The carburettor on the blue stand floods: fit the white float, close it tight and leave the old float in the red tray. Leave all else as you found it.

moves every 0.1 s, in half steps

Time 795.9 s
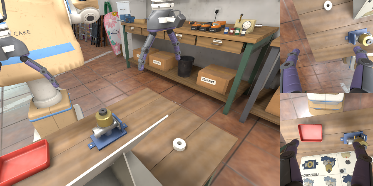C533 R416553334500600500587500550126t500426646i500574647e367468313 L515545359500600500413500450126t500575646i500426647e461458372

R497498501 L497496501
B500502504
B501509514
B501517527
B501525540
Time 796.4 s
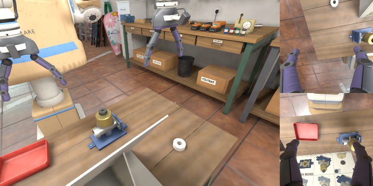C533 R423553338500600500584500555126t500426646i500574647e374468315 L521545369500600500416500445126t500575646i500426647e466458377

B501533552
B501539562
L498498504 B501544571
B500546573
B500548576
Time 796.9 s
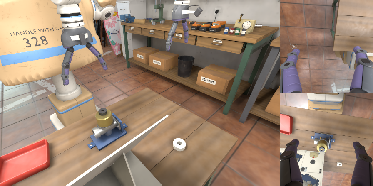C533 R455553363500600500568500573126t500426646i500574647e410468327 L542545417500600500432500427126t500575646i500426647e485458409

B500547575
B501544570
B501542566
B501535556
B501528544
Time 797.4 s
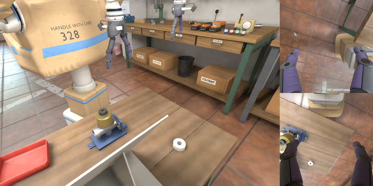C533 R478553394500600500549500587126t500426646i500574647e445468349 L550545467500600500451500413126t500575646i500426647e496458447

B501520532
B500511518
hold
hold
hold
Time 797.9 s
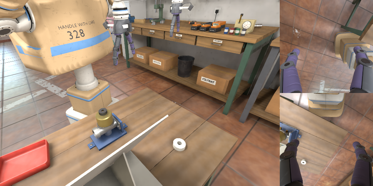C533 R481553400500600500545500589126t500426646i500574647e452468356 L549545476500600500455500411126t500575646i500426647e498458457

hold
hold
hold
hold
R490504475500514500500t500504500i500496500
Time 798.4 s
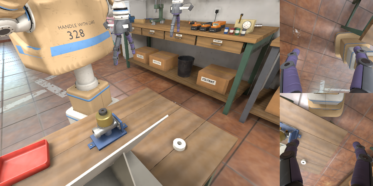C533 R481553400500600500545500589126t500426646i500574647e452468356 L550545476500600500455500411126t500575646i500426647e498458457

R484512452500530500500t500512500i500488500
R478520428501546498500e487504433
R474524415500556500500t500510499i500490499e479502422
R470524409500558500500t500507500i500490500e479512418
R470526409500558500500t500506500i500489500e477522417
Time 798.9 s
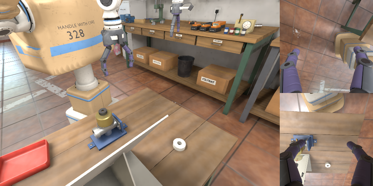C533 R475560379500600500581499559099t500441646i500557647e449470338 L550545476500600500455500411126t500575646i500426647e498458457

R471526407500560500500t500505500i500488500 L497498501
R471526407499560502500t500506500i500489500
R471526407499560502500t500507500i500489500
R471526407499560502500t500508500i500488500
R471524411500556500500t500508500i500488500
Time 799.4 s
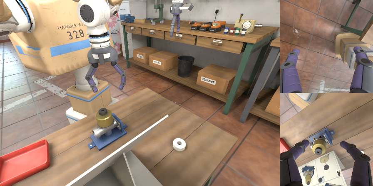C533 R468567354500600501600500508071t500452646i500540647e439477317 L550545476500600500455500411126t500575646i500426647e498458457

R473524412498556499500t500508500i500488500e450522443
R476520427498546499500t500508500i500489500e458516459
R483512449500534500500t500508500i500495500
R490506475499518502500t500511500i500496500
R496500491497506501500t500512500
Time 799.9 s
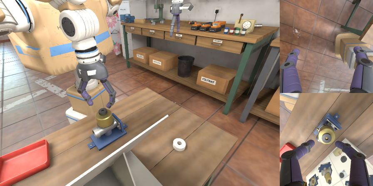C533 R464572340500600501597501476047t500465646i500529647e428482306 L549545476500600500455500411126t500575646i500426647e498458457

Rt500502500i500494499
Rt500506498i500487496
Rt500504499i500495499
Rt500510498i500491498
R498496504t500501501i500507502
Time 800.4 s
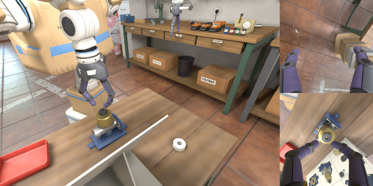C533 R464572340500600500597500476027t500475645i500519645e428482306 L550545476500600500455500411126t500575646i500426647e498458457

R498494504
hold
hold
hold
R498516504
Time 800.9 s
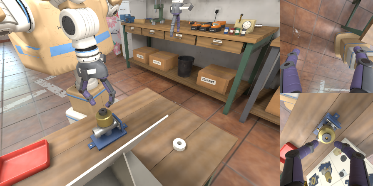C533 R464572340500600500597500476037t500473646i500526646e429481306 L550545476500600500455500411126t500575646i500426647e498458457

R500534504t500505500i500495500
R501536503
R499528502t500505500
R497516501501500498500t500505500i500495500
Rt500501500i500499500
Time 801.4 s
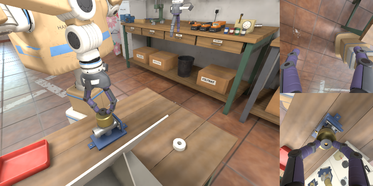C533 R465579341500600500597500476025t500479646i500521647e431487306 L550545476500600500455500411126t500575646i500426647e498458457

R497498501t500505498i500492497
Rt500513495i500481493
Rt500520491i500471486
R497498501500492500500t500520491
R497496501500450500500t500521491i500471486
R497496501500406500500e502490505
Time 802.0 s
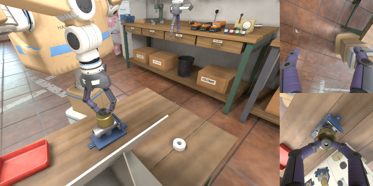C533 R464579341500600500600500491021t500481645i500518645e431487305 L550545476500600500455500411126t500575646i500426647e498458457

R497496501500384500500
R497496501498380499500
R499496502498378499500e505490507
R499496502500378500500
R499496502500380500500
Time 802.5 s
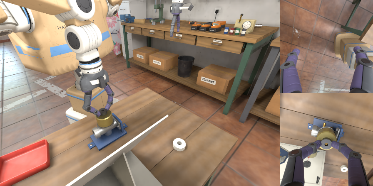C533 R464579341500600500554500584021t500481645i500518645e431484307 L550545476500600500455500411126t500575646i500426647e498458457

R499496502500378500500e502490505
R499496502500378500500
R499496502500380500500
R499496502500378500500e502488505
R499496502501380498500
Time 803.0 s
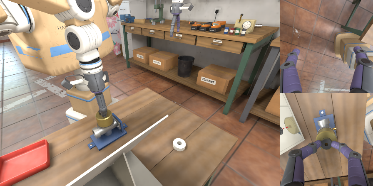C533 R464579341500600500447499585021t500481645i500518645e431482308 L550545476500600500455500411126t500575646i500426647e498458457

R499496502499380497500
R499496502498380499500e504490506
R499496502498376499500
R499496502500376500500
R499496502500378500500e504488509
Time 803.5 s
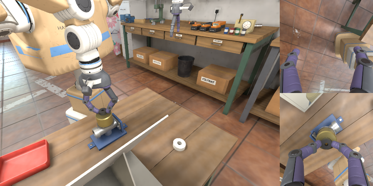C533 R464579341500600500401500489021t500481645i500518645e431480309 L550545476500600500455500411126t500575646i500426647e498458457

R499496502500380500500
R498496504501380498500
R496496503501378498500e498508495
R497496501500378500500
R497496501500378500500
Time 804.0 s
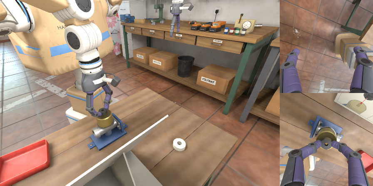C533 R465579341500600500466500406021t500481645i500518646e432479310 L550545476500600500455500411126t500575646i500426647e498458457

R496496503500380500500
R497496501501380498500
R497496501501380498500e502488510
R497496501500390500500
R497496501500428500500
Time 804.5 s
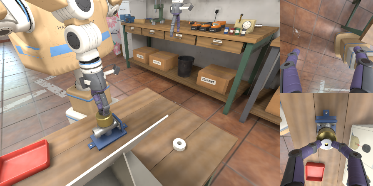C533 R464579341500600500568500426021t500481645i500519646e432476311 L550545476500600500455500411126t500575646i500426647e498458457

R497496501500472500500
hold
hold
hold
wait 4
R497496501500502500500t500510496i500484494
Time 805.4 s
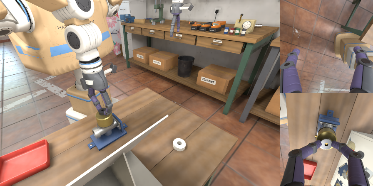C533 R464579341500600500576500435021t500481645i500519646e432476311 L550545476500600500455500411126t500575646i500426647e498458457

R497496501500510500500t500499500i500499500
R497496501500550500500t500498500i500502500
R497496501500596500500t500497500i500504500
R497496501500618500500
R497498501500622500500e500508496
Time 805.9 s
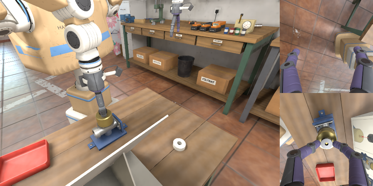C533 R464579341500600500528500404028t500478645i500522646e431478310 L550545476500600500455500411126t500575646i500426647e498458457

R497498501500622500500t500498500i500501500
R497498501500622500500i500502500
R497498501500620500500t500498501
R499498502500622500500e503508499
R500498500500622500500i500501501
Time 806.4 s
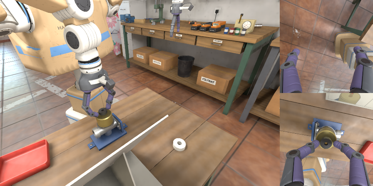C533 R464579341500600501426500433033t500475646i500525646e431480308 L550545476500600500455500411126t500575646i500426647e498458457

R499496502500622500500t500499500
R497496501500620500500
R497498501499618502500e504506500
R497498501499620502500
R497498501500622500500
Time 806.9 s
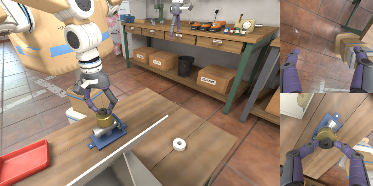C533 R464579341500600500408500538035t500474646i500525647e431482308 L550545476500600500455500411126t500575646i500426647e498458457

R497498501500620500500
R497498501500622500500e503506499
R499498502500622500500
R499496502500620500500
R499496502500624500500
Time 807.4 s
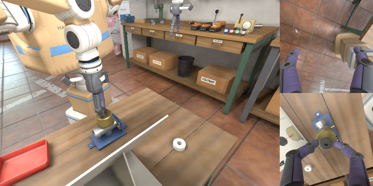C533 R464579341500600500493500600035t500474646i500525647e431485306 L550545476500600500455500411126t500575646i500426647e498458457

R497498501500622500500t500505500i500494500e500508496
R497498501500620500500
R497498501500622500500t500505500i500494500
R497498501500620500500t500501500i500498499e503510499
R497498501500616500500t500505498i500492497
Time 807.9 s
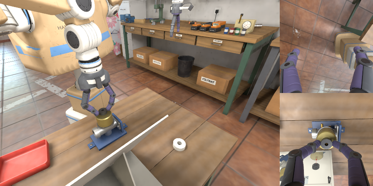C533 R464579341500600500587500550026t500479646i500521647e431487305 L550545476500600500455500411126t500575646i500426647e498458457

R498498499500572500500t500511496i500482493
R498498499500520500500t500516494i500475490
R497496501500456500500
R497496501500406500500e501492503
R497496501500382500500
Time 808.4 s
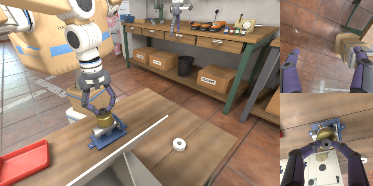C533 R464579341500600500586500552021t500481645i500519646e431487305 L550545476500600500455500411126t500575646i500426647e498458457

R497496501500378500500e502488505
R497496501500380500500
R497496501500380500500
R497498501500380500500e501490503
R497496501500376500500
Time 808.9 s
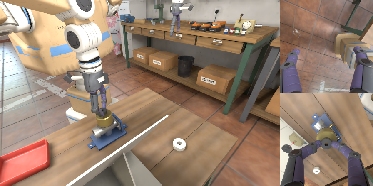C533 R464579341500600500490500600021t500481645i500519646e431485306 L550545476500600500455500411126t500575646i500426647e498458457

R497496501500380500500
R497498501500380500500e504492506
R497496501501380498500
R497496501501380498500
R497496501500376500500e502490505
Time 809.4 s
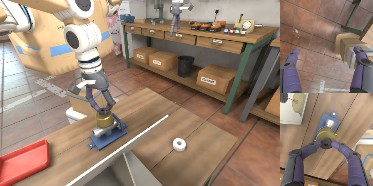C533 R464579340500600501407500536021t500480645i500518646e431482307 L550545476500600500455500411126t500575646i500426647e498458457

R497496501498376499500
R497496501498378499500
R497496501500378500500e502490505
R497498501500380500500
R497496501500378500500
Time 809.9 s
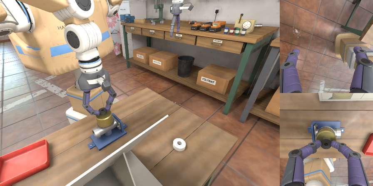C533 R464579340500600500428500430021t500480646i500518646e431480309 L550545476500600500455500411126t500575646i500426647e498458457

R496496503500380500500e503490508
R497498501500376500500
R497496501500378500500
R497496501500380500500
R497498501500380500500e504488509
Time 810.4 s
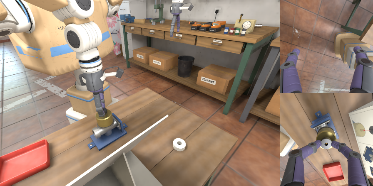C533 R464579341500600500531500405021t500481645i500518646e431477310 L550545476500600500455500411126t500575646i500426647e498458457

R497498501500386500500
R496496500500428500500
hold
R497498501500496500500
hold
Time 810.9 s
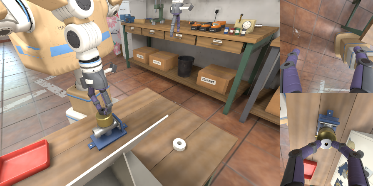C533 R465579341500600500576500435021t500481645i500518646e432476311 L550545476500600500455500411126t500575646i500426647e498458457

hold
R496496500500502500500t500512496i500482493
R496498500500510500500t500504499i500494498
R497498501500552500500t500499500i500501500
R497498501500596500500t500497500i500503500
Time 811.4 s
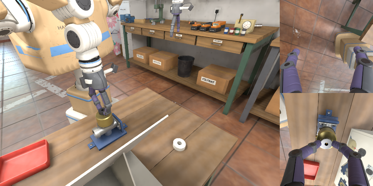C533 R464579341500600500565500424023t500480646i500520647e432476311 L550545476500600500455500411126t500575646i500426647e498458457

R497498501500618500500t500495500i500504500e502508496
R497498501500620500500
R499496502500620500500t500498500i500503500
R498496499500622500500t500499500
R498498499500622500500e500510496
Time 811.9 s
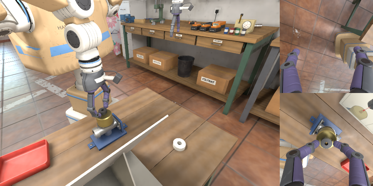C533 R464579341500600500462500407032t500475646i500524647e431479309 L550545476500600500455500411126t500575646i500426647e498458457

R497498501498622499500t500499500
R499498502498620499500
R499498502500622500500
R497498501500622500500e502508496
R497498501500622500500
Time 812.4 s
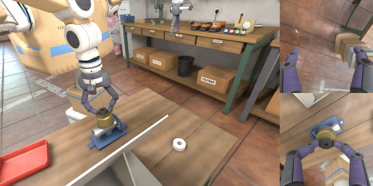C533 R464579341500600500400500494034t500474646i500525647e431481308 L550545476500600500455500411126t500575646i500426647e498458457

R497498501500620500500
R497498501500620500500e501508498
R499496502500622500500
R499498502500622500500
R497498501500620500500
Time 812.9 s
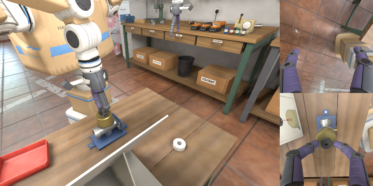C533 R464579341500600500451500587034t500474646i500525647e431484307 L550545476500600500455500411126t500575646i500426647e498458457

R497498501500622500500e503508499
R497498501500622500500
R499498502500620500500t500504500i500495500
R499498502502618501500e503510499
R497496501500622500500t500504500i500495500
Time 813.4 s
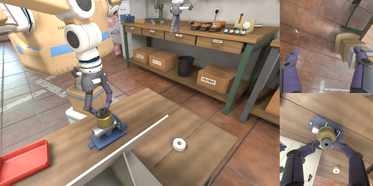C533 R464579341500600500556500583028t500477646i500522647e431486306 L550545476500600500455500411126t500575646i500426647e498458457

R497496501500624500500t500504500i500496500
R497498501500612500500t500502499i500495498e501506498
R497498501500572500500t500508497i500486495
R497498501500520500500t500514494i500477490
R497498501500456500500t500514494i500477490
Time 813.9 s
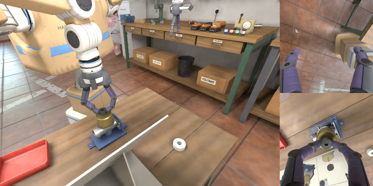C533 R464579341500600500598500521022t500480645i500519646e431487305 L550545476500600500455500411126t500575646i500426647e498458457

R497496501500406500500t500514495i500476490
R497496501501382498500
R497496501501378498500e500488504
R497496501500378500500i500477491
R497496501498378499500
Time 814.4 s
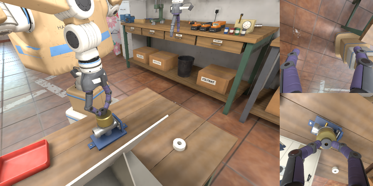C533 R464579341500600501535499594021t500481645i500519646e431485306 L550545476500600500455500411126t500575646i500426647e498458457

R497496501498378499500
R497498501500376500500e502490505
R497498501500376500500
R497496501500376500500
R497496501500378500500e504490506
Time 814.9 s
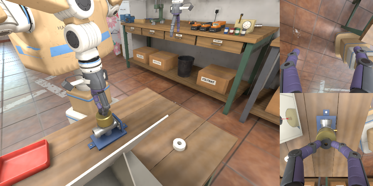C533 R464579341500600500430500572021t500480645i500518646e431483307 L550545476500600500455500411126t500575646i500426647e498458457

R499498502500380500500
R499498502501376498500
R497496501501376498500
R497496501498380499500e503488508
R499498502498378499500
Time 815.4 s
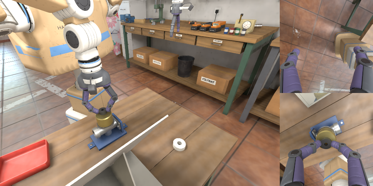C533 R464579340500600500405500469021t500480645i500518646e431481308 L550545476500600500455500411126t500575646i500426647e498458457

R499496502500378500500
R497496501500378500500e502490505
R497498501500380500500
R496498503500380500500
R496496503501378498500e501490507
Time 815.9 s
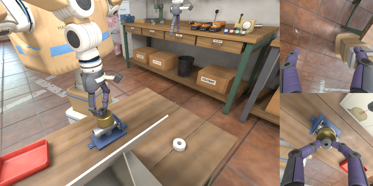C533 R464579340500600500487500401021t500480645i500518646e431478309 L550545476500600500455500411126t500575646i500426647e498458457

R497496501501380498500
R497498501500376500500
R497498501500388500500
R497498501500426500500
hold
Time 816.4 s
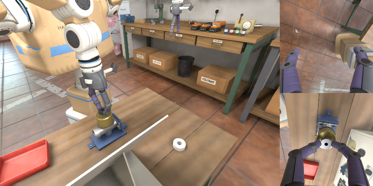C533 R465578341500600500574500433021t500480645i500518646e431476311 L550545476500600500455500411126t500575646i500426647e498458457

R497498501500496500500
hold
Rt500511496i500483493
Rt500504499i500494498
R497498501500510500500t500499500i500501500
R497498501500550500500t500497500i500503500e503500504
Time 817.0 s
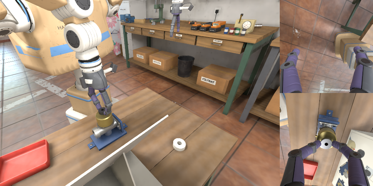C533 R464578341500600500571500429024t500479645i500520647e431476311 L550545476500600500455500411126t500575646i500426647e498458457

R497498501500596500500t500495500i500504500
R497496501500618500500
R497496501500622500500t500499500
R499498502500620500500i500502500e504508497
R497498501500620500500t500499500
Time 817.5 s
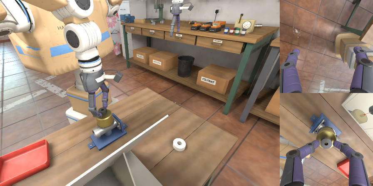C533 R464578341500600500472500404032t500476645i500524647e431478309 L550545476500600500455500411126t500575646i500426647e498458457

R499498502500620500500
R499498502500620500500i500501500
R498498499500620500500e503508499
R497498501500620500500
R497496501500622500500
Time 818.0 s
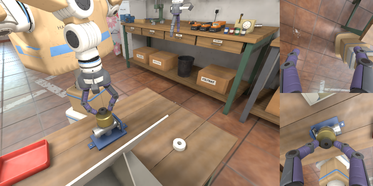C533 R464578341500600500402500482034t500474646i500525647e431480308 L550545476500600500455500411126t500575646i500426647e498458457

R497498501499622502500
R499498502499622502500e504508497
R499498502500622500500
R499496502500620500500
R497498501500620500500e503508499
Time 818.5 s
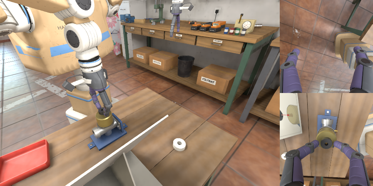C533 R465578341500600500441500581034t500474646i500525647e431483307 L550545476500600500455500411126t500575646i500426647e498458457

R497498501500622500500
R497498501500622500500
R497498501500620500500
R497498501500622500500t500504501i500495500e501506498
R497498501500622500500
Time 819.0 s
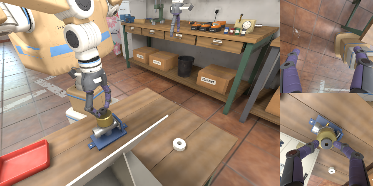C533 R464579341500600500547500588031t500476646i500523647e431485306 L550545476500600500455500411126t500575646i500426647e498458457

R499496502500620500500t500504500i500495500
R499498502500622500500t500501500i500499500
R497498501500614500500t500506498i500492497e501504498
R497498501500574500500t500512496i500483494
R497498501500520500500t500517494i500476490
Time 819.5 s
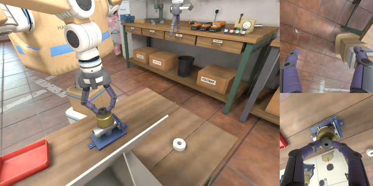C533 R464579341500600500598500520022t500481645i500519646e431487305 L550545476500600500455500411126t500575646i500426647e498458457

R497496501500456500500i500476490
R497496501500406500500
R497498501500384500500t500515494
R497496501500378500500e502490505
R497496501500378500500
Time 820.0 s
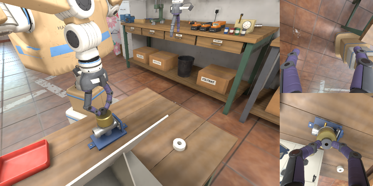C533 R464578341500600500545500589021t500481646i500519646e431486306 L550545476500600500455500411126t500575646i500426647e498458457

R499496502500376500500
R497496501500378500500e504490506
R497496501500378500500
R497496501500378500500
R497496501500378500500e502490505
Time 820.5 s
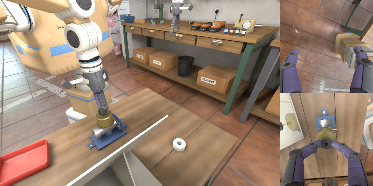C533 R464578340500600500439500579021t500481646i500519646e431484307 L550545476500600500455500411126t500575646i500426647e498458457

R497496501500376500500
R496496503501380498500
R497496501501380498500e500492504
R497496501500376500500
R497496501498378499500
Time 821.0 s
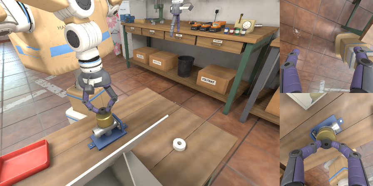C533 R464578341500600500402500480021t500481646i500518646e431481308 L550545476500600500455500411126t500575646i500426647e498458457

R497498501500378500500e504492506
R497496501500378500500
R497496501500378500500
R497498501501378498500e501490507
R497496501501378498500
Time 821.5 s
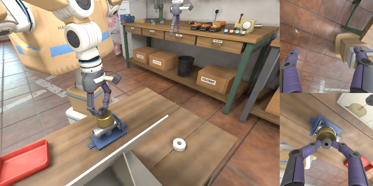C533 R464578341500600500476500403021t500481646i500519646e431478309 L550545476500600500455500411126t500575646i500426647e498458457

R497496501500378500500
R497498501500380500500
R497496501500380500500e503490508
R497496501500386500500
R497496501500428500500
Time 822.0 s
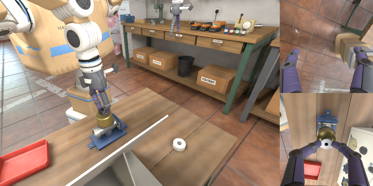C533 R464578341500600500572500431021t500481646i500519646e431476311 L550545476500600500455500411126t500575646i500426647e498458457

hold
hold
hold
Rt500508497i500488496
R497498501500510500500t500500499i500499500
R497498501500550500500t500498500i500502500
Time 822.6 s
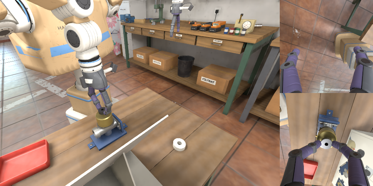C533 R464578341500600500571500429024t500480645i500520646e431476311 L550545476500600500455500411126t500575646i500426647e498458457

R497498501500594500500t500496500i500504500
R497498501500614500500t500496500e502506496
R499496502500618500500
R499496502498618499500i500502500
R497498501498622499500t500499500
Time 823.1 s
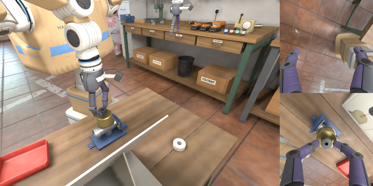C533 R464578341500600500474500404032t500475645i500524646e431478310 L550545476500600500455500411126t500575646i500426647e498458457

R497498501500618500500e500508496
R498498499500618500500i500501500
R499498502500618500500
R499498502500618500500
R497498501500620500500e503508499
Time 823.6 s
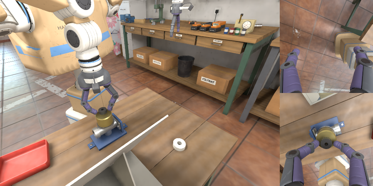C533 R464578341500600500402500480033t500475645i500525646e431481308 L550545476500600500455500411126t500575646i500426647e498458457

R497496501500618500500
R497498501500618500500
R497498501500618500500
R499498502500618500500e503506499
R497498501500618500500
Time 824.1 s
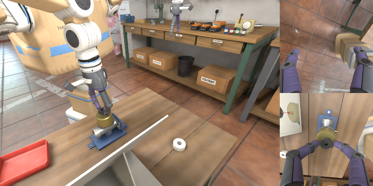C533 R464578341500600500437500578033t500475645i500525646e431483307 L550545476500600500455500411126t500575646i500426647e498458457

R499498502500620500500
R497498501500620500500
R497498501500620500500e503506499
R497496501500618500500t500504500i500495500
R499496502500620500500
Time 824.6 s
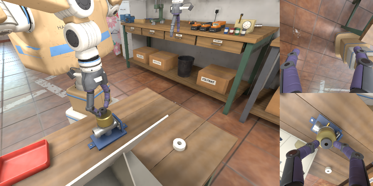C533 R464578341500600500540500591030t500477645i500523646e431485306 L550545476500600500455500411126t500575646i500426647e498458457

R499498502500622500500
R499498502500620500500t500504500i500496500e503508499
R497498501500612500500t500502500i500496499
R497498501500572500500t500508497i500487495
R497498501500518500500t500514495i500478491
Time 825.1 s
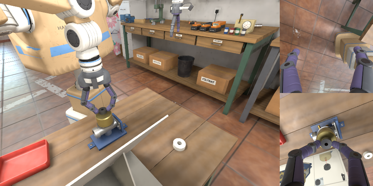C533 R464578341500600500596500529023t500480645i500519646e431487306 L550545476500600500455500411126t500575646i500426647e498458457

R497498501500456500500t500515494i500477490
R497496501500408500500i500477491e501490503
R497496501500386500500t500515495
R497496501500378500500
R497496501500378500500t500515494e500490504
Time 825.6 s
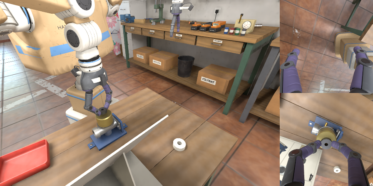C533 R464578341500600500538500592021t500481646i500519646e431486306 L550545476500600500455500411126t500575646i500426647e498458457

R499496502500380500500
R499496502500382500500
R499496502500378500500e503494504
R499496502500380500500
R499498502500380500500e502488505
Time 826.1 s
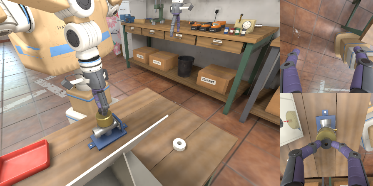C533 R464578341500600500436500577021t500481645i500519646e431483307 L550545476500600500455500411126t500575646i500426647e498458457

R499498502500380500500
R499496502500378500500
R497496501500380500500
R497496501501380498500e501488507
R498498504501380498500
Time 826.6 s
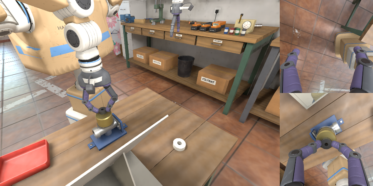C533 R464578341500600500403500477021t500481645i500519646e431481308 L550545476500600500455500411126t500575646i500426647e498458457

R498496504498378499500
R497496501500378500500
R497498501500382500500
R497498501500380500500e503488508
R497496501500380500500
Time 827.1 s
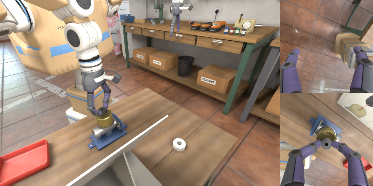C533 R464578341500600500478500402021t500481645i500519646e431478310 L550545476500600500455500411126t500575646i500426647e498458457

R497496501500380500500
R497498501500382500500
R497498501500378500500
R497496501500388500500e503490508
R497494501500428500500
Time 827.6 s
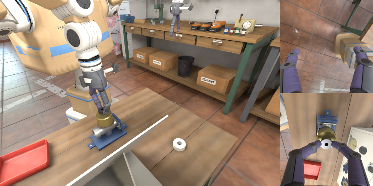C533 R464578341500600500573500431021t500481645i500519646e431476311 L550545476500600500455500411126t500575646i500426647e498458457

R497494501500472500500
R499492502
R499492502
hold
hold
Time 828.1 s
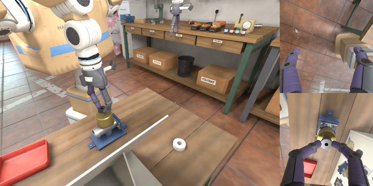C533 R464577341500600500576500435021t500481645i500519646e431475311 L550545476500600500455500411126t500575646i500426647e498458457

hold
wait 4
R498484504500502500500
R500472509500506500500
R503480529500512500500
R508500551500516500500
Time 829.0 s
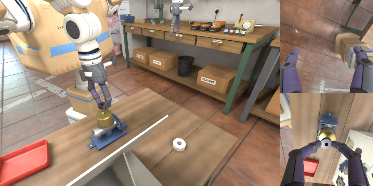C533 R465574343500600500573500432021t500481645i500519646e431473313 L549545476500600500455500411126t500575646i500426647e498458457

R511526571500524500500
R514546583500528500500
R514558588501530498500e575544561
R513564585501532498500
R512572582501532498500
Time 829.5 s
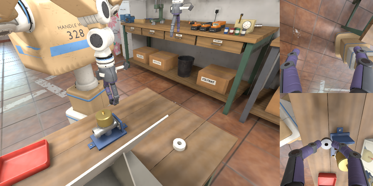C533 R469587365500600499553500415021t500481645i500519646e449482327 L550545476500600500455500411126t500575646i500426647e498458457

R510574573501532498500
R508574563501530498500
R507568548501524498500
R503552524501514498500
R499540506t500511496i500482493
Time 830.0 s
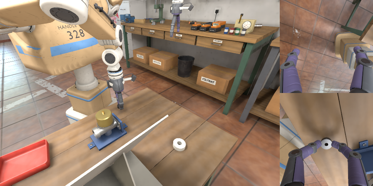C533 R472605379499600500532500405021t500481645i500519646e460499340 L550545476500600500455500411126t500575646i500426647e498458457

R496520498t500504499i500494498
Rt500499500i500501500
Rt500497500i500503500
Rt500495500i500505500
Rt500493500i500507500
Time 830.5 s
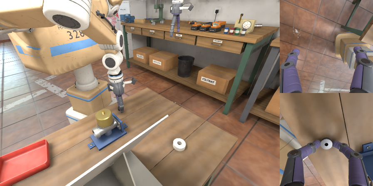C533 R472608379500600500532500405028t500478645i500522646e460502340 L550545476500600500455500411126t500575646i500426647e498458457

hold
Rt500497500i500503500
hold
hold
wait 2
R498476499
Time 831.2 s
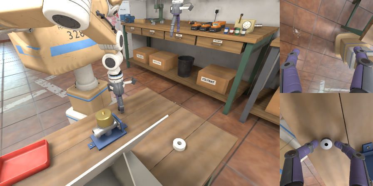C533 R472608379500600500532500405038t500472646i500527646e460502340 L550545476500600500455500411126t500575646i500426647e498458457

R497452496t500493500i500507500
R495432484500506500500t500486500i500514500
R490420470500512500500
R488416453500514500500i500509500e463430454
R486422439500514500500
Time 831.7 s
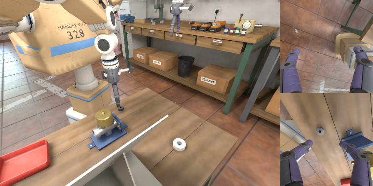C533 R470588371501600500524500403065t500459646i500540647e454487333 L550545476500600500455500411126t500575646i500426647e498458457

R485430427499514502500
R483438419501514503500
R481446414501514503500
R480456411499514502500
R484474418499512502500
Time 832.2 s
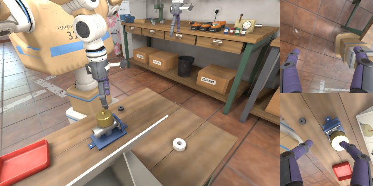C533 R466574349501600501512501401066t500459646i500541647e437476315 L550545476500600500455500411126t500575646i500426647e498458457

R485494427499510502500
R491520453498508499500
R494540477498506499500t500505500i500495500e505524491
R496548494
R498540499t500505500i500495500
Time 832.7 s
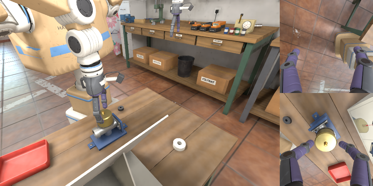C533 R465583340500600500506500400058t500463646i500537647e432481309 L550545476500600500455500411126t500575646i500426647e498458457

R498524504t500505500i500495500
R497506501i500495500
Rt500504500i500499500
Ri500494499
R497494501t500510498i500485497
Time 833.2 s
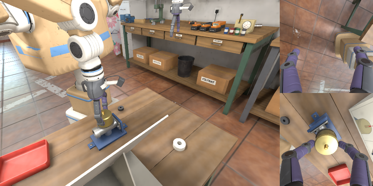C533 R465585340500600500506500400053t500465646i500535647e433483309 L550545476500600500455500411126t500575646i500426647e498458457

R497476501t500516497i500476494
R497454501t500517496i500475494
R497440501t500519495i500475493
R501438503i500475493
R511452505t500518496
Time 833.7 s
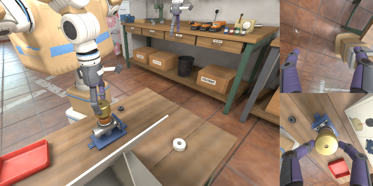C533 R465572341501600500506500400050t500466646i500533646e429476309 L549545476500600500455500411126t500575646i500426647e498458457

R524470510
R548498516
R571524523
R583544527
R580558527
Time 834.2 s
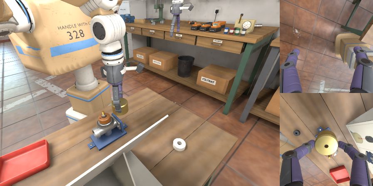C533 R481577345499600500506500400050t500466646i500533646e440479317 L550545476500600500455500411126t500575646i500426647e498458457

R575572525
R568582521
R548586516
R530586511
R515570505
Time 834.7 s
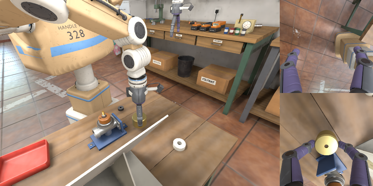C533 R496599350499600500506500400050t500466646i500533646e454496329 L550545476500600500455500411126t500575646i500426647e498458457

R503544499
R498522499e503528499
hold
hold
hold
Rt500513497i500481496
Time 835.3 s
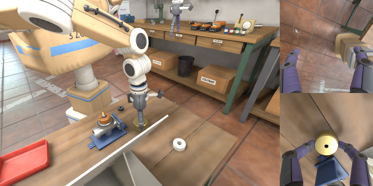C533 R496604350500600500506500400050t500466646i500533646e455502330 L550545476500600500455500411126t500575646i500426647e498458457

R497498501500498500500t500505499i500493499
Rt500499500i500501500
R496494500t500497500i500503500
R496478498t500495500i500504500
R496460498500502500500t500492500i500507500
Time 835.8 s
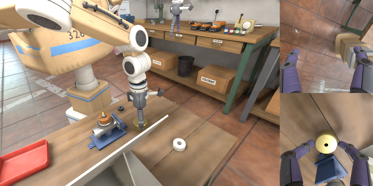C533 R496601350500600500507500400058t500462646i500537647e455500329 L550545476500600500455500411126t500575646i500426647e498458457

R487450498499512506500t500494500i500505500
R476448494500522513500t500497500
R458444485501534521500
R438444480502542526500t500505500i500495500
R425442475505548530500
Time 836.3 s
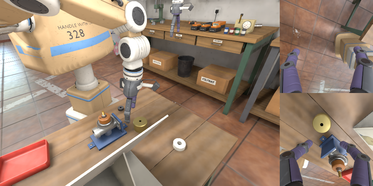C533 R486587347485599503480500402063t500460646i500539647e452492326 L550545476500600500455500411126t500575646i500426647e498458457

R421446473508548529500t500505500i500495500
R420452473511548528500t500501500i500499500e463476459
R423458474511544526500t500505500i500492499e460478459
R437466479511536522500t500503500i500497500
R452474484510528516500t500506499i500491499
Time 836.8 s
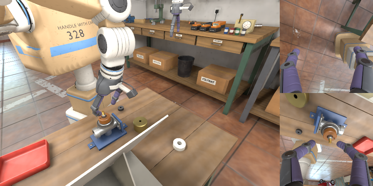C533 R467576341469593521444500417050t500466646i500533646e441487314 L550545476500600500455500411126t500575646i500426647e498458457

R472484493506514510500t500500501i500501500
Rt500499500
hold
hold
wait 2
R496500500
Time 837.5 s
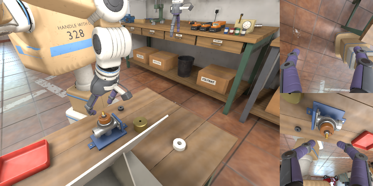C533 R465575340467591524441500419051t500465646i500533646e439487312 L550545476500600500455500411126t500575646i500426647e498458457

hold
R496498503500502500500
hold
hold
hold
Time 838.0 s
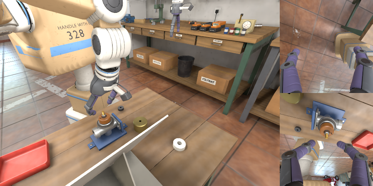C533 R465575340467591524440500420051t500465646i500533646e439487312 L550545476500600500455500411126t500575646i500426647e498458457

R498524499
R498548499t500505500i500496500
R497554501
R499546502
R497526501t500504500i500496500
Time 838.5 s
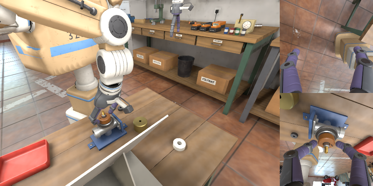C533 R465587340467591525440500420043t500470646i500530646e441494312 L550545476500600500455500411126t500575646i500426647e498458457

R497508501t500504500i500496500
Rt500504500i500496500
R497498501t500504500i500496500
Rt500503499i500495499
R497494501t500509497i500486496
R497476501t500515495i500477492
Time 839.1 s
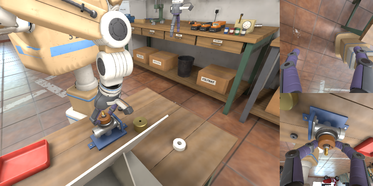C533 R465586340467591524440500420036t500474645i500526646e441495312 L550545476500600500455500411126t500575646i500426647e498458457

R497458501t500516495i500476492
R497446501t500516495i500476492
R496442500
R486452497e489462503
R471466490e479464496
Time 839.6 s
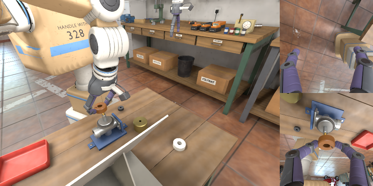C533 R463574340468591524440500420035t500474645i500526646e437486311 L550545476500600500455500411126t500575646i500426647e498458457

R446486479
R424504468
R413518464
R407526462
R409530463
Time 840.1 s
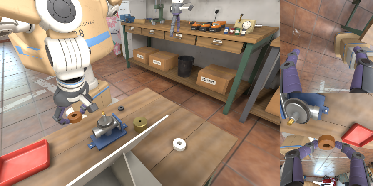C533 R442578330468591525440501420035t500474645i500526646e421486300 L549545476500600500455500411126t500575646i500426647e498458457

R412532462
R414534463
R411536464
R411538464
R413538464
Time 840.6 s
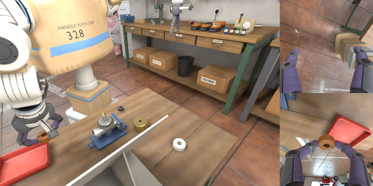C533 R419588320468591525440501420035t500474645i500526646e400493292 L549545476500600500455500411126t500575646i500426647e498458457

R413540464
R420538468
R432532474497498501500
R451522482
R473508491e479514501
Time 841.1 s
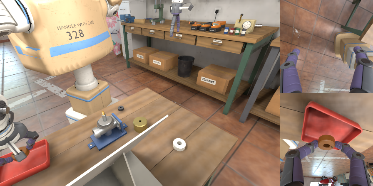C533 R402597313467591524440500420035t500474645i500526646e383501291 L549545476500600500455500411126t500575646i500426647e498458457

R490500497e495512502
hold
hold
R502518496
R505538491
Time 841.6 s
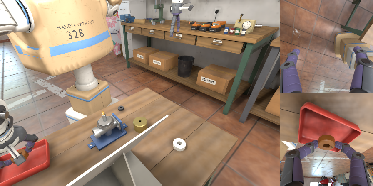C533 R402600312467591524441500420035t500474645i500526646e382503291 L549545476500600500455500411126t500575646i500426647e498458457

R504542493e524522497
R503534499t500512497i500482495e517522497
R501518503t500504499i500494499e509512500
R499502502t500499500i500501500e503506499
Rt500497500i500503500e500500500
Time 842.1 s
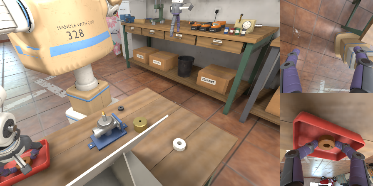C533 R402607311467591524441500420038t500473646i500527646e386507290 L549545476500600500455500411126t500575646i500426647e498458457

R498494504t500495500i500505500
R499476502t500493500i500507500
R501456503i500505500
R505448507499498497500
R512450515497496496500
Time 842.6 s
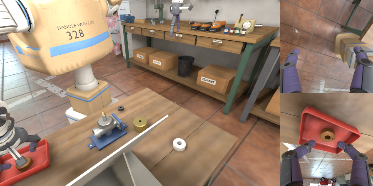C533 R403598312469592523441500419051t500466646i500533646e382505291 L549545476500600500455500411126t500575646i500426647e498458457

R531444527495496493500
R551436537492496489500
R568436543491494487500
R577444548491492487500
R585452550491492487500e580448505
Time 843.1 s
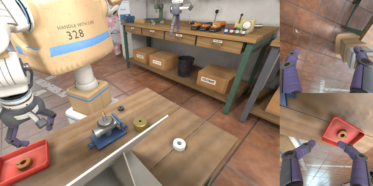C533 R420584321478597513446500416051t500465646i500534646e389498291 L549545476500600500455500411126t500575646i500426647e498458457

R587458549492494485500e588440518
R589466545490494484500
R594470545491494482500
R596476545493494483500
R596480540493494483500
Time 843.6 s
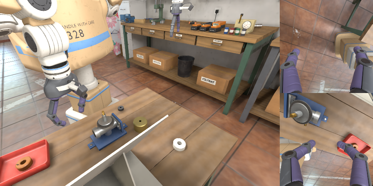C533 R445576333492600504451499413051t500465646i500534646e412486297 L549545476500600500455500411126t500575646i500426647e498458457

R599484539491492482500
R600488537491492482500
R598492532493494483500e569488546
R602496529492494480500
R600502524492492480500
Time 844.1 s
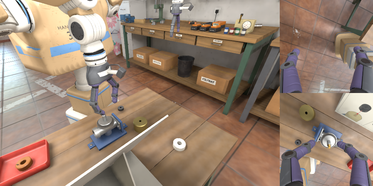C533 R473575341507600496457500410051t500465646i500534646e432482309 L550545476500600500455500411126t500575646i500426647e498458457

R602506520492492480500
R603512514492492480500
R602516507492492480500
R599522499492494480500
R599528490492494480500
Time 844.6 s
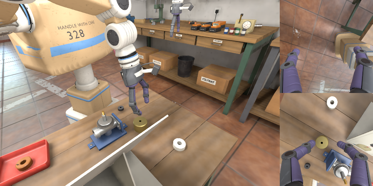C533 R502579344523597491463500407051t500465646i500534646e446487320 L550545476500600500455500411126t500575646i500426647e498458457

R591536479492492480500
R588542468493492478500
R583550457493492478500
R570552446493494478500
R553552444494494481500
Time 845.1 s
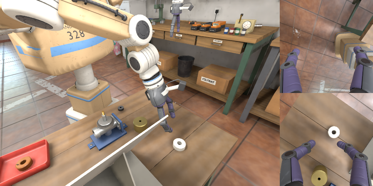C533 R524592334538591487469500405051t500465646i500534646e453499325 L550545476500600500455500411126t500575646i500426647e498458457

R536544447495494484500
R521530459497496489500
R507516472497498492500
R500506487
R496502494
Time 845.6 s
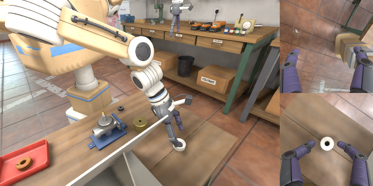C533 R529598327545588487471500404051t500465646i500534646e452506324 L550545476500600500455500411126t500575646i500426647e498458457

hold
hold
R496518498
R495538497t500505500i500495500e502540505
R496542498e503546508
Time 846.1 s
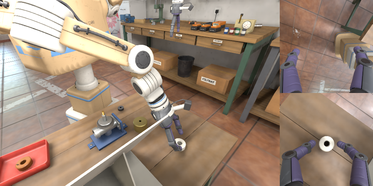C533 R529604327545588487471500404047t500468646i500532646e452510324 L550545476500600500455500411126t500575646i500426647e498458457

R496534498e503538508
R497518501t500504500i500496500
R496504500t500504500i500496500
Rt500504500i500496500
Rt500502500
R497498501t500508498i500487497
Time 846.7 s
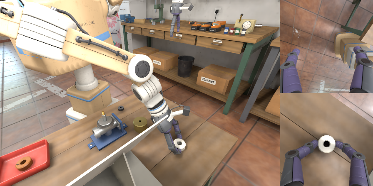C533 R529608327545588486471500404039t500472646i500528647e452515324 L550545476500600500455500411126t500575646i500426647e498458457

R497494501t500514496i500478493
R496474503500504500500t500516495i500476492
R490448502500510500500t500518494i500476491
R470430507500524500500i500476492
R446422513500538500500
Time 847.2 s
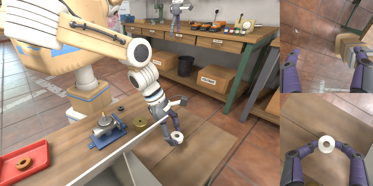C533 R525597328543588481460500408035t500474646i500526646e451508322 L550545476500600500455500411126t500575646i500426647e498458457

R426424518499546502500
R413432521499548502500
R407440524499548502500e503454513
R405448523499546502500e509440527
R400454525499548502500e510424539
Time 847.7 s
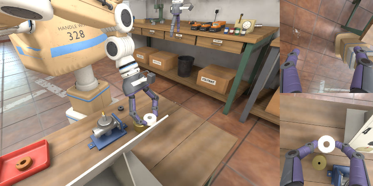C533 R502581333533588466426501432035t500474646i500526646e450495322 L550545476500600500455500411126t500575646i500426647e498459457

R398458524501550503500e509418549
R394464522500550504500e507424557
R392466522498550504500e503428560
R395474521499548502500e499434564
R398482520501546503500e496448556
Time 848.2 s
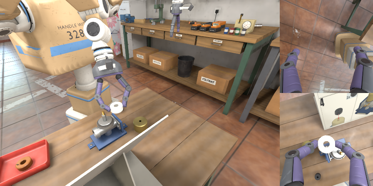C533 R474573339516588455405502469035t500474646i500526646e450474336 L550545476500600500455500411126t500575646i500426647e498458457

R418494516500538504500e502476537
R444506512500528504500e507496526
R470508507e505500516
hold
R496498500
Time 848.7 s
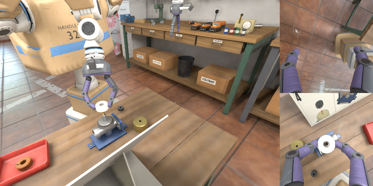C533 R465574341507588453401500485035t500474646i500526646e451471342 L550545476500600500455500411126t500575646i500426647e498458457

R496498500500502500500
hold
hold
R499518497
R498538495
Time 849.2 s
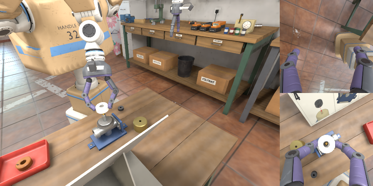C533 R464577341506588453401500486035t500474646i500526646e451472343 L550545476500600500455500411126t500575646i500426647e498458457

R497544496
R498538499
R497534501
R497530501t500513496i500482494
R496518500500498500500t500504499i500493499
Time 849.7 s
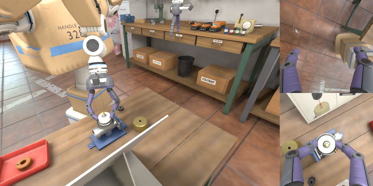C533 R465587341506588453401500486036t500473646i500526646e456482343 L550545476500600500455500411126t500575646i500426647e498458457

Rt500499500i500501500
R497500501t500497500i500503500
R497496501t500495500i500505500
R498476499t500493500i500507500
R498456499501498498500t500495500i500505500
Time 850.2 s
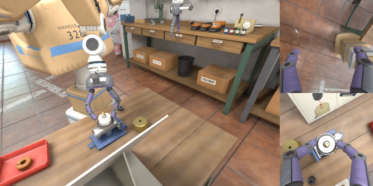C533 R465584341507588453401500485049t500467646i500532646e456481343 L550545476500600500455500411126t500575646i500426647e498458457

R496448498503494499500
R498448499504488502500t500495500i500506500
R508452502508472502500t500492500i500508500
R518462505513458505500e457462453
R536482509518444509500t500496500e460484442
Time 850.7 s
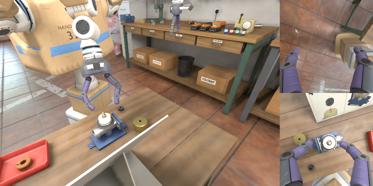C533 R468573342515592463408500461065t500458646i500540646e447469336 L550545476500600500455500411126t500575646i500426647e498458457

R553508511520434510500e472512436
R560528515520428513500
R560538515519426516500
R560544515517422520500e505566455
R556546513514424521500
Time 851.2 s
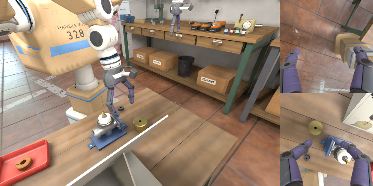C533 R484582347515598491452499412067t500458646i500541646e444478322 L550545476500600500455500411126t500575646i500426647e498458457

R555552515511424522500
R554550517508426520500e544562529
R545540514504438518500
R529530510503454513500
R514514507500476504500e519526523
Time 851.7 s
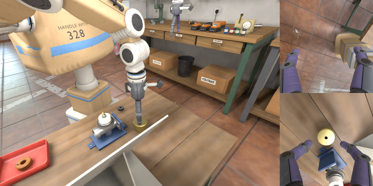C533 R496593350500600500505500400067t500458646i500541646e453491329 L550545476500600500455500411126t500575646i500426647e498458457

R501504503500492500500
hold
hold
R498520499
R496540498t500505500i500495500
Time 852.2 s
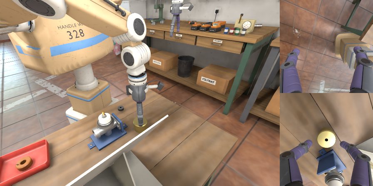C533 R496597350500600500506500400067t500458646i500541646e454494330 L550545476500600500455500411126t500575646i500426647e498458457

R496546500
R496540500t500505500i500495500
R496524500t500505500i500495500
Rt500505500i500495500
Rt500505500i500495500
R498496499t500503500
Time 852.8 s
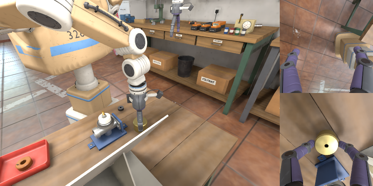C533 R495604350500600500506500400053t500465646i500535647e456500330 L550545476500600500455500411126t500575646i500426647e498458457

Rt500509498i500486497
R498494499t500515497i500476494
R497476501t500517496i500474493
R496452500t500518496i500474493
R487428498
R476414494
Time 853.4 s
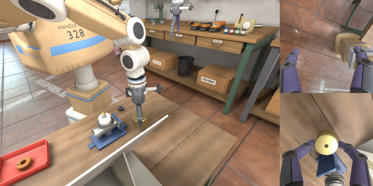C533 R495595350501600500506500400050t500466646i500533646e454494329 L550545476500600500455500411126t500575646i500426647e498458457

R459410488
R444416483499500502500
R430426478
R420434477
R414448474
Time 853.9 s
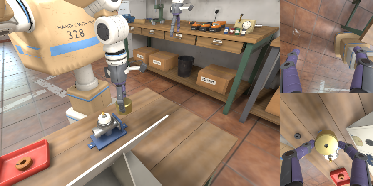C533 R480575345501600500506499400050t500466646i500533646e440478318 L550545476500600500455500411126t500575646i500426647e498458457

R414462474
R429482480
R451496486
R474500494
hold
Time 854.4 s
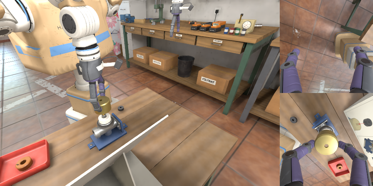C533 R465570340501600500506500400050t500466646i500533646e428474309 L550545476500600500455500411126t500575646i500426647e498458457

hold
hold
R496524500
R496546500
R497548501
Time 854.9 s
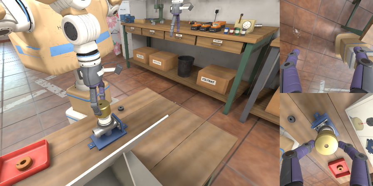C533 R464576340500600500506500400050t500466646i500533646e430478309 L550545476500600500455500411126t500575646i500426647e498458457

R497538501
R496526503500500500500
R496520503
R499518502
R499516502
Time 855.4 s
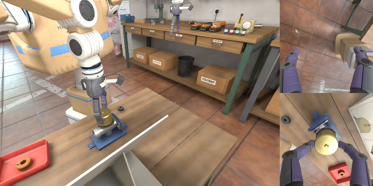C533 R464584341499600500506500400050t500466646i500533646e433483308 L550545476500600500455500411126t500575646i500426647e498458457

R497508501
hold
hold
R498500499t500514497i500480496
R498500499500498500500t500505499i500493499
Rt500499500i500501500
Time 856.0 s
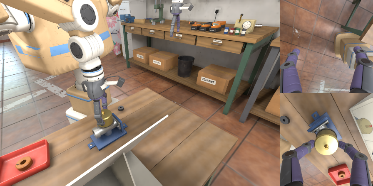C533 R464585341500600500507500400052t500466646i500534646e434484308 L550545476500600500455500411126t500575646i500426647e498458457

R497496501t500497500i500503500
R497478501t500495500i500505500
R499456502t500493500i500507500
R500446509500498500500
R502450519500496500500t500497500i500503500
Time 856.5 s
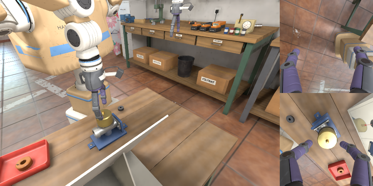C533 R464577342500600500508500400066t500458646i500541646e431480309 L549545476500600500455500411126t500575646i500426647e498458457

R505472543500492500500
R512494569500490500500t500506500i500494500
R516520587500488500500t500512500i500488500
R517538594500486500500t500512500i500488500
R515550593500484500500t500501500i500498500e572534570
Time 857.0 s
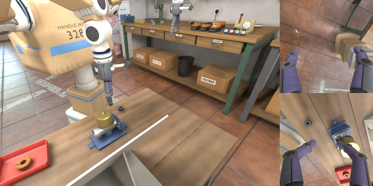C533 R469581362499600499518500402046t500469646i500531647e444481321 L550545476500600500455500411126t500575646i500426647e498458457

R514556588501484498500t500507499i500489498e564540573
R511564580501484498500t500503499i500496499
R509568565501486498500t500510498i500487497
R505560543501490498500t500501500i500498500
R503544521501492498500t500507499i500490498
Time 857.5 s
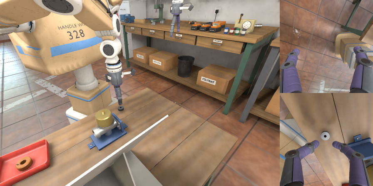C533 R472597379499600499530500405031t500475645i500522645e458493338 L550545476500600500455500411126t500575646i500426647e498458457

R499522506t500497501i500505502
R497506501
hold
hold
hold
hold
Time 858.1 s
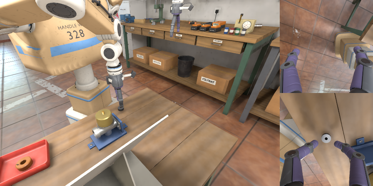C533 R472599379500600500532500405038t500472646i500527646e459496339 L550545476500600500455500411126t500575646i500426647e498458457

R497516501
R497534501t500504500i500495500
R497538501503500499500
R498530499
R496516498t500504500i500495500
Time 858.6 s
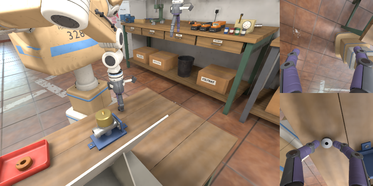C533 R472607379500600501532501405030t500476646i500523646e460502339 L550545476500600500455500411126t500575646i500426647e498458457

Ri500495500
R498498499t500504500i500495500
Rt500504501i500499500
Rt500505499i500492497
R498494499t500510496i500483493
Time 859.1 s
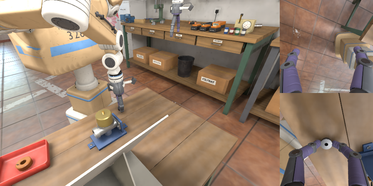C533 R472608379500600501532501405023t500480646i500519647e460502339 L550545476500600500455500411126t500575646i500426647e498458457

R498478499498498499500t500515493i500475489
R496458494500496500500i500477490
R491442478500488500500t500516494i500476490
R490430459500480500500t500515494
R487424442500474500500
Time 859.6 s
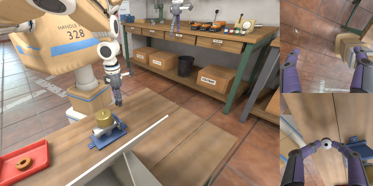C533 R471594373501600501542500409021t500480645i500518646e456493334 L550545476500600500455500411126t500575646i500426647e498458457

R484424431499470502500
R483426424499470502500
R482428421499470502500e434438444
R483434419500470500500e429446446
R483440419500470500500
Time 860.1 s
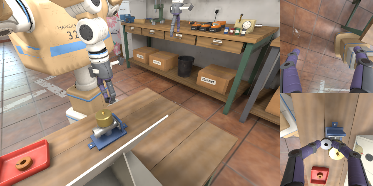C533 R467576353501600501565500424021t500480645i500518646e440476318 L550545476500600500455500411126t500575646i500426647e498458457

R484458425499474502500
R486476435499480502500
R490502457499486502500
R495518479499490502500
R497516496
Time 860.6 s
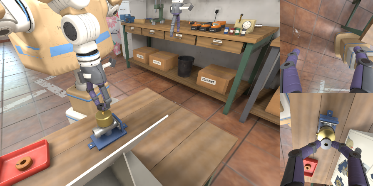C533 R464575340500600501576501435021t500480645i500518646e429475310 L550545476500600500455500411126t500575646i500426647e498458457

hold
R497498501
hold
R498500499
R499506502498500499500
R499514502
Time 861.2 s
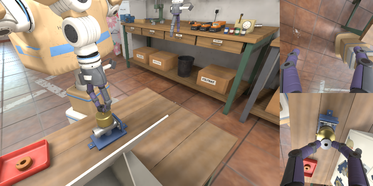C533 R464576340500600500576500435021t500480645i500518646e430476310 L550545476500600500455500411126t500575646i500426647e498458457

R499516502
R500514500
hold
Ri500478491
hold
hold
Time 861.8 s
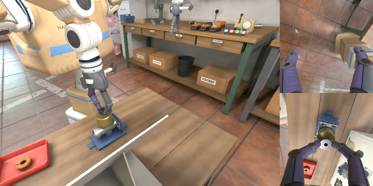C533 R465579340500600500576500435021t500480645i500518646e432477310 L550545476500600500455500411126t500575646i500426647e498458457

R497500501501550498500
R497500501501600498500e500508496
R497502501500620500500
R497500501500624500500
R497500501500624500500
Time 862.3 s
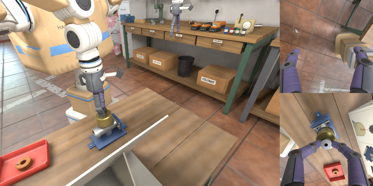C533 R465579340500600500507500400021t500480645i500518646e431479309 L550545476500600500455500411126t500575646i500426647e498458457

R497502501500622500500e502510496
R497500501500624500500
R499500502500622500500
R499500502501624498500
R499500502501624498500e500510496
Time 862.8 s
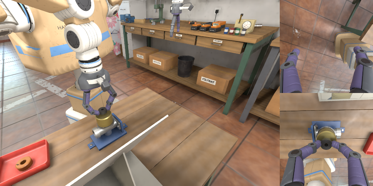C533 R464579340500600500413500450021t500481645i500518646e431482307 L550545476500600500455500411126t500575646i500426647e498458457

R499500502500622500500
R499500502500622500500
R500500500500622500500
R500500500502622501500e500510496
R500500500501624498500
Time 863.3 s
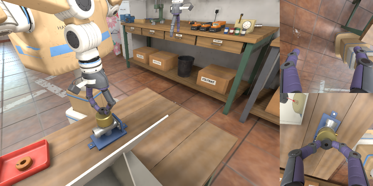C533 R464579341500600500417500556021t500481645i500518646e431484306 L550545476500600500455500411126t500575646i500426647e498458457

R500500500500622500500
R500500500500622500500e502508496
R498500499500624500500
R498500499500624500500
R498500499500622500500e503510499
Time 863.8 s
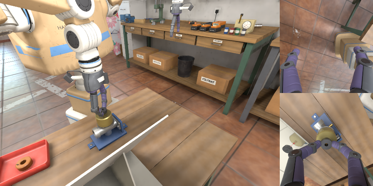C533 R464579341500600500515500599021t500481645i500518646e431487305 L550545476500600500455500411126t500575646i500426647e498458457

R498500499500620500500
R498500499500620500500e503494504
R498500499501624498500e500488504
R498500499500624500500
R498500499500622500500
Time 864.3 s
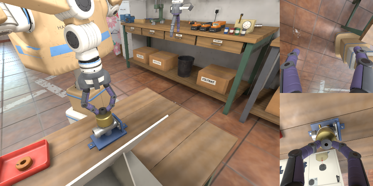C533 R464579341500600500595500531021t500481645i500518646e431486306 L550545476500600500455500411126t500575646i500426647e498458457

R498500499500616500500
R497500501501574498500
R498500499500530500500
R498500499500506500500
hold
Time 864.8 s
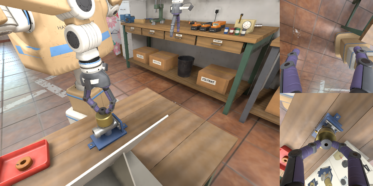C533 R465579341500600500597500476021t500481645i500518646e431488305 L550545476500600500455500411126t500575646i500426647e498458457

Rt500511496i500482494
Rt500504499i500494498
R497500501500498500500t500499500i500501500
Rt500497500i500503500
R497500501500490500500t500496500i500504500
R497500501500450500500e501490503
R497498501500406500500t500499500i500503500
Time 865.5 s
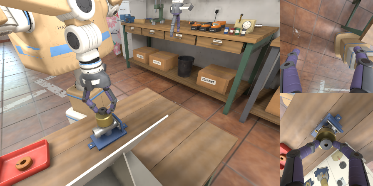C533 R464579340500600500600500492029t500476645i500522646e431487305 L550545476500600500455500411126t500575646i500426647e498458457

R497496501500382500500t500499500i500503500
R499496502500378500500
R499496502498378499500e503492504
R497496501498380499500
R497498501500380500500e502488505
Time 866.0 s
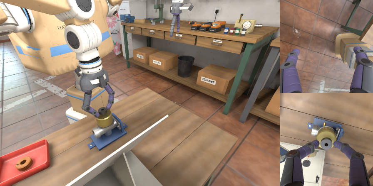C533 R464579341500600500552500585033t500475645i500525646e431485306 L550545476500600500455500411126t500575646i500426647e498458457

R497498501500380500500
R498496499500380500500t500499501
R499496502500378500500
R499498502500378500500e504490506
R497498501498378499500
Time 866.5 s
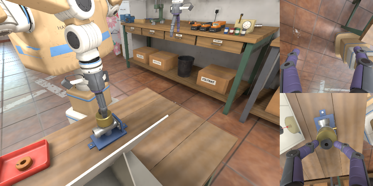C533 R465579341500600500447500585034t500474646i500525646e431483307 L550545476500600500455500411126t500575646i500426647e498458457

R497496501498378499500
R497496501500378500500e502490505
R497498501500380500500
R499498502500380500500
R497498501500382500500e502490505
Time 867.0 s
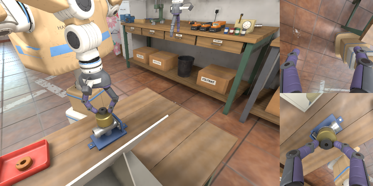C533 R464579341500600500401500489034t500474646i500525646e431480309 L550545476500600500455500411126t500575646i500426647e498458457

R498496499501380498500
R497496501501378498500
R497496501498378499500
R499498502498380499500
R499498502500378500500t500506500i500496501
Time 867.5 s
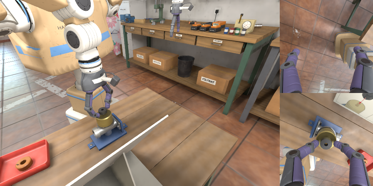C533 R464579341500600500465500406034t500474646i500525646e431478310 L550545476500600500455500411126t500575646i500426647e498458457

R497498501500378500500
R498496499500386500500t500506500i500495500
R498496499500426500500t500501499i500498499
R499498502500470500500t500505498i500493497
R497498501t500511496i500486495
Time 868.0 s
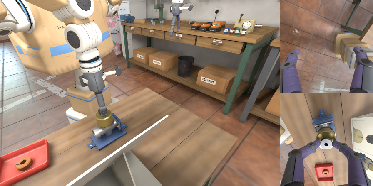C533 R464579341500600500541500409025t500479646i500520646e432477310 L550545476500600500455500411126t500575646i500426647e498458457

R497498501501506498500t500517494i500478491
R497496501501548498500t500516494i500478491
R497496501500594500500t500516494i500478491
R498498499500616500500i500477491
R498498499500622500500
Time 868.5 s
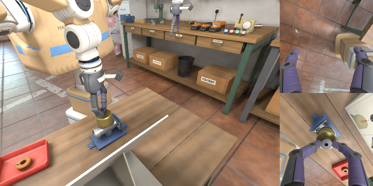C533 R464579341500600500485500401021t500481646i500519646e431479309 L550545476500600500455500411126t500575646i500426647e498458457

R497496501500620500500i500478491
R497498501500624500500e503508499
R497498501500622500500
R497496501500624500500
R497498501500622500500
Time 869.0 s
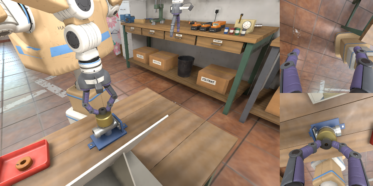C533 R464579341500600500404500471021t500481646i500519646e431482307 L550545476500600500455500411126t500575646i500426647e498458457

R497498501500620500500e504508500
R499498502500620500500
R499498502500620500500
R497496501500620500500
R498498499500622500500e501504498
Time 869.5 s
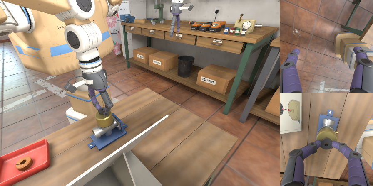C533 R464579341500600500432500573021t500481646i500519646e431485306 L550545476500600500455500411126t500575646i500426647e498458457

R499498502501620498500
R499496502501624498500
R497498501502622501500
R498498499502622501500e501508498
R499498502500622500500
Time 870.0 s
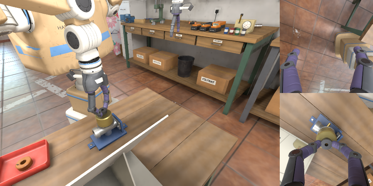C533 R464579341500600500535500594021t500481646i500519646e431487305 L550545476500600500455500411126t500575646i500426647e498458457

R497496501500622500500
R497496501500620500500e501492503
R498498499500622500500
R499498502500624500500e502498501
R497498501500614500500
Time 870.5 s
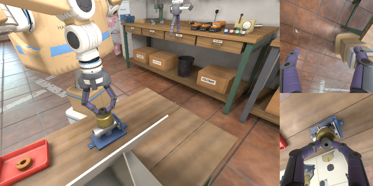C533 R464579341500600500600500509021t500481646i500519646e431487306 L550545476500600500455500411126t500575646i500426647e498458457

R498496499500572500500
R498496499500528500500
hold
hold
R497498501501498498500t500512496i500483494
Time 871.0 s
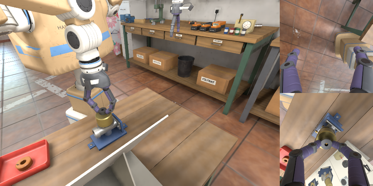C533 R464579341500600500597500476021t500481646i500519646e431487305 L550545476500600500455500411126t500575646i500426647e498458457

Rt500504499i500494499
R497496501500496500500t500499500i500501500
R497498501500488500500t500497500i500503500
R499498502500450500500t500496500i500504500
R497498501498406499500i500503500e504490506
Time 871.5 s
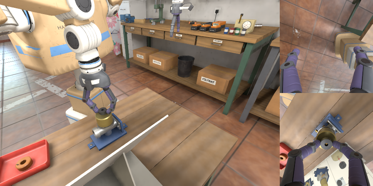C533 R464579341500600500600500492028t500477646i500522646e431487305 L550545476500600500455500411126t500575646i500426647e498458457

R497496501498384499500t500497500
R497498501500378500500
R499498502500378500500i500501500e504492506
R500498500500378500500i500501500
R499496502498380499500
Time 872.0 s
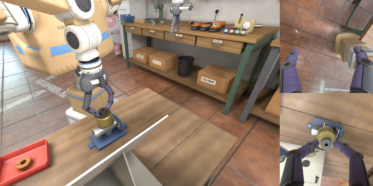C533 R465579341500600500552499586033t500475646i500524646e431484306 L550545476500600500455500411126t500575646i500426647e498458457

R497496501498382499500i500501500
R497498501500380500500e503486508
R497498501500380500500
R497496501498380499500
R497496501498378499500
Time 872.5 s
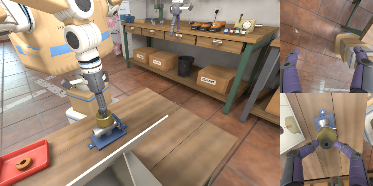C533 R464579341501600500447500585034t500475646i500525647e431482307 L550545476500600500455500411126t500575646i500426647e498458457

R497498501500378500500
R497498501500380500500e502490505
R499498502498378499500
R499496502498378499500
R499498502500378500500
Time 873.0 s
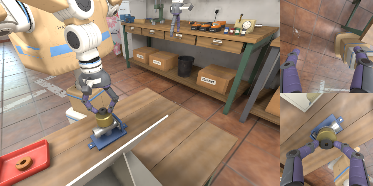C533 R465579341500600500401500489034t500475646i500525647e431480309 L550545476500600500455500411126t500575646i500426647e498458457

R498498499500380500500e502492505
R498498499500378500500
R497496501498378499500
R497496501499378497500
R497498501500378500500t500505500i500495500e501504498
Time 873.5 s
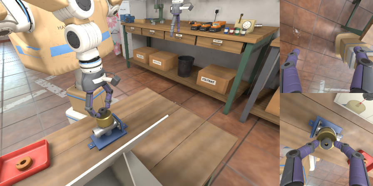C533 R465579341501600500466500406034t500475646i500525647e431478310 L550545476500600500455500411126t500575646i500426647e498458457

R497498501500378500500
R497498501500388500500t500505500i500495500
R498496499500428500500t500501500i500498500
R499498502500472500500t500505498i500493498
R499498502t500512495i500484494
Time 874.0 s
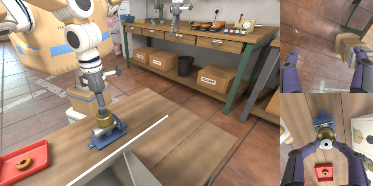C533 R465579341500600500541500409025t500479646i500521647e431478310 L550545476500600500455500411126t500575646i500426647e498458457

R497498501500506500500t500517493i500476490
R498498499500548500500
R497496501500596500500t500516494
R497496501500616500500e501504498
R497496501500622500500
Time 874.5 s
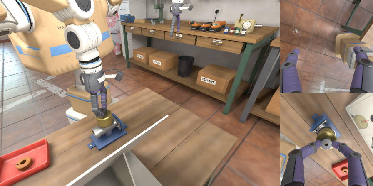C533 R464579341500600500486500401021t500481645i500519646e431479309 L550545476500600500455500411126t500575646i500426647e498458457

R497496501500622500500
R497498501500624500500
R499496502500624500500
R499496502500622500500e500506496
R499498502500620500500
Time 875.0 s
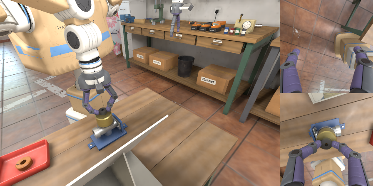C533 R464579341500600500405500470021t500481645i500519646e431482308 L550545476500600500455500411126t500575646i500426647e498458457

R497496501500622500500
R497496501500622500500e501508498
R499498502500622500500
R499496502500622500500
R499496502500622500500e502510496
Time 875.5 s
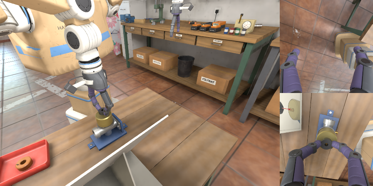C533 R464579341500600500431500572021t500481645i500519646e431484306 L550545476500600500455500411126t500575646i500426647e498458457

R499498502500624500500
R499496502500620500500e503508499
R499496502500620500500
R500498500500620500500e500508496
R500496500501622498500
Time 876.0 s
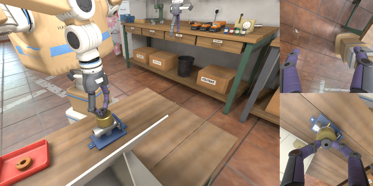C533 R464579341500600500535500594021t500481645i500519646e431487306 L550545476500600500455500411126t500575646i500426647e498458457

R497496501501622498500
R497498501500620500500e501502498
R499496502502620501500e502486505
R499496502502620501500
R497498501500614500500e502500501
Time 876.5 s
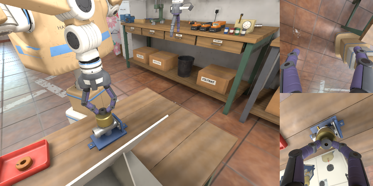C533 R464579341500600500600500509021t500481645i500519646e431487306 L550545476500600500455500411126t500575646i500426647e498458457

R497496501500574500500
hold
R499498502500504500500
hold
R497496501t500512496i500483494
Rt500504499i500494498
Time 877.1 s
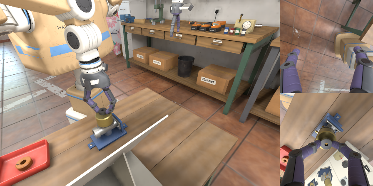C533 R464579341500600500597500477022t500480646i500519646e431487306 L550545476500600500455500411126t500575646i500426647e498458457

R497496501500498500500t500499500i500501500
Rt500497500i500503500
R497498501500490500500t500496500i500504500
R499498502500448500500
R500498500500406500500
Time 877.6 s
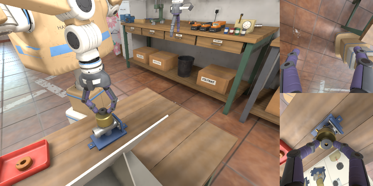C533 R465579341500600500600500503031t500476646i500523646e431487306 L550545476500600500455500411126t500575646i500426647e498458457

R498498499498382499500t500499500i500502500e502490505
R497496501498380499500t500499500
R497496501500380500500
R499498502500380500500t500499500e503492504
R499498502500378500500
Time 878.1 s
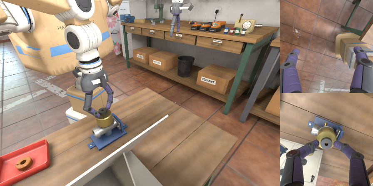C533 R465579340500600500543500590033t500475646i500525646e431484307 L550545476500600500455500411126t500575646i500426647e498458457

R497496501500378500500
R497498501500378500500e502490505
R497498501498378499500
R497496501498378499500
R497496501500380500500
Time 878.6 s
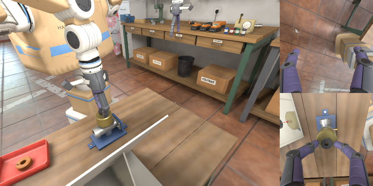C533 R465579341500600500437500578034t500474646i500525646e431482308 L550545476500600500455500411126t500575646i500426647e498458457

R497498501500382500500e503490508
R499498502498380499500
R499496502498380499500
R497496501500378500500
R497498501500380500500e502490505
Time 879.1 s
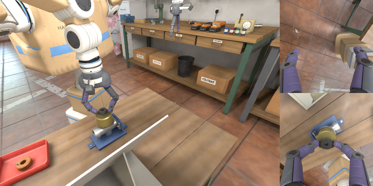C533 R464579341500600500402500478034t500474646i500525646e431479309 L550545476500600500455500411126t500575646i500426647e498458457

R498498499500380500500
R499498502500380500500
R497498501498378499500e501506498
R497498501498378499500
R498498499500382500500t500505500i500496500
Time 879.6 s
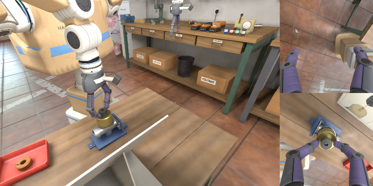C533 R464579341500600500477500403034t500474646i500525646e432479310 L550545476500600500455500411126t500575646i500426647e498458457

R499496502500382500500
R497496501500388500500t500505500i500496500
R497498501500428500500t500504500i500496500
R498498499500470500500t500503499i500496499
Rt500509497i500487496
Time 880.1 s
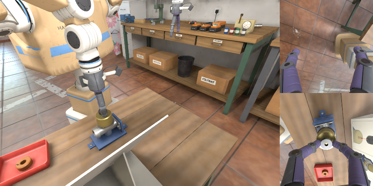C533 R465579341500600500542500409025t500479646i500521646e431478310 L550545476500600500455500411126t500575646i500426647e498458457

R498498499500508500500t500515494i500479491
R497498501500550500500t500517493i500478490e504500502
R497498501500594500500t500518493i500478491
R497496501500616500500
R497496501501622498500
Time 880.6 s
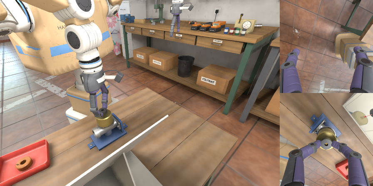C533 R465579341500600500474500403021t500481646i500519646e432479309 L550545476500600500455500411126t500575646i500426647e498458457

R497498501500624500500t500516494e500508496
R497498501500620500500
R497496501500622500500
R497496501500620500500
R497498501500622500500e503508499
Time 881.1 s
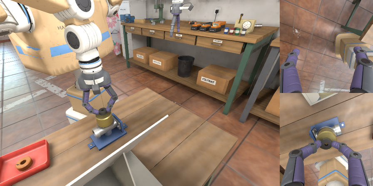C533 R465579341500600500402500480022t500481646i500519646e431482308 L550545476500600500455500411126t500575646i500426647e498458457

R499498502500622500500
R499496502500624500500
R499498502500622500500
R499498502500624500500e502506496
R499496502500624500500
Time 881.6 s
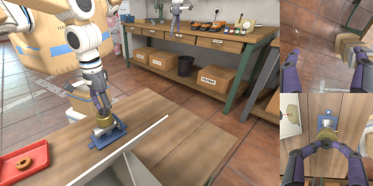C533 R464579340500600500440500580021t500481646i500519646e431484307 L550545476500600500455500411126t500575646i500426647e498458457

R499496502500622500500
R499498502501624498500
R499498502501620498500e499506497
R499496502500620500500
R499496502500620500500
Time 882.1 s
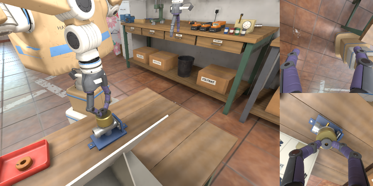C533 R464579341500600500545500589021t500481646i500519646e431486306 L549545476500600500455500411126t500575646i500426647e498458457

R499498502500620500500
R499498502500624500500e503506499
R500496500501622498500
R500496500501622498500e501500503
R499498502500614500500e504488506
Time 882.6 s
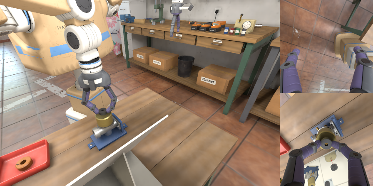C533 R464579341500600500600500498021t500481646i500519646e431488305 L549545476500600500455500411126t500575646i500426647e498458457

R500498500500574500500
R498496499500528500500
hold
hold
Rt500513496i500483494
R500498500501496498500t500504499i500494499
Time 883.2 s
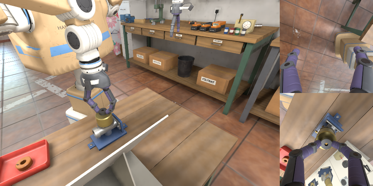C533 R464579341500600500597500476022t500481646i500519646e431486306 L550545476500600500455500411126t500575646i500426647e498458457

Rt500499500i500501500
R497498501500490500500t500497500i500503500
R497498501498452499500t500496500i500505500
R497498501498412499500
R497496501500392500500i500502500e502492505
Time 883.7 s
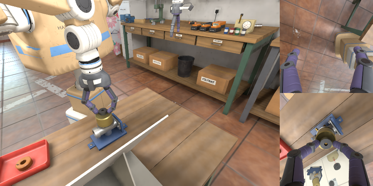C533 R465579340501600500600499510031t500476646i500523646e431486306 L550545476500600500455500411126t500575646i500426647e498458457

R497496501499388502500i500501500
R497498501500388500500i500501500
R499498502500386500500e504490506
R497498501500390500500
R497498501498388499500
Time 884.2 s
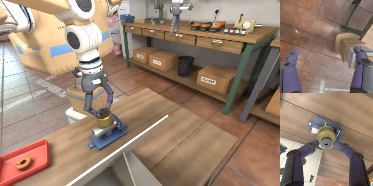C533 R465579341500600500542500591033t500475646i500524646e431483307 L550545476500600500455500411126t500575646i500426647e498458457

R497498501498388499500
R499498502500386500500e504490506
R499496502500388500500
R497496501498388499500
R497498501498388499500
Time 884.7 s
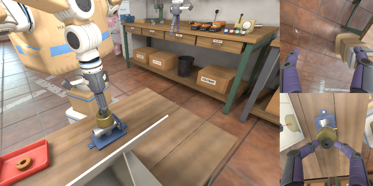C533 R465579341501600500444500583033t500475646i500525646e431481308 L550545476500600500455500411126t500575646i500426647e498458457

R499498502500388500500e504492506
R499498502500390500500
R497496501500388500500
R497496501498388499500e503490508
R497498501498388499500
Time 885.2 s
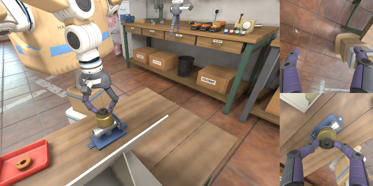C533 R465579341500600500400500493033t500475646i500525646e431479309 L550545476500600500455500411126t500575646i500426647e498458457

R497498501500390500500
R498498499500386500500
R498498499500388500500e500506496
R497498501498388499500t500506499i500496500
R497498501498386499500
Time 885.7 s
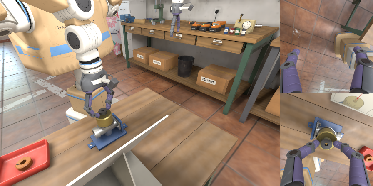C533 R464579340500600500454500411031t500476646i500524646e432479310 L550545476500600500455500411126t500575646i500426647e498458457

R499496502500396500500t500506500i500496500
R497496501500436500500t500499500i500496500
R498498499500474500500t500503499i500495499
R498498499500492500500t500510496i500487495
R497498501500504500500t500516494i500480492
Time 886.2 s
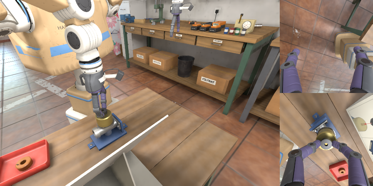C533 R465579341500600500504500400023t500479646i500519646e432478310 L550545476500600500455500411126t500575646i500426647e498458457

R497498501500546500500t500517493i500479491
R497498501500588500500i500478491e501504498
R497496501500608500500t500516494
R497496501500612500500
R497496501500614500500
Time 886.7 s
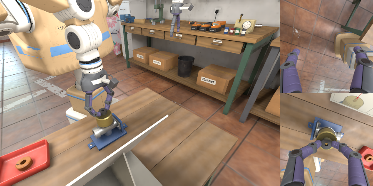C533 R465579341500600500436500423021t500481645i500519646e431480309 L550545476500600500455500411126t500575646i500426647e498458457

R497496501500612500500e502508496
R499498502500612500500
R499498502500616500500
R497496501500612500500e501508498
R499496502500614500500
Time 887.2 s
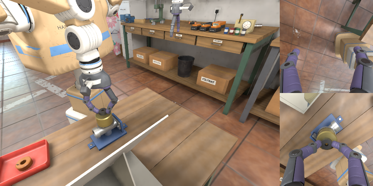C533 R465579340500600500401500516021t500481645i500519646e431482308 L549545476500600500455500411126t500575646i500426647e498458457

R499496502500614500500
R499496502500612500500e501508498
R499498502500610500500
R499496502500612500500
R499496502500612500500e503508499
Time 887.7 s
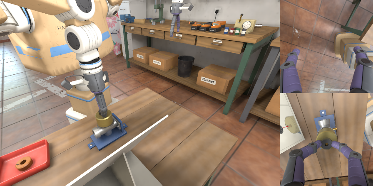C533 R464579340500600500465500594021t500481645i500519646e431485306 L550545476500600500455500411126t500575646i500426647e498458457

R499498502500612500500
R499498502498614499500
R499496502498614499500e503506499
R499496502501612498500
R500496500501614498500
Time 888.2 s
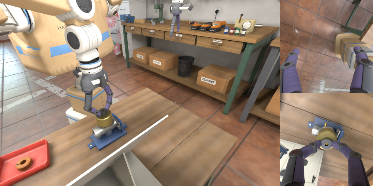C533 R464579341500600500563500578021t500481646i500519646e431487306 L550545476500600500455500411126t500575646i500426647e498458457

R500496500500612500500e503508499
R500498500500614500500
R500498500500614500500
R500496500501608498500e500504500
R499496502501566498500
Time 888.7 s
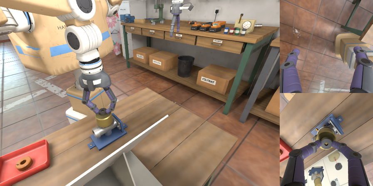C533 R464579340500600500599500488021t500481646i500519646e431489305 L550545476500600500455500411126t500575646i500426647e498458457

R499496502500526500500
hold
R499498502
Rt500512495i500484494
Rt500504499i500494499
R499498502500500500500t500499500i500501500
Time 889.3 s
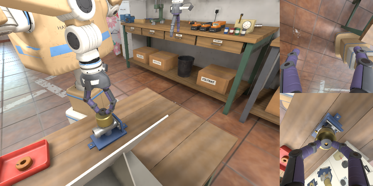C533 R465579341500600500597500477022t500480646i500519646e431488305 L550545476500600500455500411126t500575646i500426647e498458457

Rt500497500i500503500
R497494501t500496500i500505500
R497480501t500494500i500507500e497480505
R496462500500496500500e491460509
R489450495500482500500i500503500e479458503
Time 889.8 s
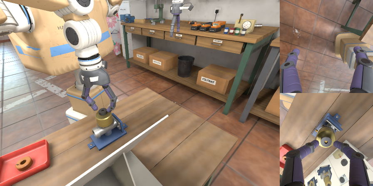C533 R464576340500600500598500478036t500473646i500526646e430484306 L550545476500600500455500411126t500575646i500426647e498458457

R481446484500466500500t500495500i500506500
R465442467500448500500t500484500i500517500e446460488
R452444453500438500500t500477500i500523500e426456482
R444450447500434500500t500482500i500519500e420470481
R445456449499436502500
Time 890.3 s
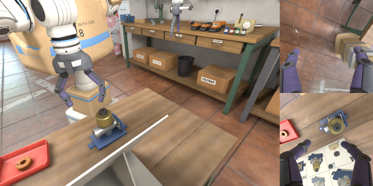C533 R455562331501600500597499525078t500452646i500546647e413474302 L549545476500600500455500411126t500575646i500426647e498458457

R452466458499446502500
R466478469499464502500e456494493
R480488483499480502500e478492500
hold
R499496502
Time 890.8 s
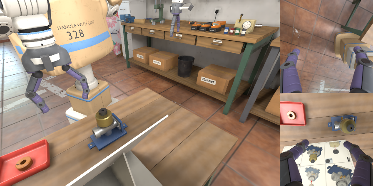C533 R448557324501600501585499552084t500449646i500550646e401473299 L549545476500600500455500411126t500575646i500426647e498458457

hold
hold
hold
hold
R499496502
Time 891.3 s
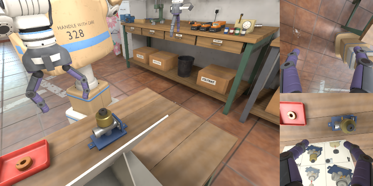C533 R448557324500600500585500552084t500449646i500550646e402472300 L549545476500600500455500411126t500575646i500426647e498458457

hold
hold
hold
hold
hold
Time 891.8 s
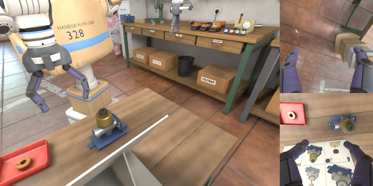C533 R448557324500600500586500552084t500449646i500550646e402472300 L549545476500600500455500411126t500575646i500426647e498458457

done
